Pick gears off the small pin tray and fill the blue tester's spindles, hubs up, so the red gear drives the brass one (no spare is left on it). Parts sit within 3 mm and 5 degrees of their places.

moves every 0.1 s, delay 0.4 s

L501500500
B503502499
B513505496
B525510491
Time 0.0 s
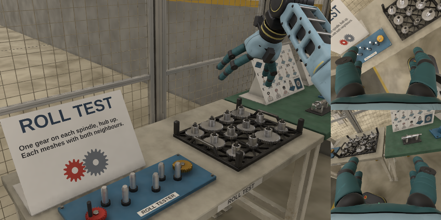C523 R738601525433542561573523564112t519434631i519566631m481566631r481434631e748607426 L549558451477584549597519514111t519566631i519434631m481434631r481566631e576549359

B536516487
B546520484
R497500503 B553522482
B557524480
L501499500 B557524479
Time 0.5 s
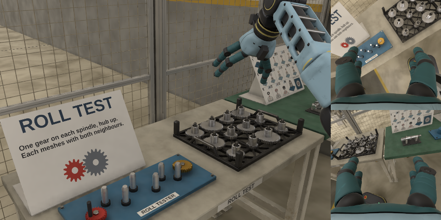C523 R734601530434542563574523563112t519434631i519566631m481566631r481434631e741607432 L544557461478584550597519512111t519566631i519434631m481434631r481566631e566549369

B555523480
B550521483
B542518485
B532514488
B521509493
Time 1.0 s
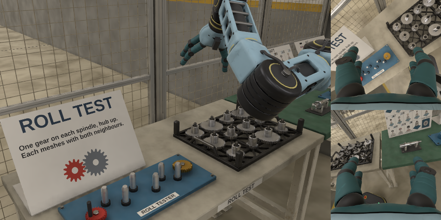C523 R718601550439543567579523557112t519434631i519566631m481566631r481434631e719607451 L523558495482584551598519504111t519566631i519434631m481434631r481566631e541549401

B509504497
hold
hold
hold
hold
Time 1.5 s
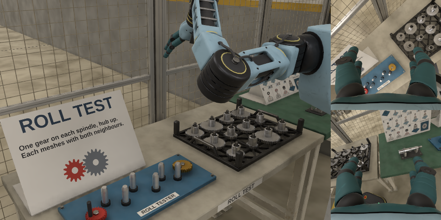C523 R711601561442543569581523554112t519434631i519566631m481566631r481434631e709607461 L514558513484584551598518500111t519566631i519434631m481434631r481566631e529549417

hold
hold
hold
hold
L504502505499499499500t500488500i500512500m500512500r500488500
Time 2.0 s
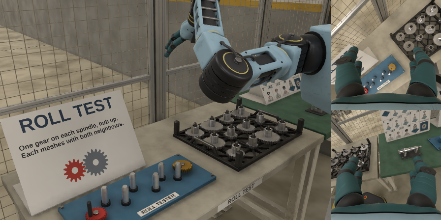C523 R712601560442543569581523554112t519434631i519566631m481566631r481434631e709607461 L514558512484584552598519501111t519566631i519434631m481434631r481566631e529549417

L508505514498499499500
L516511527497498497500t500489500i500511500m500511500r500489500
L523516537495497496500t500489500i500511500m500511500r500489500
L531521544494495495500t500489500i500511500m500511500r500489500
L537525547493495495500t500489500i500511500m500511500r500489500
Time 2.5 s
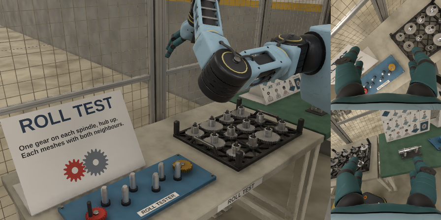C523 R712601560442542569581523554112t519434631i519566631m481566631r481434631e709607461 L516559515484585550598518501095t519555631i519444631m481444631r481556631e527548419

L541528545493495495500t500489500i500511500m500510500r500490500
L544531542493495495500t500489500i500511500m500511500r500489500
L547534536493494495500t500494500i500511500m500511500r500489500
L549536530493494495500t500495500i500504500m500504500r500496500
L551538523493494495500i500505500m500505500r500495500
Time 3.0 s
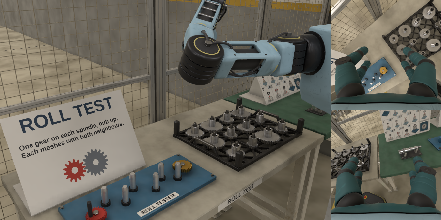C523 R712601560442543569581523554112t519434631i519566631m481566631r481434631e709607461 L529568532487590541599512506066t519540631i519458632m481457632r481543632e515544441

L551541516493494495500t500496499i500505499m500505499r500495499e499511553
L551543508493494495500t500492498i500512498m500512498r500488498e503512546
L550544500493495495500t500499500i500501500m500501500r500499500e506514540
L548546493493495495500t500502500
L546547488493494495500t500504501
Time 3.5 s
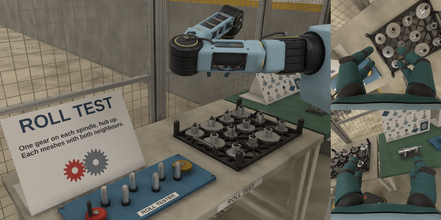C523 R712601560442543569581523554112t519434631i519566631m481566631r481434631e709607461 L551585544490595528599506515047t519531631i519468631m481468631r481532631e511549470

L543549483493494496500m500498500r500502500
L540550480492494496500
L536552478492494496500
L531554478492494496500
L525554481493494496500
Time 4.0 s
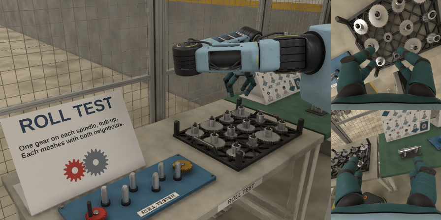C523 R712601560442543569581523554112t519434631i519566631m481566631r481434631e709606461 L572607541494599516597502524045t519531631i519470631m481469631r481531631e515557486

L518551484493495496500
L510540490495496497500
L504528494497498498500
L501515497499499499500
hold
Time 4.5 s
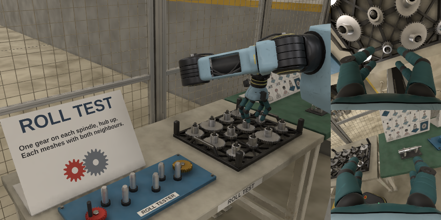C523 R712601560442543569581523554112t519434631i519566631m481566631r481434631e709606461 L585631532498600503595501533046t519531631i519469631m481469631r481531631e520570492

hold
hold
hold
hold
hold
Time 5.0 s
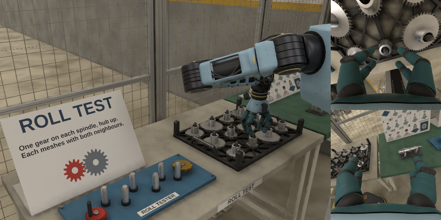C523 R712601560442543569581523554112t519434631i519566631m481566631r481434631e709606461 L586638530500600500594500534046t519531631i519469631m481469631r481531631e522573492

L500499499
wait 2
L499516500t500488500i500512500m500512500r500488500
L497530500
L497531499t500487500i500513500m500512500r500488500
L499521499t500498499i500503499m500503499r500497499
L500511499t500492497i500512496m500512496r500488496
Lt500483493i500524489m500524489r500476489
Lt500476488i500534480m500534481r500466481
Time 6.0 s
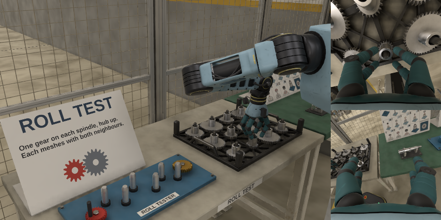C523 R712601560442543569581523554112t519434631i519566631m481566631r481434631e709606461 L586646531500600500594500534023t519520631i519480631m481480631r481520631e522575491

L500500499t500484493i500525487m500522489r500477488
Lt499488495i500521489m500517492r500481491
Lm500516492
hold
L500499499
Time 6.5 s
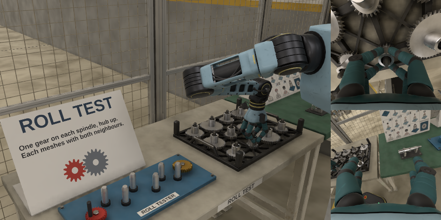C523 R712601560442543569581523554112t519434631i519566631m481566631r481434631e709606461 L586649531500600500594500534007t520511628i519488629m481491628r481511628e523576491

L500494499
L500486499
L501472499t499487494i500522488m500518491r500480489
L501460499e494483504
L499451499t499486494i500524487m500519490r500478488
L493449499t499486493i500525486m500520489r500477487
L477456498499497500500
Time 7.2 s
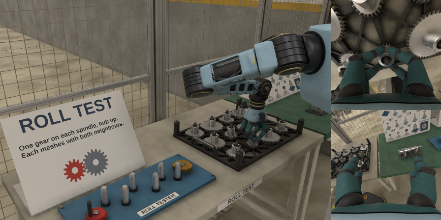C523 R712601560442543569581523554112t519434631i519566631m481566631r481434631e709606461 L585646531500600500594500534007t520512629i519488629m481490628r481511629e522575491

L458467497499493500500t499486494i500524487
L444480493499491500500r501478488
L438489488500490501500
L438495483500490501500t498487494i501523488m501519490r501478488
L439498478500490501500
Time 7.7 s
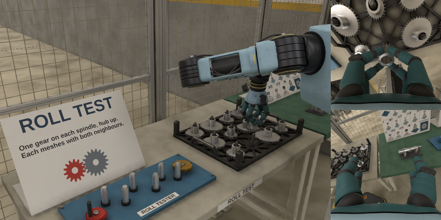C523 R712601560442543569581523554112t519434631i519566631m481566631r481434631e709607461 L581626531500600500593500536007t520511628i519488629m481490628r481511629e516565486

L442498473500490501500i501522488m501518491r501479489
L444499468500490501500t499488494i501522488r501480489
L447499463500490501500t499488495i501522489m501518491r501480490
L450499459500489500500i501521489m501518491r501480490
L453498455499489500500i501521489m501517491r501480490
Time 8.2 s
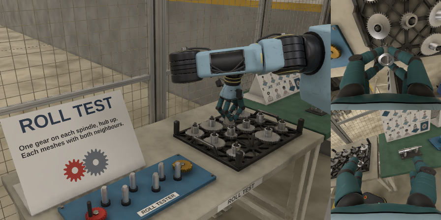C523 R712601560442543569581523554112t519434631i519566631m481566631r481434631e709607461 L554623525500600500587500550007t519512629i519488629m481490628r481511629e511554460

L456498453499490501500e523475451
L460498450499490501500t499489495i501521489m501516491r501481490e527477454
L463499448500490501500i501520490m501516492r501482491e530479458
L465500446500490500500e532479461
L467501446500490500500
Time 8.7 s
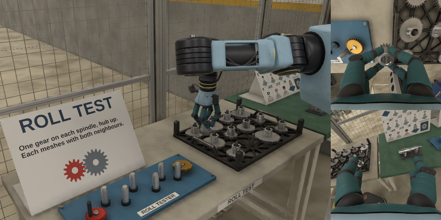C523 R712601560442543569581523554112t519434631i519566631m481566631r481434631e709607461 L530623508501600500577499564007t520512629i519488629m481490628r481511629e517540436

L472506449499490500500i501520489m501516492r501482490
L477510455499492501500i501520489m501516492r501482490
L484513468499494501500t498489495i501520489m501516492r501482490
L491512481i501520490m501516492r501482491
L497508492i501521489m501516492r501482491
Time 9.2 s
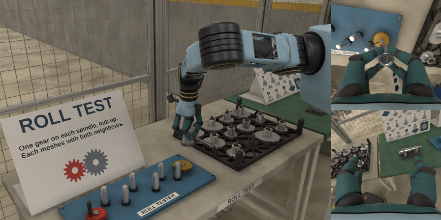C523 R712601560442543569581523554112t519434631i519566631m481566631r481434631e709607461 L513623485501600501566499575007t520512629i519488629m481490628r481511629e530532419

Li501521489m501516492r501482491
Li501521489m501516492r501482491
Li501521489m501516492r501482491
Li501521489m502516492r502482491
Li502521489m502516492r502482491
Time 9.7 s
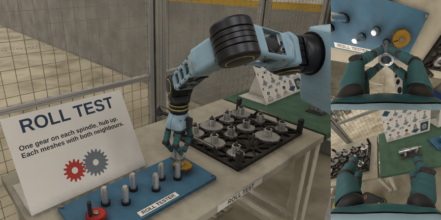C523 R712601560442543569581523554112t519434631i519566631m481566631r481434631e709607461 L507629474500600500561500579007t519512629i519488629m481490629r481511629e532530417

Li502521489m502516492r502482491
L501499501i502521489m502516492r502482491
L502499502i502521489m502516492r502482491
Li502521489m502516492r502482491
Li502521489m502516492r502482491
Li502521489m502516492r502482491
Li502521489m502516492r502482491
Li502521489m502516492r502482491
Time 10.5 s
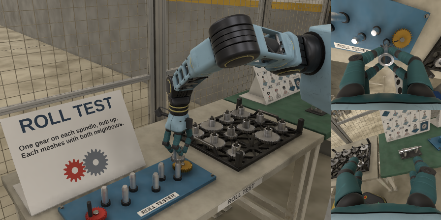C523 R712601560442543569581523554112t519434631i519566631m481566631r481434631e709607461 L507629475500600500561500579007t519512629i519488629m481490629r481511629e532530417

L500500501i502521489m502516492r502482491
L500504501i502521489m502516492r502482491
L501508501i502521489m502516492r502482491
L501510501i502521489m502516492r502482491
L501512501i502521489m502516492r502482491
L501513500i502521489m502516492r502482491e494507504
L501515500i502521489m502516492r502482491e494508504
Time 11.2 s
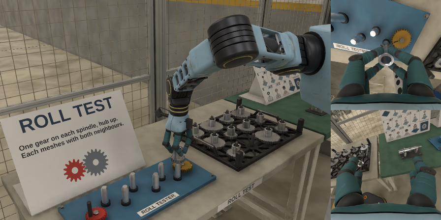C523 R712601560442543569581523554112t519434631i519566631m481566631r481434631e709607461 L507630475500600500561500579007t519512629i519488629m481490629r481511629e531531418

L501516500i502521489m502516492r502482491
L501517500i502521489m502516492r502482491
L501517500i502521489m502516492r502482491
L501515500i502521489m502516492r502482491
L501512500i502521489m502516492r502482491
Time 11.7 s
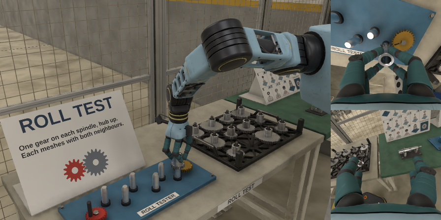C523 R712601560442543569581523554112t519434631i519566631m481566631r481434631e709607461 L507637475500600500561500579007t519512629i519488629m481490629r481511629e528534420

L501509500i502521489m502516492r502482491
L501508500i502521489m502516492r502482491
L501505500i502521489m502516492r502482491
Li502521489m502516492r502482491
Li502521489m502516492r502482491
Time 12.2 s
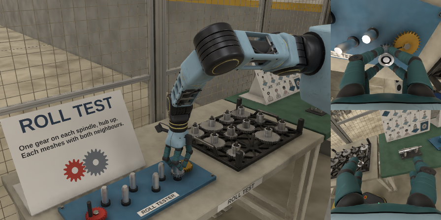C523 R712601560442543569581523554112t519434631i519566631m481566631r481434631e709607461 L507644475500600500561500579007t519512629i519488629m481490629r481511629e525536424

Li502521489m502516492r502482491
Li502521489m502516492r502482491
Li502521489m502516492r502482491
L501500500t499495498i501511495m501508496r501491496
L501499500t500499500i500499500m500499500r500499500
Lt500502500i500498500m500498500r500502500
Lt500504500i500497500m500496500r500504500
Li500497500r500504500
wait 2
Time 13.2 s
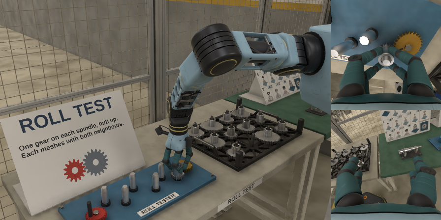C523 R712601560442543569581523554112t519434631i519566631m481566631r481434631e709607461 L507646475500600500561500579012t520514629i519485630m481488629r481513629e524536424

Lt500501500
L501496501t499512501i500489501m500488502r500511501
L501490500t499512501i500488501m500486502r500513501
L501479501t499510501r500511501
L501465502501500500500i500494501m500493501r500507501e516490485
L506460511505500501500e520490481
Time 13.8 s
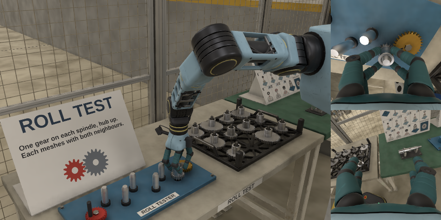C523 R712601560442543569581523554112t519434631i519566631m481566631r481434631e709607461 L507645475500600500561500579023t519520630i519481630m481483629r481518630e525536424

L515463525511501503500i500498500e520493481
L523472538517502503500t500501500e515499486
L527482547521502501500m500499500e508504491
L528489551522502497500e501510496
L529494554522503494500
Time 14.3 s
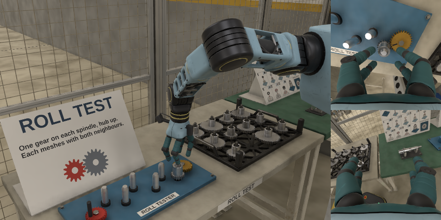C523 R712601560442543569581523554112t519434631i519566631m481566631r481434631e709607461 L509632479498600506561496579043t518530631i519470631m481471631r481530631e531532418

L529496555520504492500
L529497557518504490500
L530497558515504489500
L530497558511504488500
L530498558507504489500
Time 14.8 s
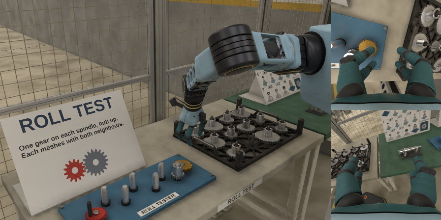C523 R712601560442543569581523554112t519434631i519566631m481566631r481434631e709607461 L522627501504593536563470571044t518530631i519470631m481470631r481530631e531536417

L530499559504504491500
L531499559501504493500
L531499559498504496500
L531499560496503499500
L532500560494503502500
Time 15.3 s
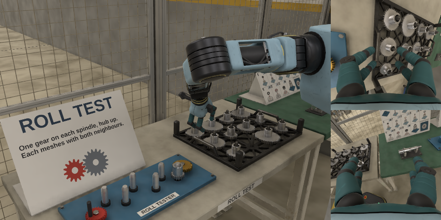C523 R712601560442543569581523554112t519434631i519566631m481566631r481434631e709607461 L535626527521585548561450562044t518530631i519470631m481470631r481530631e518544433

L532500560491502504500e493517580
L532500559489502507500e502513586
L532501560487502509500e512507591
L533502560485502511500
L532504559484502513500
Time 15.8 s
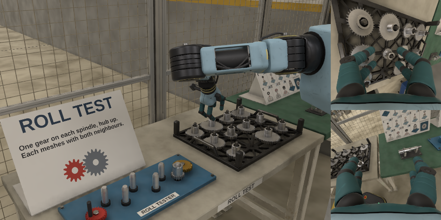C523 R712601560442543569581523554112t519434631i519566631m481566631r481434631e709607461 L551626555525589537564456563045t518530631i519470631m481470631r481530631e511553463

L532506557483502513500
L530512552483501512500
L527519546485501511500
L521523533489501508500
L513521518494501505500
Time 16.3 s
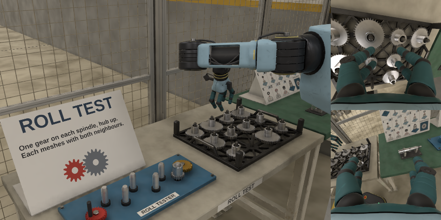C523 R712601560442543569581523554112t519434631i519566631m481566631r481434631e709607461 L563629578511598516571481568045t518531631i519470631m481470631r481530631e523556503

L506515507
hold
L500503500
hold
hold
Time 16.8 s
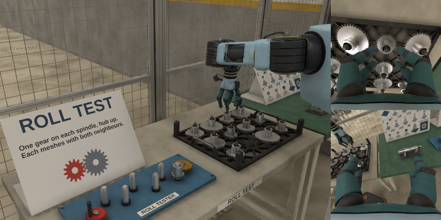C523 R712601560442543569581523554112t519434631i519566631m481566631r481434631e709607461 L572637591501600499573500569045t518530631i519470631m481470631r481530631e545561522

hold
hold
hold
L499499497
hold
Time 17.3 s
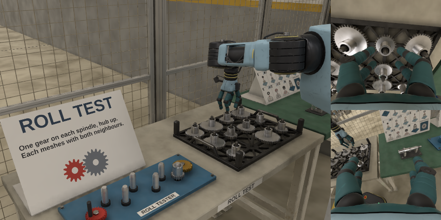C523 R712601560442543569581523554112t519434631i519566631m481566631r481434631e709607461 L572638591500600500573500569045t518530631i519470631m481470631r481530631e546562522

hold
hold
L498516499t500496500i500504500m500505500r500495500
L498531499500501500500t500489500i500512500m500512500r500488500
L498532499t500488500m500512500r500488500
L499522499t500489500i500512500m500512500r500488500
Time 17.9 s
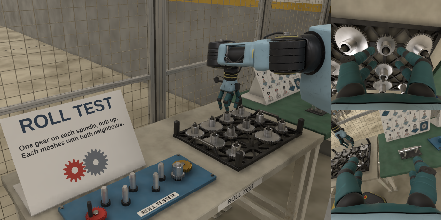C523 R712601560442543569581523554112t519434631i519566631m481566631r481434631e709607461 L571638591500600500573500569045t518530631i519470631m481470631r481530631e545562522

L499511499t500498500i500505499m500505499r500495499
Lt500490497i500516494m500517494r500484494
L500501498t500483492i500526487m500526486r500474487
Lt500485493i500521490m500521489r500478489
Lt500488495i500518491m500517491r500482491
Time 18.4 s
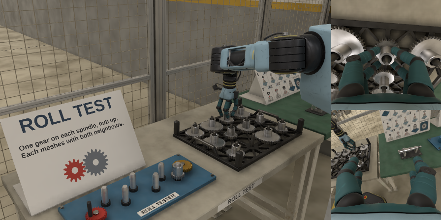C523 R712601560442543569581523554112t519434631i519566631m481566631r481434631e709607461 L571649591500600500573500568018t518518631i519483631m481484631r481517631e549567523

Lt500490496i500517492m500515493r500484492
hold
L500498499t499490496m500514493
L500493499
L500485499
L500471499i500518491m500515492r500483492
L499458498t499487494i500521489m500518490r500480490
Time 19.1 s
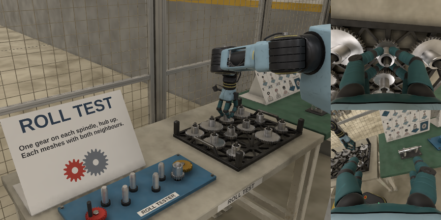C523 R712601560442543569581523554112t519434631i519566631m481566631r481434631e709607461 L571649591500600500573500568009t520513629i519488629m481490629r481511629e549567523

L499448497t499485493i500524487m500521488r500478488
L496446493i500525485m500522487r500477487
L487454479500498500500
L477466463499496500500i500524486m500521488
L469479450499494500500
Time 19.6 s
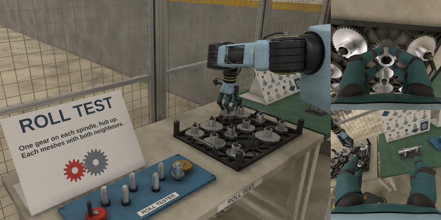C523 R712601560442543569581523554112t519434631i519566631m481566631r481434631e709607461 L571637591500600500573500568009t519513629i519488629m481490628r481511629e544561521

L466488444499493500500
L465495442499493500500m501519489r501478488
L465498442499493500500
L465498443499494500500
L465498443499494499500
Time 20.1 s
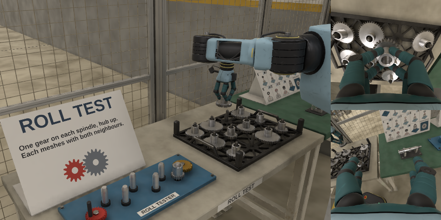C523 R712601560442543569581523554112t519434631i519566631m481566631r481434631e709607461 L560623576500600501569499572008t519513629i519489629m481492628r481511629e527553508

L465498443499493499500i501523487m501518490r501479489
L465499443499493500500
L466499443499493500500
L466499442498494500500
L466499442498494500500
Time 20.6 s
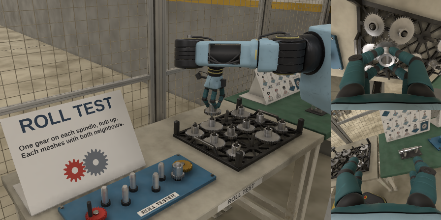C523 R712601560442543569581523554112t519434631i519566631m481566631r481434631e709607461 L544623551500600501561499579008t519513629i519488629m481492628r481510629e513552482

L466499442499493500500
L465498443499493500500
Re500500501 L465498443499493500500i501524486m501518490r501480489e518497441
L466498443499494501500
L467499443499494501500
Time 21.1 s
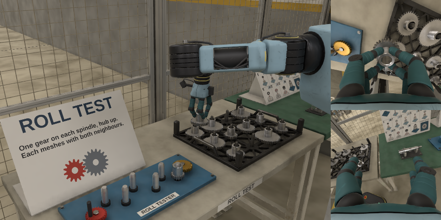C523 R712601560442543569581523554112t519434631i519566631m481566631r481434631e709607461 L528623527500600501553499585008t519513629i519488629m481492628r481510629e511550454

L467499443499494500500i501524486m501518490r501480489
L466498443499493500500i501524486m501518490r501480489
L466499444500493500500i501524486m501518490r501480489e528497464
L466501445500493501500i501524486m501518490r501480489e527499469
L469506449499494501500i501524486m501518490r501480489e523501475
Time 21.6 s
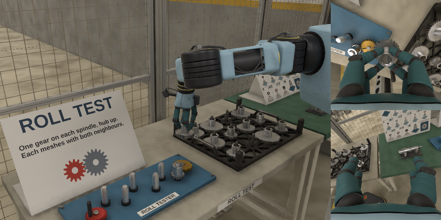C523 R712601560442543569581523554112t519434631i519566631m481566631r481434631e709607461 L511623502500600500545499590008t519513629i519489629m481492628r481511629e520548428

L473510455499495501500i501524486m501517490r501480489e517500483
L482512468i501524486m502517490r502480489e510499491
L490512482499498500500i501524485m502517490r502480489
L496507492i502524485m502518490r502480489
Li502524485m502518490r502480489
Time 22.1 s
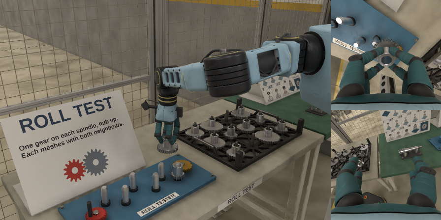C523 R712601560442543569581523554112t519434631i519566631m481566631r481434631e709607461 L496625479500600500536499593008t519513629i519489629m481492628r481511629e531547415

L501499500i502524485m502518490r502480489
L502498500500500501500i502524485m502517490r502480489
Li502524485m502517490r502480489
Li502524485m502517490r502480489
L501499501i502524485m502518490r502480489
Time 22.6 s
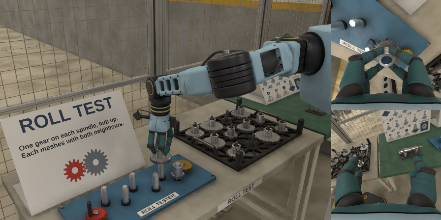C523 R712601560442543569581523554112t519434631i519566631m481566631r481434631e709607461 L493629474501600500534500594008t519513629i519489628m481492628r481511629e532547414

L501502502i502524485m502518490r502480489
L502505503t498485493i502524485m502517490r502480489
L502508502i502524485m502517491r502480489
L502510501i502524485m502517491r502480489
L501512501i502524485m502518490r502480489
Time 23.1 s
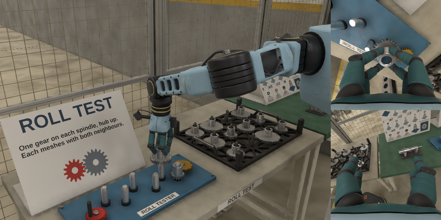C523 R712601560442543569581523554112t519434631i519566631m481566631r481434631e709607461 L493630474500600500534500594008t519513629i519489628m481492628r481511629e532547414

L501513501i502524485m502518490r502480489
L501515501i502524485m502518490r502480489
L501516500i502524485m502518490r502480489e495504504
L502517500i502524485m502518490r502480489e495505504
Re501501500 L501516500i502525485m502518490r502480489e496505504
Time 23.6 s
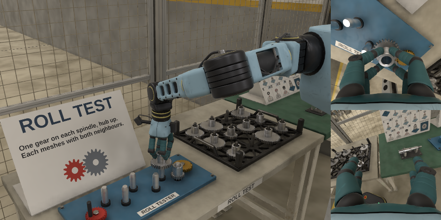C523 R712601560442543569581523554112t519434631i519566631m481566631r481434631e709607461 L493635475500600500534500594008t519513629i519489628m481492628r481511629e530547416

L501513500i502525485m502518490r502480489
L501510500i502525485m502517491r502480490
L501508500i502525485m502517491r502480490
L501506500t499486493i502525485m502517491r502480490
L501503500i502524485m502517490r502480489
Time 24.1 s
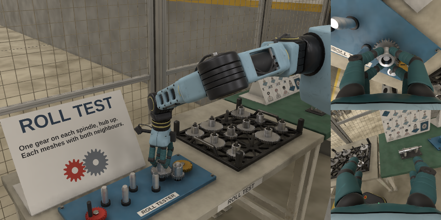C523 R712601560442543569581523554112t519434631i519566631m481566631r481434631e709607461 L493643475500600500534500594008t519513629i519489628m481492628r481511629e528549419

Li502524485m502517491r502480490
Lt499485493i502525485m502517491r502480490
Li502525484m503518490r503479489
Li502525484m503518490r503479489
L501500500t499488495i502520489m502514493r502484492
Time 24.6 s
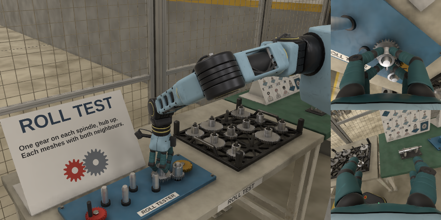C523 R712601560442543569581523554112t519434631i519566631m481566631r481434631e709607461 L493646475500600500534500594008t519513629i519489628m481492628r481511629e527550420

L501499500t500496499i501507497m501505498r501494498
Lt500501500i500499500m500499500r500501500
Lt500503500i500497500m500497500r500503500
Lt499503500i500497500m500497500r500503500
hold
L501499501r500502500
Lt500501500
L501498500t500506500i500495500m500491500r500508500
L501493500t500514501i500486501m500482501r500514501
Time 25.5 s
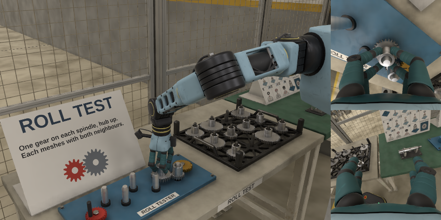C523 R712601560442543569581523554112t519434631i519566631m481566631r481434631e709607461 L493646474500600500534500594017t519518629i519484629m481488629r481515629e527549420

L501485500t500511501i500486501m500483501
L502471502i500491501m500490501r500509501
L504460504502501500500i500496501m500496501e514496485
L515460515506506502500e518498482
L526467526510511504500t500500501e518500483
L535479534513514505500e515502487
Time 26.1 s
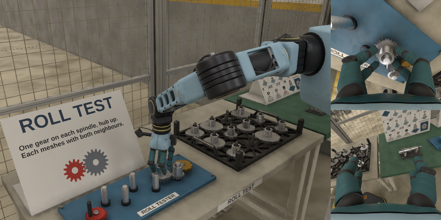C523 R712601560442543569581523554112t519434631i519566631m481566631r481434631e709607461 L493643475500600500534500594041t519530630i519472630m481472630r481527630e528548418

L538487539515515504500
L540493541516516502500
L541495543515518500500
L543497545514519498500e493507506
L544498547512519497500e485509514
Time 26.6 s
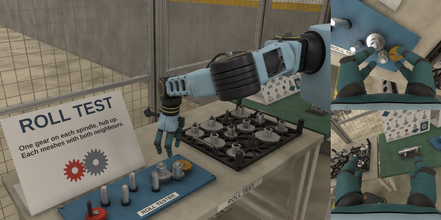C523 R712601560442542569581523554112t519434631i519566631m481566631r481434631e709606461 L503629484496599513546491588044t519530631i519470631m481470631r481530631e535548411

L544499549508519496500e475508523
L544499550505520496500e467506534
L545499550501520496500e462506546
L545500551498520498500
L545500551495519500500
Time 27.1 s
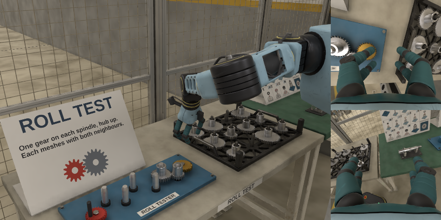C523 R712601560442543569581523554112t519434631i519566631m481566631r481434631e709607461 L522627503503594533567474569044t519530631i519470631m481470631r481530631e531550416

L546501550492519503500
L545502549490519506500
L545503548490518508500
L543505546489517509500e498492600
L541508543489516510500
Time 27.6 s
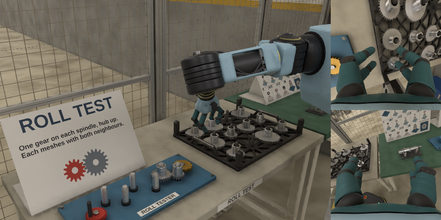C523 R712601560442543569581523554112t519434631i519566631m481566631r481434631e709607461 L542627525515595527584473547044t519530631i519470631m481470631r481530631e514551444

L536515538490514510500
L531521532492512509500
L522522521495508506500
L512519510498505503500
L504512503
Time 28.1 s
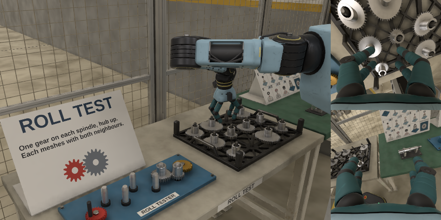C523 R712601560442543569581523554112t519434631i519566631m481566631r481434631e709607461 L561630545507600506596492525044t519530631i519470631m481470631r481530631e515549488

hold
hold
hold
hold
L500516500500499500500t500488499i500511500m500511500r500489500
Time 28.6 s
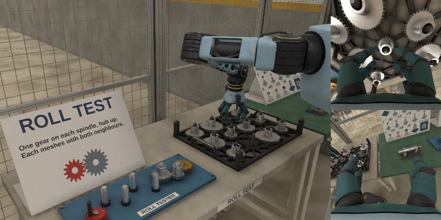C523 R712601560442543569581523554112t519434631i519566631m481566631r481434631e709607461 L568638552500600499599500516044t519530631i519470631m481470631r481530631e521552500

L499530500500498500500
L499532500t500488500i500512500m500511500r500489500
L499522499t500498500i500505500m500505500r500495500
L500511499t500494498i500510497m500510497r500490497
Lt500496500i500504500m500504500r500496500
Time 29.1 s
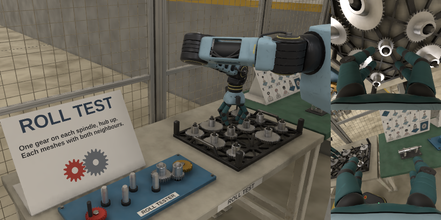C523 R712601560442543569581523554112t519434631i519566631m481566631r481434631e709607461 L568641552500600500599500517033t519524631i519474631m481475631r481525631e522554502

L500501499t500501501i500503501m500503501r500497501
Lt500499500i500502500m500501500r500499500
Lt499489495i500517492m500515493r500484493
Lt499481490i500528484m500527485r500473485
Lt500487494i500520490m500517492r500481491
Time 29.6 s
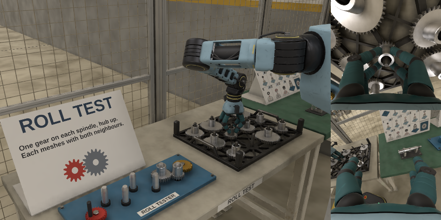C523 R712601560442543569581523554112t519434631i519566631m481566631r481434631e709607461 L568649552500600500598500518015t519516631i519484630m481486630r481515630e523557503

L501498499t500490496i500516492m500512494r500486493
L501492499m500513494
L500484499
L500470499r500485493
L500457499e493479492
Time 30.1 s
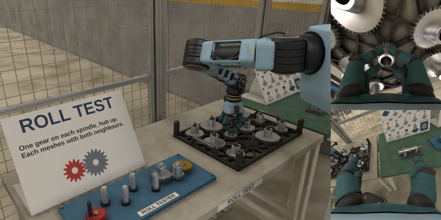C523 R712601560442543569581523554112t519434631i519566631m481566631r481434631e709607461 L568649552500600500598500518009t520513629i519487629m481490629r481511629e523557503

L499448497t499489495i500519491m500516492r500483491
L494446492500499500500t499487494i500521489m500518490r500480489
L482456478t499486493i500524487m500521488r500478487
L469469464499498500500r500478488
L460482453499498500500t499486494
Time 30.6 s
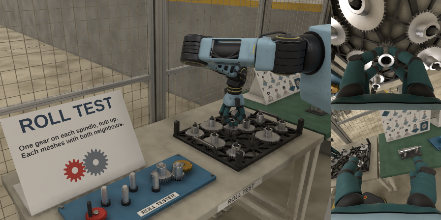C523 R712601560442543569581523554112t519434631i519566631m481566631r481434631e709607461 L567634552500600500598500518009t520513629i519488629m481490629r481511629e520551499

L456491449499497500500m500521488r500477488
L455496447
L456499447499498501500
L457499446499497501500
L458499446t499487494i500523488m500520489r500479488
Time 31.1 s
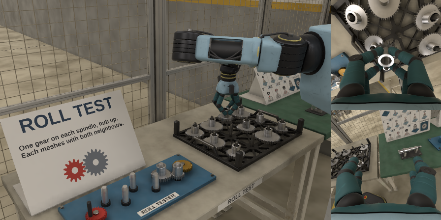C523 R712601560442543569581523554112t519434631i519566631m481566631r481434631e709607461 L554623538501600501598499520008t520512629i519488629m481490628r481511629e512547477

L458499446499497500500
L457500446e528512433
L457499446499497501500t499488495i500522489m500519490r500480489e533512438
L459499445
L459499445499497501500
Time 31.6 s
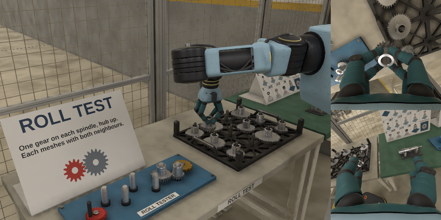C523 R712601560442543569581523554112t519434631i519566631m481566631r481434631e709607461 L532623513501600501597499525007t520512629i519488629m481490628r481511629e514552442

L459500445e535500460
L459499445499497501500e533501468
L459499445i500521489m500518491r500481490e531499472
L459500444499497500500e527499478
L460501445e522500484
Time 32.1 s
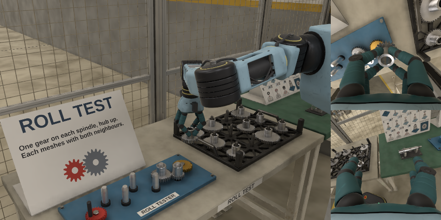C523 R712601560442543569581523554112t519434631i519566631m481566631r481434631e709607461 L514623492500600501596499528008t520512629i519488629m481490628r481511629e529555418

L463506448499497501500
L468510454499498501500
L477513467t499489495i500520490m500517491r500482490
L487513480
hold
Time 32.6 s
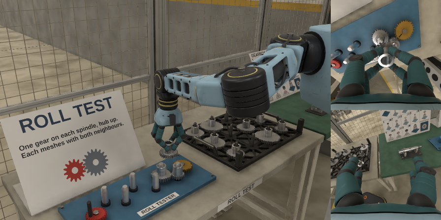C523 R712601560442543569581523554112t519434631i519566631m481566631r481434631e709607461 L495624468501600501595499531008t520512629i519488629m481490629r481511629e540555408

L499503497
hold
hold
hold
hold
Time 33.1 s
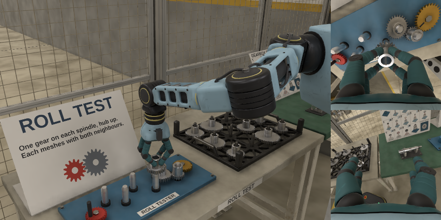C523 R712601560442543569581523554112t519434631i519566631m481566631r481434631e709607461 L489629459500600500595499532008t520512629i519488629m481490629r481511629e541555407

L501498501
L502498502
hold
L502498502
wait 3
L500502501e499503501
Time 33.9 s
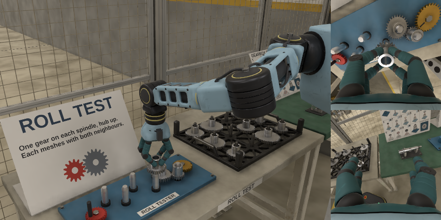C523 R712601560442543569581523554112t519434631i519566631m481566631r481434631e709607461 L489629460500600500595500532008t520512629i519488629m481490629r481511629e541555407

L500506501e498505502
L500509501e498505502
L500511501
L501512501
L501513501
L501515501
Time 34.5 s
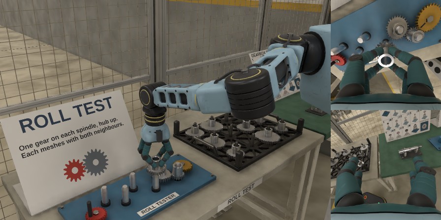C523 R712601560442543569581523554112t519434631i519566631m481566631r481434631e709607461 L489631460500600500595500532008t520512629i519488629m481490629r481511629e541556408

L501517501
L501518500e497506503
L501516500e498508503
L501513500
L501511501
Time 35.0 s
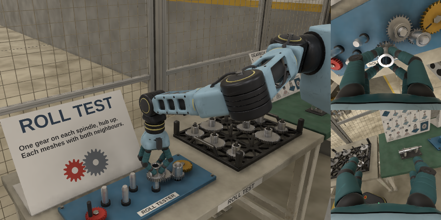C523 R712601560442543569581523554112t519434631i519566631m481566631r481434631e709607461 L489639460500600500595500532008t520512629i519488629m481490629r481511629e539557409

L502509500
L501506501
L501503501
hold
hold
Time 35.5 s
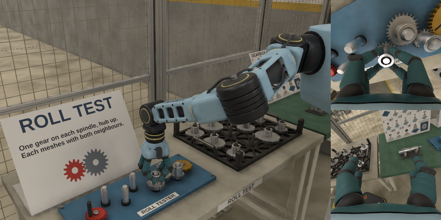C523 R712601560442543569581523554112t519434631i519566631m481566631r481434631e709606461 L489645460500600500595500532008t520512629i519488629m481490629r481511629e538559410

hold
L501500500t499491496i500518491m500515492r500484492
L501499500t499498499i500508496m500505497r500494497
Lt499507502i500495501m500493502r500506501
Lt499509502i500491502m500489503r500510502
Lt499509502i500491502m500488503r500511502
Li500493501m500490502
Lt500501500i500497500m500496500r500503500
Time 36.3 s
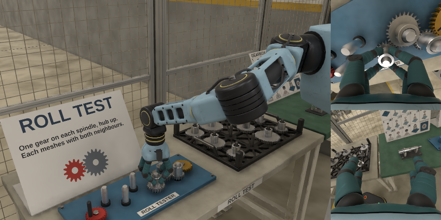C523 R712601560442543569581523554112t519434631i519566631m481566631r481434631e709606461 L489646460500600500595500532012t520514629i519486630m481489629r481513629e537559411

L501498501t500505500i500494500m500494500r500506500
L501493501t500508500i500492500m500492500r500508500
L501484501m500493500
L502470502500499500500e507495494
L505458506501499501500e511493491
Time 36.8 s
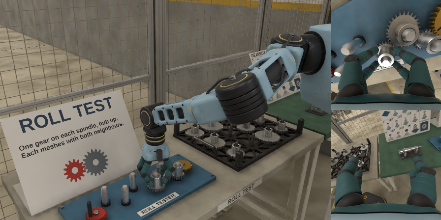C523 R712601560442543569581523554112t519434631i519566631m481566631r481434631e709606461 L489646460500600500595500532030t519523631i519476631m481476631r481523631e537559411

L516459520503497502500e511492491
L528468536506496503500e506485494
L537481548508494503500
L541490553509493501500
L543496555509493499500e491505507
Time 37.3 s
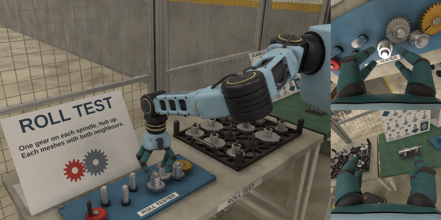C523 R712601560442543569581523554112t519434631i519566631m481566631r481434631e709607461 L491633463499600502594501534044t519530631i519470631m481469631r481530631e541557408

L542498555508494497500e485508511
L542499556507494495500e477508518
L542499556505494494500e470507526
L542499556502493494500e463506536
L541499557499493494500e457503548
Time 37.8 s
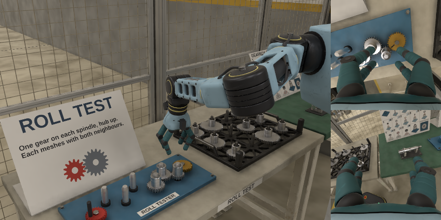C523 R712601560442543569581523554112t519434631i519566631m481566631r481434631e709607461 L508628485496599513590498543044t519530631i519470631m481469631r481530631e538555409

L542500557496493495500
L541501556494494496500
L542503556492494498500
L541507555492494500500
L539515550492494502500
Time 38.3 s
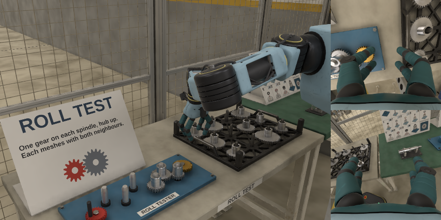C523 R712601560442543569581523554112t519434631i519566631m481566631r481434631e709607461 L527628509503599514585490552044t519530631i519470631m481469631r481530631e522556427

Re500501500 L533522542494495503500e496491585
L523523528496496502500
L513520515
L505512505
hold
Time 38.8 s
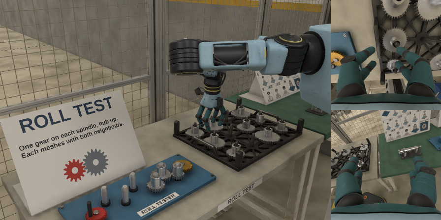C523 R712601560442543569581523554112t519434631i519566631m481566631r481434631e709607461 L544633531501600501580499560044t519530631i519470631m481469631r481530631e511548468

hold
hold
hold
hold
hold
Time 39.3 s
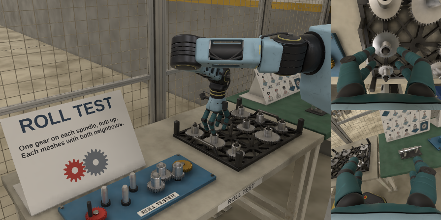C523 R712601560442543569581523554112t519434631i519566631m481566631r481434631e709607461 L547639535500600500578500562044t519530631i519470631m481469631r481530631e512549477

L500499498
hold
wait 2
L500516499t500494500i500506500m500506500r500494500
L499531499t500488500i500512500m500512500r500488500
L500532499t500488500i500512500m500513500r500488500
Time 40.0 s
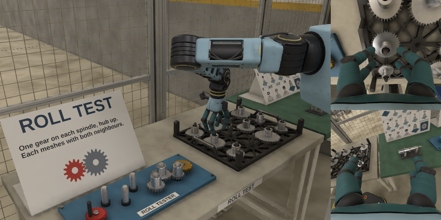C523 R712601560442543569581523554112t519434631i519566631m481566631r481434631e709607461 L547638535500600500579500562044t519530631i519470631m481469631r481530631e512549476

L500521500t500489500i500512500m500513500r500488500
L500510499t500496499i500507498m500507498r500494499
L500505499t500488495i500518492m500517492r500483493
Lt500487494i500519491m500518491r500482491
Lt500490496i500513495m500512495r500488495
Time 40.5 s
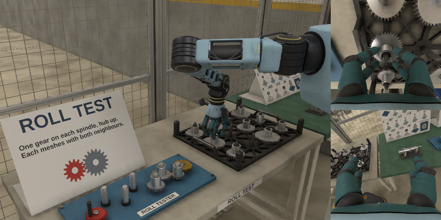C523 R712601560442543569581523554112t519434631i519566631m481566631r481434631e709607461 L547647535500600500579500562022t519519631i519480631m481480632r481520631e513552480

Lt499490496i500515493m500512495r500487494
Lt499490496i500516493m500514494r500485493
hold
L501498499
L501493499
L501485499
L501470499t499488495i500518491m500516492r500483492
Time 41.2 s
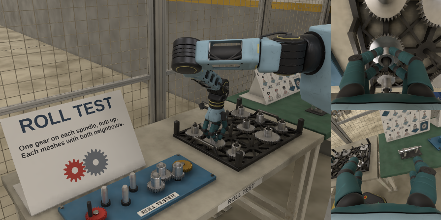C523 R712601560442543569581523554112t519434631i519566631m481566631r481434631e709607461 L547649535500600500579500562009t519513629i519488629m481490629r481512629e513553481

L501457498t499486494i500521489m500518490r500480490
L499445497t499485493i500523488m500521489r500478489
L495443494500499500500m500520489r500479489
L483452482500497500500t499487494i500521489m500519490r500480490
L470467467499495500500m500518490r500481490
L460480456499493500500
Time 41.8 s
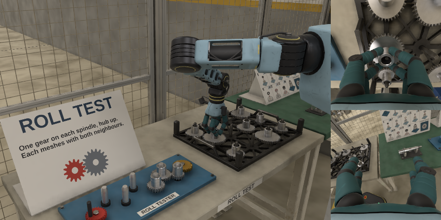C523 R712601560442543569581523554112t519434631i519566631m481566631r481434631e709607461 L547639535500600500578500562008t519512629i519488629m481490629r481511629e511550474

L455489452499492501500t499488495i500520490m500517491
L454495451500491501500e519514435
L454497451499492501500i500519490r500482491e523515440
L455498451499492500500e526514447
L455498451499492500500e528513452
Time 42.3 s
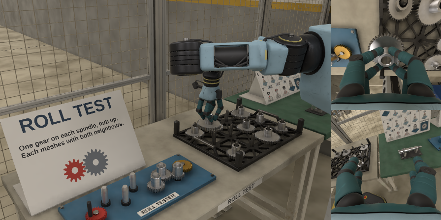C523 R712601560442543569581523554112t519434631i519566631m481566631r481434631e709607461 L535623524501600500574499567008t519512629i519488629m481490629r481511629e512551450

L455498450499491501500i500519491e528509459
L454498450499491501500t499489495m500516492r500483491e526507466
L454498450499491501500e523504473
L454498451499492501500e520503478
L454497451500492501500e517502483
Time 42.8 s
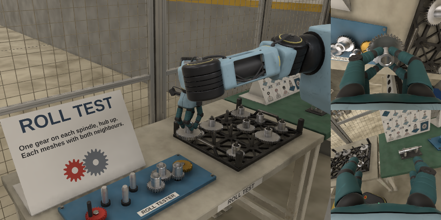C523 R712601560442543569581523554112t519434631i519566631m481566631r481434631e709607461 L514623503501600501565499576008t519512629i519488629m481490629r481511629e523557426

L455497451500492501500e514502487
L455498451499491501500e509501492
L455500452499491501500e505501496
L457504455499492501500
L463508460500493501500
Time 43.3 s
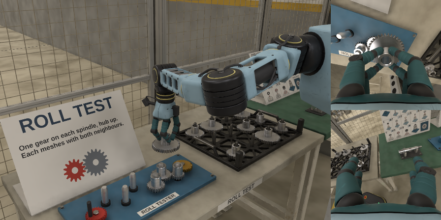C523 R712601560442543569581523554112t519434631i519566631m481566631r481434631e709607461 L493623482501600501555499584008t519512629i519488629m481490629r481511629e532558416

L474511472
L485510484499497502500
L494506493
hold
hold
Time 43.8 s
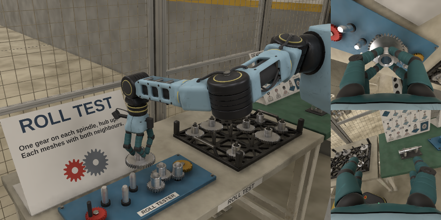C523 R712601560442543569581523554112t519434631i519566631m481566631r481434631e709606461 L473626462501600501544499590008t519512629i519488629m481490629r481511629e532559415

L501497500500500500500
hold
hold
L502501501
L502504502
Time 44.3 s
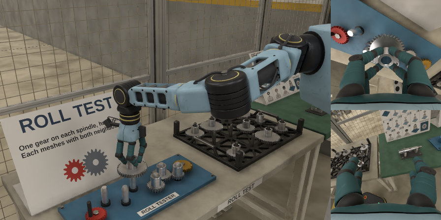C523 R712601560442543569581523554112t519434631i519566631m481566631r481434631e709606461 L470629460500600500542500591008t519512629i519488629m481490629r481511629e531559416

L502508502e499505502
L501509501
L501510501
L501511500
L502514500
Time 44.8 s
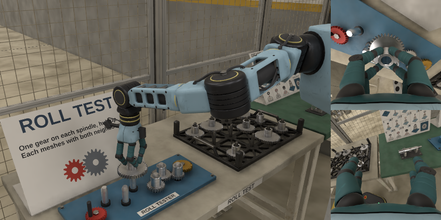C523 R712601560442543569581523554112t519434631i519566631m481566631r481434631e709606461 L471631460500600500542500591008t519512629i519488629m481490629r481511629e531559416

L502516500
L502516501
L502514500e497505504
L502511500e497506504
L502509500
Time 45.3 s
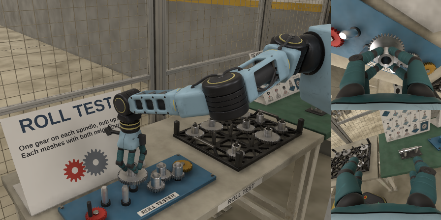C523 R712601560442543569581523554112t519434631i519566631m481566631r481434631e709607461 L470638460500600500542500591008t519512629i519488629m481490629r481511629e530561418

L502507500
L502505500
L502502500
hold
hold
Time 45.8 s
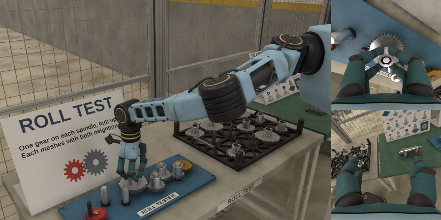C523 R712601560442543569581523554112t519434631i519566631m481566631r481434631e709607461 L470645460500600500542500591008t519512629i519488629m481490629r481511629e529562419

hold
L501500500t499491496i500516492m500514493r500485493
L502499500t499498499i500506497m500504498r500495498
Lt499506501i500495500m500493501r500506501
Lt499509502i500491502m500489503r500510502
Lt499509502i500491502m500489502r500510502
Li500492501m500492501
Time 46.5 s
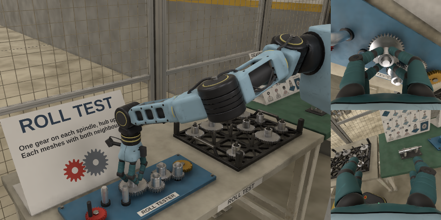C523 R712601560442543569581523554112t519434631i519566631m481566631r481434631e709607461 L470646460500600500542500591008t519512629i519488629m481490629r481512629e529562420

Lt500501500i500497500m500497500r500503500
Li500500499
Li500501500
Li500501500r500499500
L501499501
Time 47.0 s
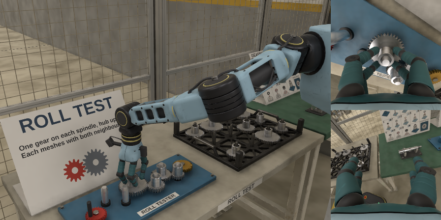C523 R712601560442543569581523554112t519434631i519566631m481566631r481434631e709607461 L471646460500600500542500591029t518523631i519477631m481478631r481522631e529562420

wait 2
L501493501t500509500i500491500m500492500r500509500
L501484501
L502470502i500493500m500493500e507496492
L506459505501501501500t500502500
L519460516503502503500
L533468529505504505500e519496482
L544480539508504505500e521502483
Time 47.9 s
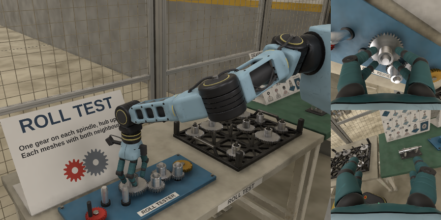C523 R712601560442543569581523554112t519434631i519566631m481566631r481434631e709607461 L471641461500600500542500591043t518530631i519471631m481471631r481529631e530561418

L548488544510505505500e520506486
L549493545511505503500
L549496546511505501500e508496493
L550498546512506499500e503495497
L550499546511506497500e499497499
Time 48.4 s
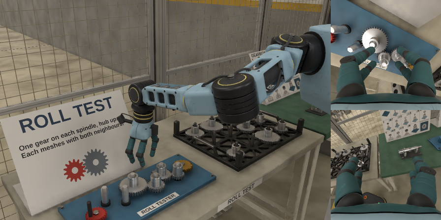C523 R712601560442543569581523554112t519434631i519566631m481566631r481434631e709606461 L482629471494600507546496589044t518531631i519470631m481470631r481530631e538561411

L550498546511506496500e496503504
L550498546510506494500e490504509
L549498547508506492500e483505514
L549499547507507491500e478506520
L549499547505507491500e472504526
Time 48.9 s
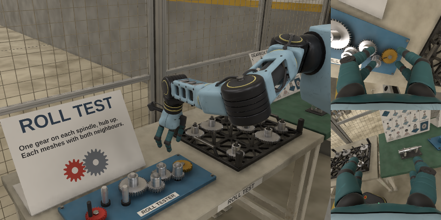C523 R712601560442543569581523554112t519434631i519566631m481566631r481434631e709607461 L504627490494597524553483583044t518531631i519470631m481470631r481530631e539560410

L548499547503507491500e465496535
L548499547501506492500e457481546
L548499547499506492500e455475559
L550500547498506493500e459476569
L550500548497507494500
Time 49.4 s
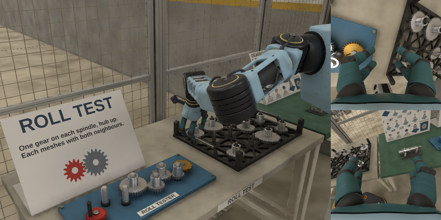C523 R712601560442543569581523554112t519434631i519566631m481566631r481434631e709607461 L527627511508594533558469575044t518531631i519470631m481470631r481530631e528561420

L551499548496506496500
L550500547496506497500
L551500547495506499500
L550500547495506501500
L550500547495505503500e515488587
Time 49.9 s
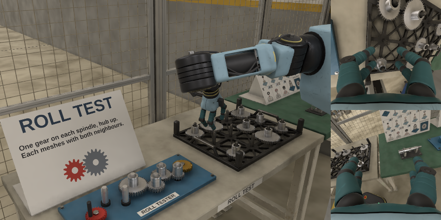C523 R712601560442543569581523554112t519434631i519566631m481566631r481434631e709607461 L548627531520594528562466571044t518531631i519470631m481470631r481530631e512551451

L550500547495505504500e526490585
L551500547495505506500
L551500546495505507500
L551500546495505508500
L551501546495505508500
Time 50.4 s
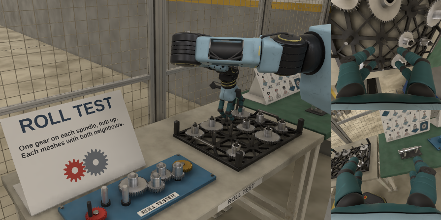C523 R712601560442543569581523554112t519434631i519566631m481566631r481434631e709607461 L573628553520597517569474568044t518531631i519470631m481470631r481530631e516546490

L551504546495505508500
L550508545495504508500
L545515540495504508500
L538521533496503507500
L525522521
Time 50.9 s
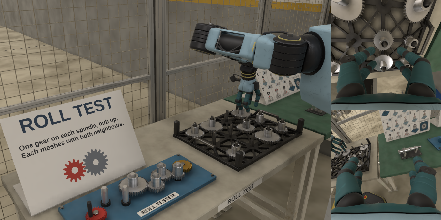C523 R712601560442543569581523554112t519434631i519566631m481566631r481434631e709607461 L593628571510599507576488564044t518531631i519470631m481470631r481530631e539547520

L513519511500501502500
L504512503
hold
hold
hold
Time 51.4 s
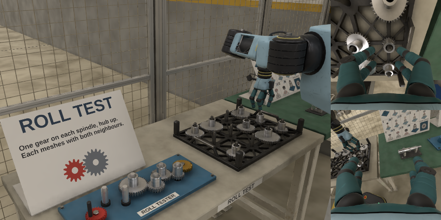C523 R713601560442543569581523554112t519434631i519566631m481566631r481434631e709607461 L610636586500600499579500561044t518531631i519470631m481470631r481530631e564556531

hold
hold
hold
L498499498
hold
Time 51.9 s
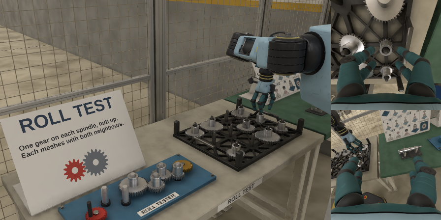C523 R712601560442543569581523554112t519434631i519566631m481566631r481434631e709607461 L610639586500600500579500561044t518531631i519470631m481470631r481530631e565556531

hold
hold
L498516499t500494500i500506500m500506500r500494500
L497530499t500488500i500512500m500512500r500488500
L497532499t500488500i500512500m500512500r500488500
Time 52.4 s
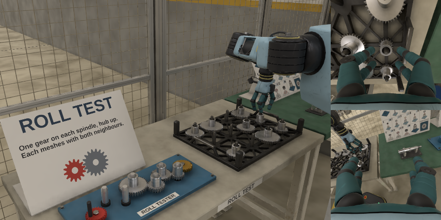C523 R712601560442543569581523554112t519434631i519566631m481566631r481434631e709607461 L610639586500600500579500561044t518531631i519470631m481470631r481530631e565556531

L499521499t500488500i500512500m500512500r500488500
L500511499t500496499i500506499m500506499r500494499
Lt500489495i500516493m500516493r500484493
L499501499t500489495i500517492m500517492r500483492
Lt500493497i500511495m500511495r500489495
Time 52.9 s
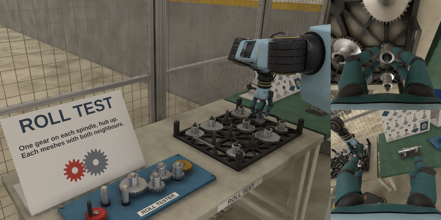C523 R712601560442543569581523554112t519434631i519566631m481566631r481434631e709607461 L609648587500600499579500561019t519518631i519482631m481482631r481518631e568562530

Lt500491496i500515493m500514493r500485493
Lt500490496i500516493m500516493r500484493
Li500517492m500516492r500483492
Lt499490496m500517492r500482492
Li500517491r500482491
Li500518491
hold
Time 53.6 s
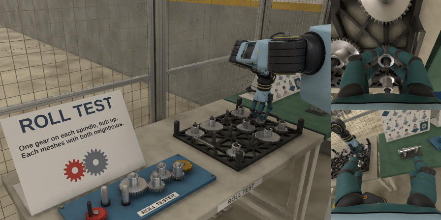C523 R712601560442543569581523554112t519434631i519566631m481566631r481434631e709607461 L609650587500600500579500561008t519512629i519488629m481488629r481513629e568563530

Lt499490495m500518491r500481491
Lt499489495
Li500519490m500519490r500481490
Li500520490r500480490
Li500520489m500520489r500479489
L500495498t499488495i500521489m500521489
L500489498t499488494r500478488
L499477499t500487493i500522488m500522488
L499464499r500477487
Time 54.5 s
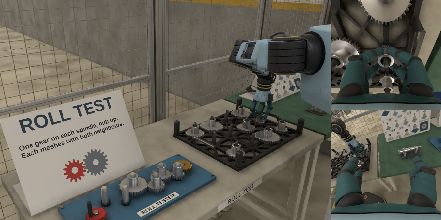C523 R712601560442543569581523554112t519434631i519566631m481566631r481434631e709607461 L609650587500600500579500561007t519512629i519488629m481488629r481512629e568563530

L499454498
L497447496t499488494i500522487m500523487r500476486
L488451487500499500500t499487494i500523487r500475486e475467495
L474461474500497500500m500524486
L461475462499495500500
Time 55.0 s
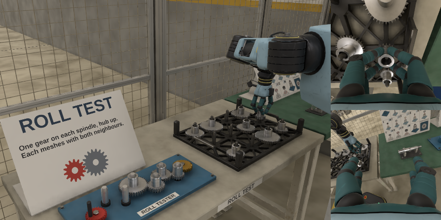C523 R712601560442543569581523554112t519434631i519566631m481566631r481434631e709607461 L609639587500600500579500561004t520510627i519489628m481489628r481512629e564556530

L454486454499494500500
L451493452499493500500t498489494i500522487m500523487r500476486
L452497451499493500500
L452499451498493500500t498489495i500521488m500522488r500477487
L453499451498493500500
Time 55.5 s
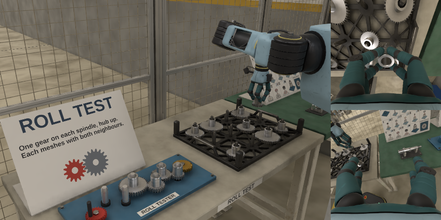C523 R712601560442542569581523554112t519434631i519566631m481566631r481434631e709606461 L598623576500600501576499565003t520509627i519489628m481489628r481512629e546544524

L452499451498493500500e462494450
L452500451499493500500
L453500451499493500500
L453500450499493501500
L454499450499494501500
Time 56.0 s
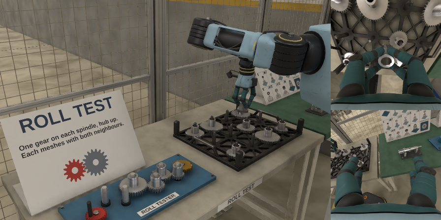C523 R712601560442543569581523554112t519434631i519566631m481566631r481434631e709607461 L576623555500600501569499572004t520510628i519490628m481489628r481512629e524541504

L455500450499494500500
L455500450498493500500
L454500450498493500500
L454500450499493501500
L454500450499493501500
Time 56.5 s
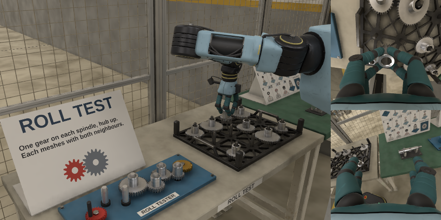C523 R712601560442543569581523554112t519434631i519566631m481566631r481434631e709607461 L554623534500600501561499579004t520510628i519490628m481489628r481512629e512544474

L455500450499493501500
L455500450498493501500
L455500449498493501500
L455500449499493501500
L455499449499494501500
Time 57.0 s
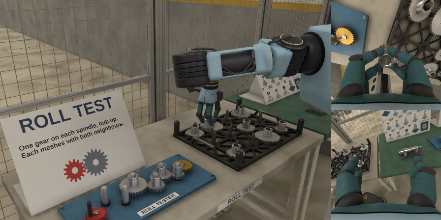C523 R712601560442543569581523554112t519434631i519566631m481566631r481434631e709607461 L533623514501600501552498585004t520510628i519490628m481489628r481512629e515555440

L455499449499494501500e531503466
L455499449499493500500e528504473
L455500449499493500500e524503479
L455500449499493501500e520502484
L456500449499493501500e515501489
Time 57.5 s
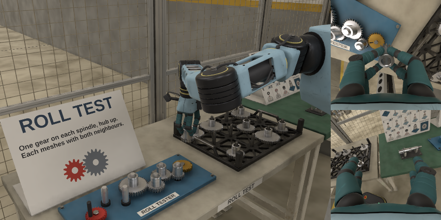C523 R712601560442543569581523554112t519434631i519566631m481566631r481434631e709607461 L512623492500600501544499590004t520510628i519490628m481489628r481512629e529558418

L456499449499493501500e511500492
L456499449499493501500e507500495
L456499449499493501500e502498498
L456500449499494501500e498499501
L458503451499494501500e494500504
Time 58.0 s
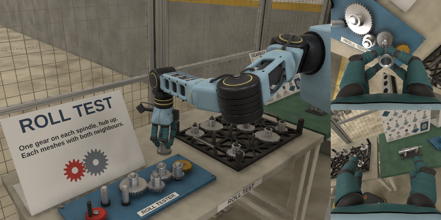C523 R712601560442543569581523554112t519434631i519566631m481566631r481434631e709606461 L491623471501600501534499594004t520510628i519490628m481489628r481512629e538559410

L462508455499494501500e491503507
L471512464499495501500
L481513477
L491510488
L497505496499499501500
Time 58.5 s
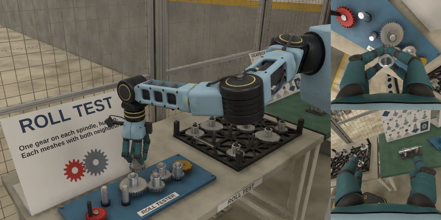C523 R712601560442543569581523554112t519434631i519566631m481566631r481434631e709607461 L470625448501600501523499597004t520510628i519490628m481489628r481512629e537560411

L500501499
hold
hold
hold
hold
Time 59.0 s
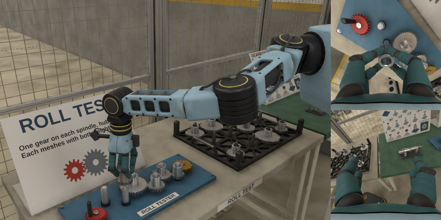C523 R712601560442543569581523554112t519434631i519566631m481566631r481434631e709607461 L466629443500600500521500598004t520510628i519490628m481489628r481512629e535560413

L502499501
L502499502
L502499502
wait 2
L501502501
L500506502
L500509502
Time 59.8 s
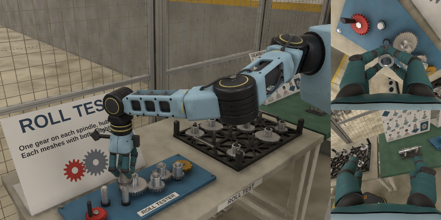C523 R712601560442543569581523554112t519434631i519566631m481566631r481434631e709607461 L466629444500600500521500598004t520510628i519490628m481489628r481512629e535560413

L500511502
L501512501
L501513500
L501515500
L501517500e498508504
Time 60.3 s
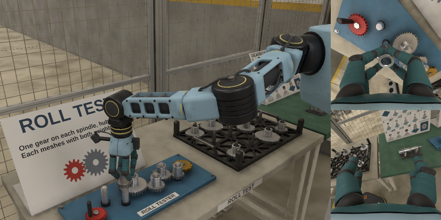C523 R712601560442543569581523554112t519434631i519566631m481566631r481434631e709607461 L466633444500600500521500598004t520510628i519490628m481489628r481512629e534561414

L501518501
L501517501
L501514501
L501511501
L501508501
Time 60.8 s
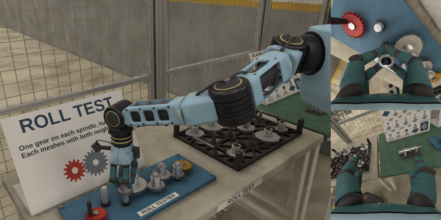C523 R712601560442543569581523554112t519434631i519566631m481566631r481434631e709607461 L466641444500600500521500598004t520510628i519490628m481489628r481512629e534563415

L501506501
L501504501
hold
hold
hold
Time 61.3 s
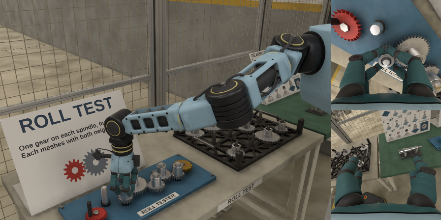C523 R712601560442543569581523554112t519434631i519566631m481566631r481434631e709606461 L466646444500600500521500598004t520510628i519489628m481489628r481512629e532565417

Lt499491496i500518491m500519490r500480490
Lt499499500i500507497m500508497r500491496
Lt499509503i500494502m500495502r500504501
L502499501t499511503i500489502m500490502r500509502
Lt499512503i500489503m500489502r500509502
L501499500i500491502r500508502
Lt500502501i500497501m500497501r500503501
Lt500499500
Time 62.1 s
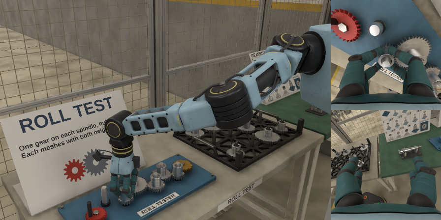C523 R712601560442543569581523554112t519434631i519566631m481566631r481434631e709606461 L466646444500600500521500598016t519517630i519484630m481485630r481516630e532565417

Li500501500m500501500r500499500
L501496501t500508500i500492500m500492500r500508500
L501489501t500509500
L501477501e503495495
L502463502e506492492
L508458513501502501500e510491489
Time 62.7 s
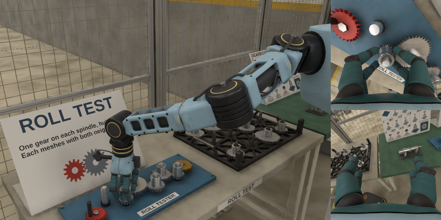C523 R712601560442543569581523554112t519434631i519566631m481566631r481434631e709606461 L466646444500600500521500598028t519522632i519477631m481478631r481522631e533565417

L518463530502503503500e512492488
L526475546504505505500e511496490
L531485555505506505500e508500494
L532492559506506504500e503501498
L533496560506506502500e499505502
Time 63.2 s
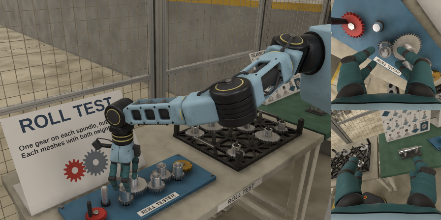C523 R712601560442543569581523554112t519434631i519566631m481566631r481434631e709607461 L468634447499600501522499597045t519531632i519470632m481470631r481530632e536562412

L533498560506506501500
L533499560506506500500
L533499561506506499500e485503513
L533499561505506498500e481503517
L533499561504506498500e476502524
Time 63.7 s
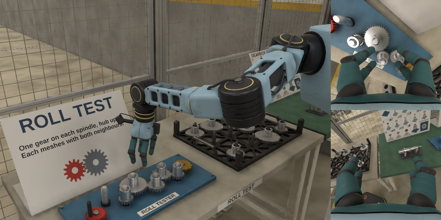C523 R712601560442543569581523554112t519434631i519566631m481566631r481434631e709607461 L481628471492599508531494595045t519531632i519469632m481470631r481530632e537562412

L532499560503506497500
L532499560501507497500
L532499560500507497500
L532500561498506497500
L533500561497506497500e465472564
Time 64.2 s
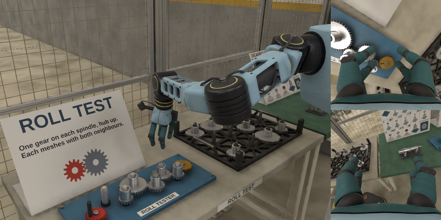C523 R712601560442543569581523554112t519434631i519566631m481566631r481434631e709607461 L496628497495599516539488591045t519531632i519469632m481470631r481530632e528562421

L533500561496506498500
L534501561496506499500
L534502561495506500500
L533504560494506500500
L531510557494506501500
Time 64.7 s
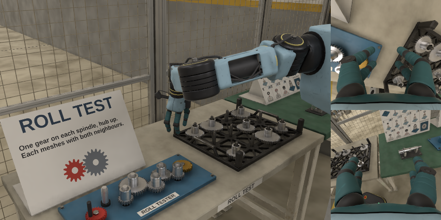C523 R712601560442543569581523554112t519434631i519566631m481566631r481434631e709607461 L510628523500599512547489588045t519531632i519469632m481470631r481530632e513552446

L528518550495505501500
L522522537496504501500
L514521522
L506516509
hold
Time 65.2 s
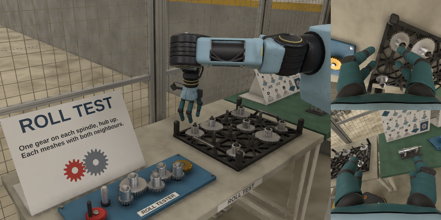C523 R712601560442543569581523554112t519434631i519566631m481566631r481434631e709607461 L525631549501600502555497584045t519531632i519469632m481470631r481530632e513547481

hold
hold
hold
hold
hold
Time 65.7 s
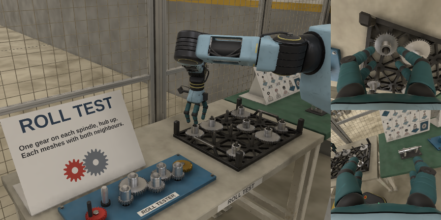C523 R712601560442543569581523554112t519434631i519566631m481566631r481434631e709607461 L530638557500600500557500582045t519531632i519469632m481470631r481530632e516549490

hold
L500500498
hold
hold
L501499499
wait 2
L500515500t500487500i500513500m500512500r500487500
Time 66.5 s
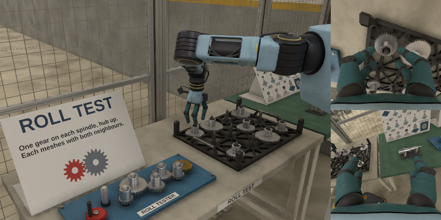C523 R712601560442543569581523554112t519434631i519566631m481566631r481434631e709607461 L530639556500600500557500582045t519531632i519469632m481470631r481530632e516549490

L499529500m500513500e505508512
L499531500t500487499i500513499m500513499r500487499
L500521500m500506499
L501510500t500495500i500506500m500506500r500494500
L500504499t500497499i500504499m500504499r500496499
Lt500493497i500511496m500511496r500489496
Lt500490495i500516492m500515493r500484492
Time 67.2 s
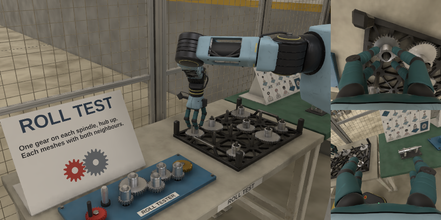C523 R712601560442543569581523554112t519434631i519566631m481566631r481434631e709607461 L529648557501600500557500582017t519516631i519483631m481483631r481517631e517551494

Li500515493
Lt499493497i500510495m500509496r500488495
Li500511496m500509496
L501498499i500511495m500510496r500488495
L501493499i500512495
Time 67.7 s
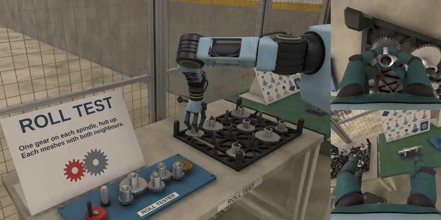C523 R712601560442543569581523554112t519434631i519566631m481566631r481434631e709607461 L529649557500600500557500582009t519513630i519488630m481488629r481513630e518552494

L501485499
L501471499t500492497i500513494m500512495r500486494
L500459499t500491497i500516493m500515494r500484493
L500448498t500489495i500518491m500517492r500482491
L498446494t499489495i500519491r500481491
L489453480500498500500i500518491r500482491
L478465464499496500500t499491496i500517492m500516492
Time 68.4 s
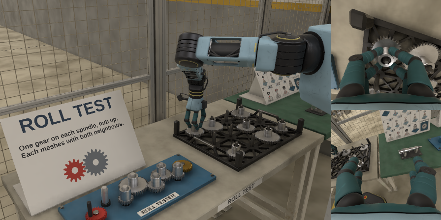C523 R712601560442543569581523554112t519434631i519566631m481566631r481434631e709607461 L529643557500600500557500582009t519512629i519487630m481488630r481512630e516549491

L470478451499494500500
L466488446499494500500
L465494444499493500500
L465497445499493500500
L466498445499493500500
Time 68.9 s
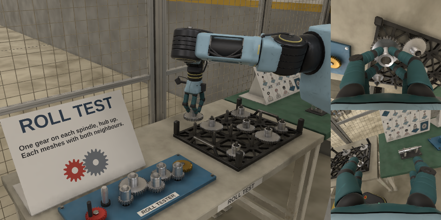C523 R712601560442543569581523554112t519434631i519566631m481566631r481434631e709607461 L524624549500600501554500584007t519512629i519488630m481488630r481512630e511545474

L466498444499494500500
L466498444499494501500e516518450
L466498443499494501500
L466499444500494501500m500515493r500483492
L466499444500493500500
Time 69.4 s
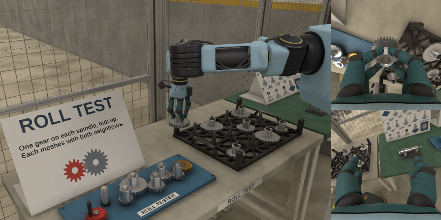C523 R712601560442543569581523554112t519434631i519566631m481566631r481434631e709607461 L507623525501600501546499589007t519512629i519488630m481488630r481512630e512551448

L466498444499493500500
L466497444499493500500e518508474
L466498444499494501500e517508478
L465498444499494501500e515507482
L465498444499494501500e512504486
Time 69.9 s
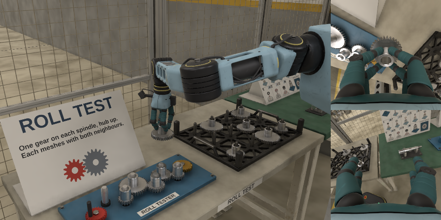C523 R712601560442543569581523554112t519434631i519566631m481566631r481434631e709607461 L491623501501600501537499593007t519512629i519488630m481488630r481512630e521557429

L466498444499494501500e509501489
L466497445499494501500e506501493
L466497444499493501500e503499496
L465498445499493501500e499500501
L466501445499493501500
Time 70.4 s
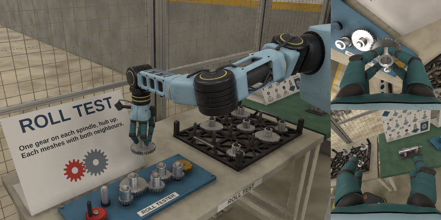C523 R712601560442543569581523554112t519434631i519566631m481566631r481434631e709607461 L474623477501600501528499596007t519512629i519488630m481488630r481512630e527560421

L468505450500494501500
L473509456500495501500
L481511469499497501500
L490510482
L496506492t499492497i501516492m501515493r501483491
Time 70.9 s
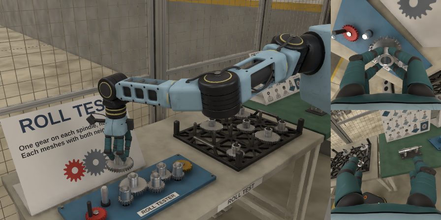C523 R712601560442543569581523554112t519434631i519566631m481566631r481434631e709607461 L458624453501600501518499598007t519512629i519488630m481488630r481512630e527560422

hold
hold
hold
hold
hold
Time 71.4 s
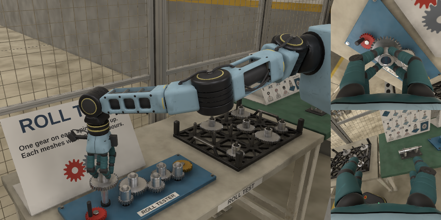C523 R712601560442543569581523554112t519434631i519566631m481566631r481434631e709607461 L451629442501600500514500599008t519512629i519488630m481488630r481512630e524560425

L502497501
L502497502
hold
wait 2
L501500501500499500500i501516493m501514493r501484492
L501504501
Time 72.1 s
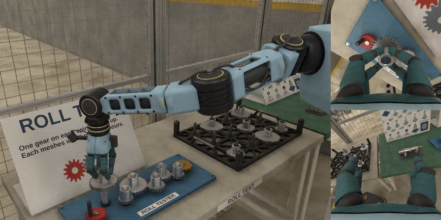C523 R712601560442543569581523554112t519434631i519566631m481566631r481434631e709607461 L451629443500600500514500599008t519512629i519488630m481488630r481512630e524560425

L500507501
L501509501
L501510501e499507504
L501512501
L501514501500499501500
L501516500
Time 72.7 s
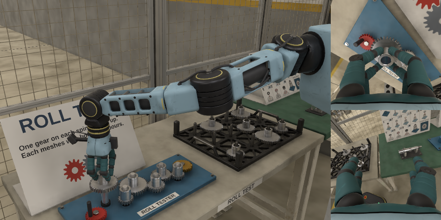C523 R712601560442543569581523554112t519434631i519566631m481566631r481434631e709607461 L451632443500600500513500599008t519512629i519488630m481488630r481512630e524561426

L502516501500499500500t499492497i501515492m501514493r501484492
L502514501i501515492m501514493r501484492
L501511500i501515492m501514493r501484492
L501509500i501516492m501514493r501484492
L501506500
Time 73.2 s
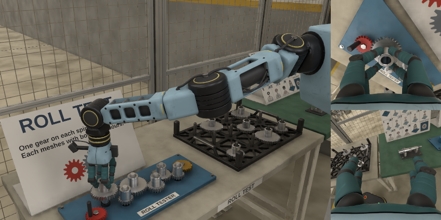C523 R712601560442543569581523554112t519434631i519566631m481566631r481434631e709607461 L451639443500600500513500599008t519512630i519488630m481488630r481512630e523564428

L502505500i501516492m501515493r501483491
hold
hold
hold
L501497501
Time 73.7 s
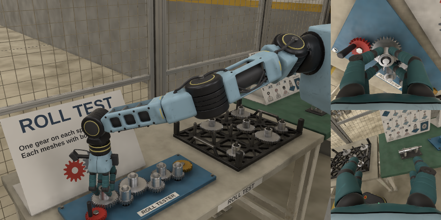C523 R712601560442543569581523554112t519434631i519566631m481566631r481434631e709607461 L451645443501600500512500599008t519512630i519488629m481488629r481512630e522565430

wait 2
L501498500t499493497i501512494m501511495r501487494
Lt500498499i500504498m500504498r500495498
L501497500t500501500i500499500m500499500r500501500
L501496500t500503500i500497500m500497500r500503500
L501492500t500505500i500496500m500496500r500505500
L501485500t499512501i500489501m500489501r500511501
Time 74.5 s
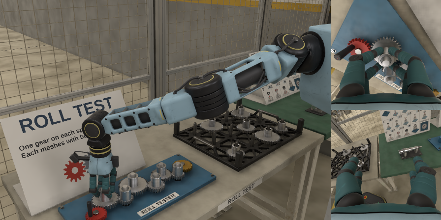C523 R712601560442543569581523554112t519434631i519566631m481566631r481434631e709607461 L451646443500600500512500599009t519513630i519487630m481488630r481513630e522565431

L502475501500500501500t499511501i500489501m500488501r500512501
L502465501501500503500t499507501i500492501m500492501r500508501e512492481
L501460501503500509500r500503500e520495472
L500459502505500515500
L496461505506500519500
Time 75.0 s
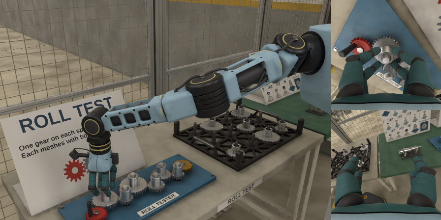C523 R712601560442543569581523554112t519434631i519566631m481566631r481434631e709606461 L451641443500600500512500599030t519524631i519478631m481478631r481523631e523563429

L492463509507500521500
L488467513507500521500
L485470516507500521500e517506487
L483473518507500520500e513509492
L482475520507500520500
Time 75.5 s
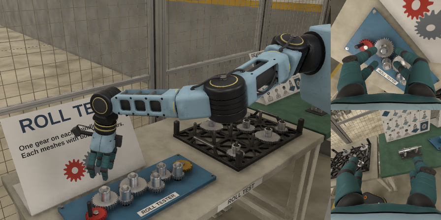C523 R712601560442542569581523554112t519434631i519566631m481566631r481434631e709607461 L449624445478597508513495599036t518526631i519474631m481474631r481526631e532562416

L482478519507500519500
L484482518506500517500
L488488514504500513500
L492492510503500509500
L496496506502500505500
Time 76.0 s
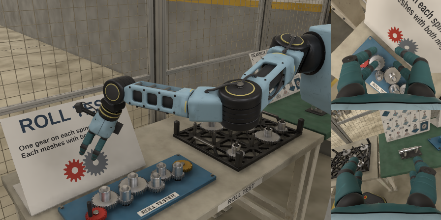C523 R712601560442543569581523554112t519434631i519566631m481566631r481434631e709607461 L441612453450585518515489598036t518526631i519474631m481474631r481526631e538564412

L499498503501500503500
L500499501
hold
hold
hold
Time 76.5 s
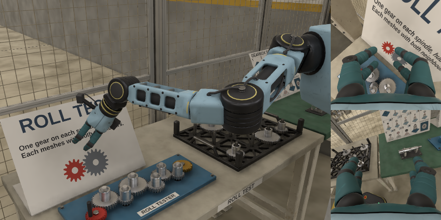C523 R712601560442543569581523554112t519434631i519566631m481566631r481434631e709607461 L437608458440577521517486598036t518526631i519474631m481474631r481526631e538566412

hold
hold
hold
hold
hold
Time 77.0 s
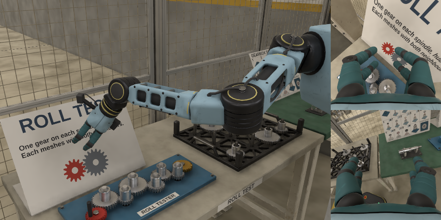C523 R712601560442543569581523554112t519434631i519566631m481566631r481434631e709607461 L436608457439576522517486598036t518526631i519474631m481474631r481526631e538566412

hold
hold
hold
hold
hold
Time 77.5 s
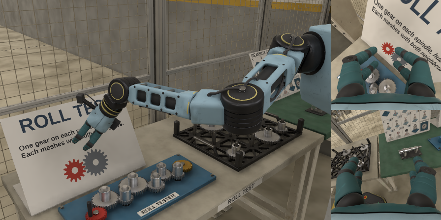C523 R712601560442543569581523554112t519434631i519566631m481566631r481434631e709607461 L436608457439576522517486598036t518526631i519474631m481474631r481526631e538566412

done
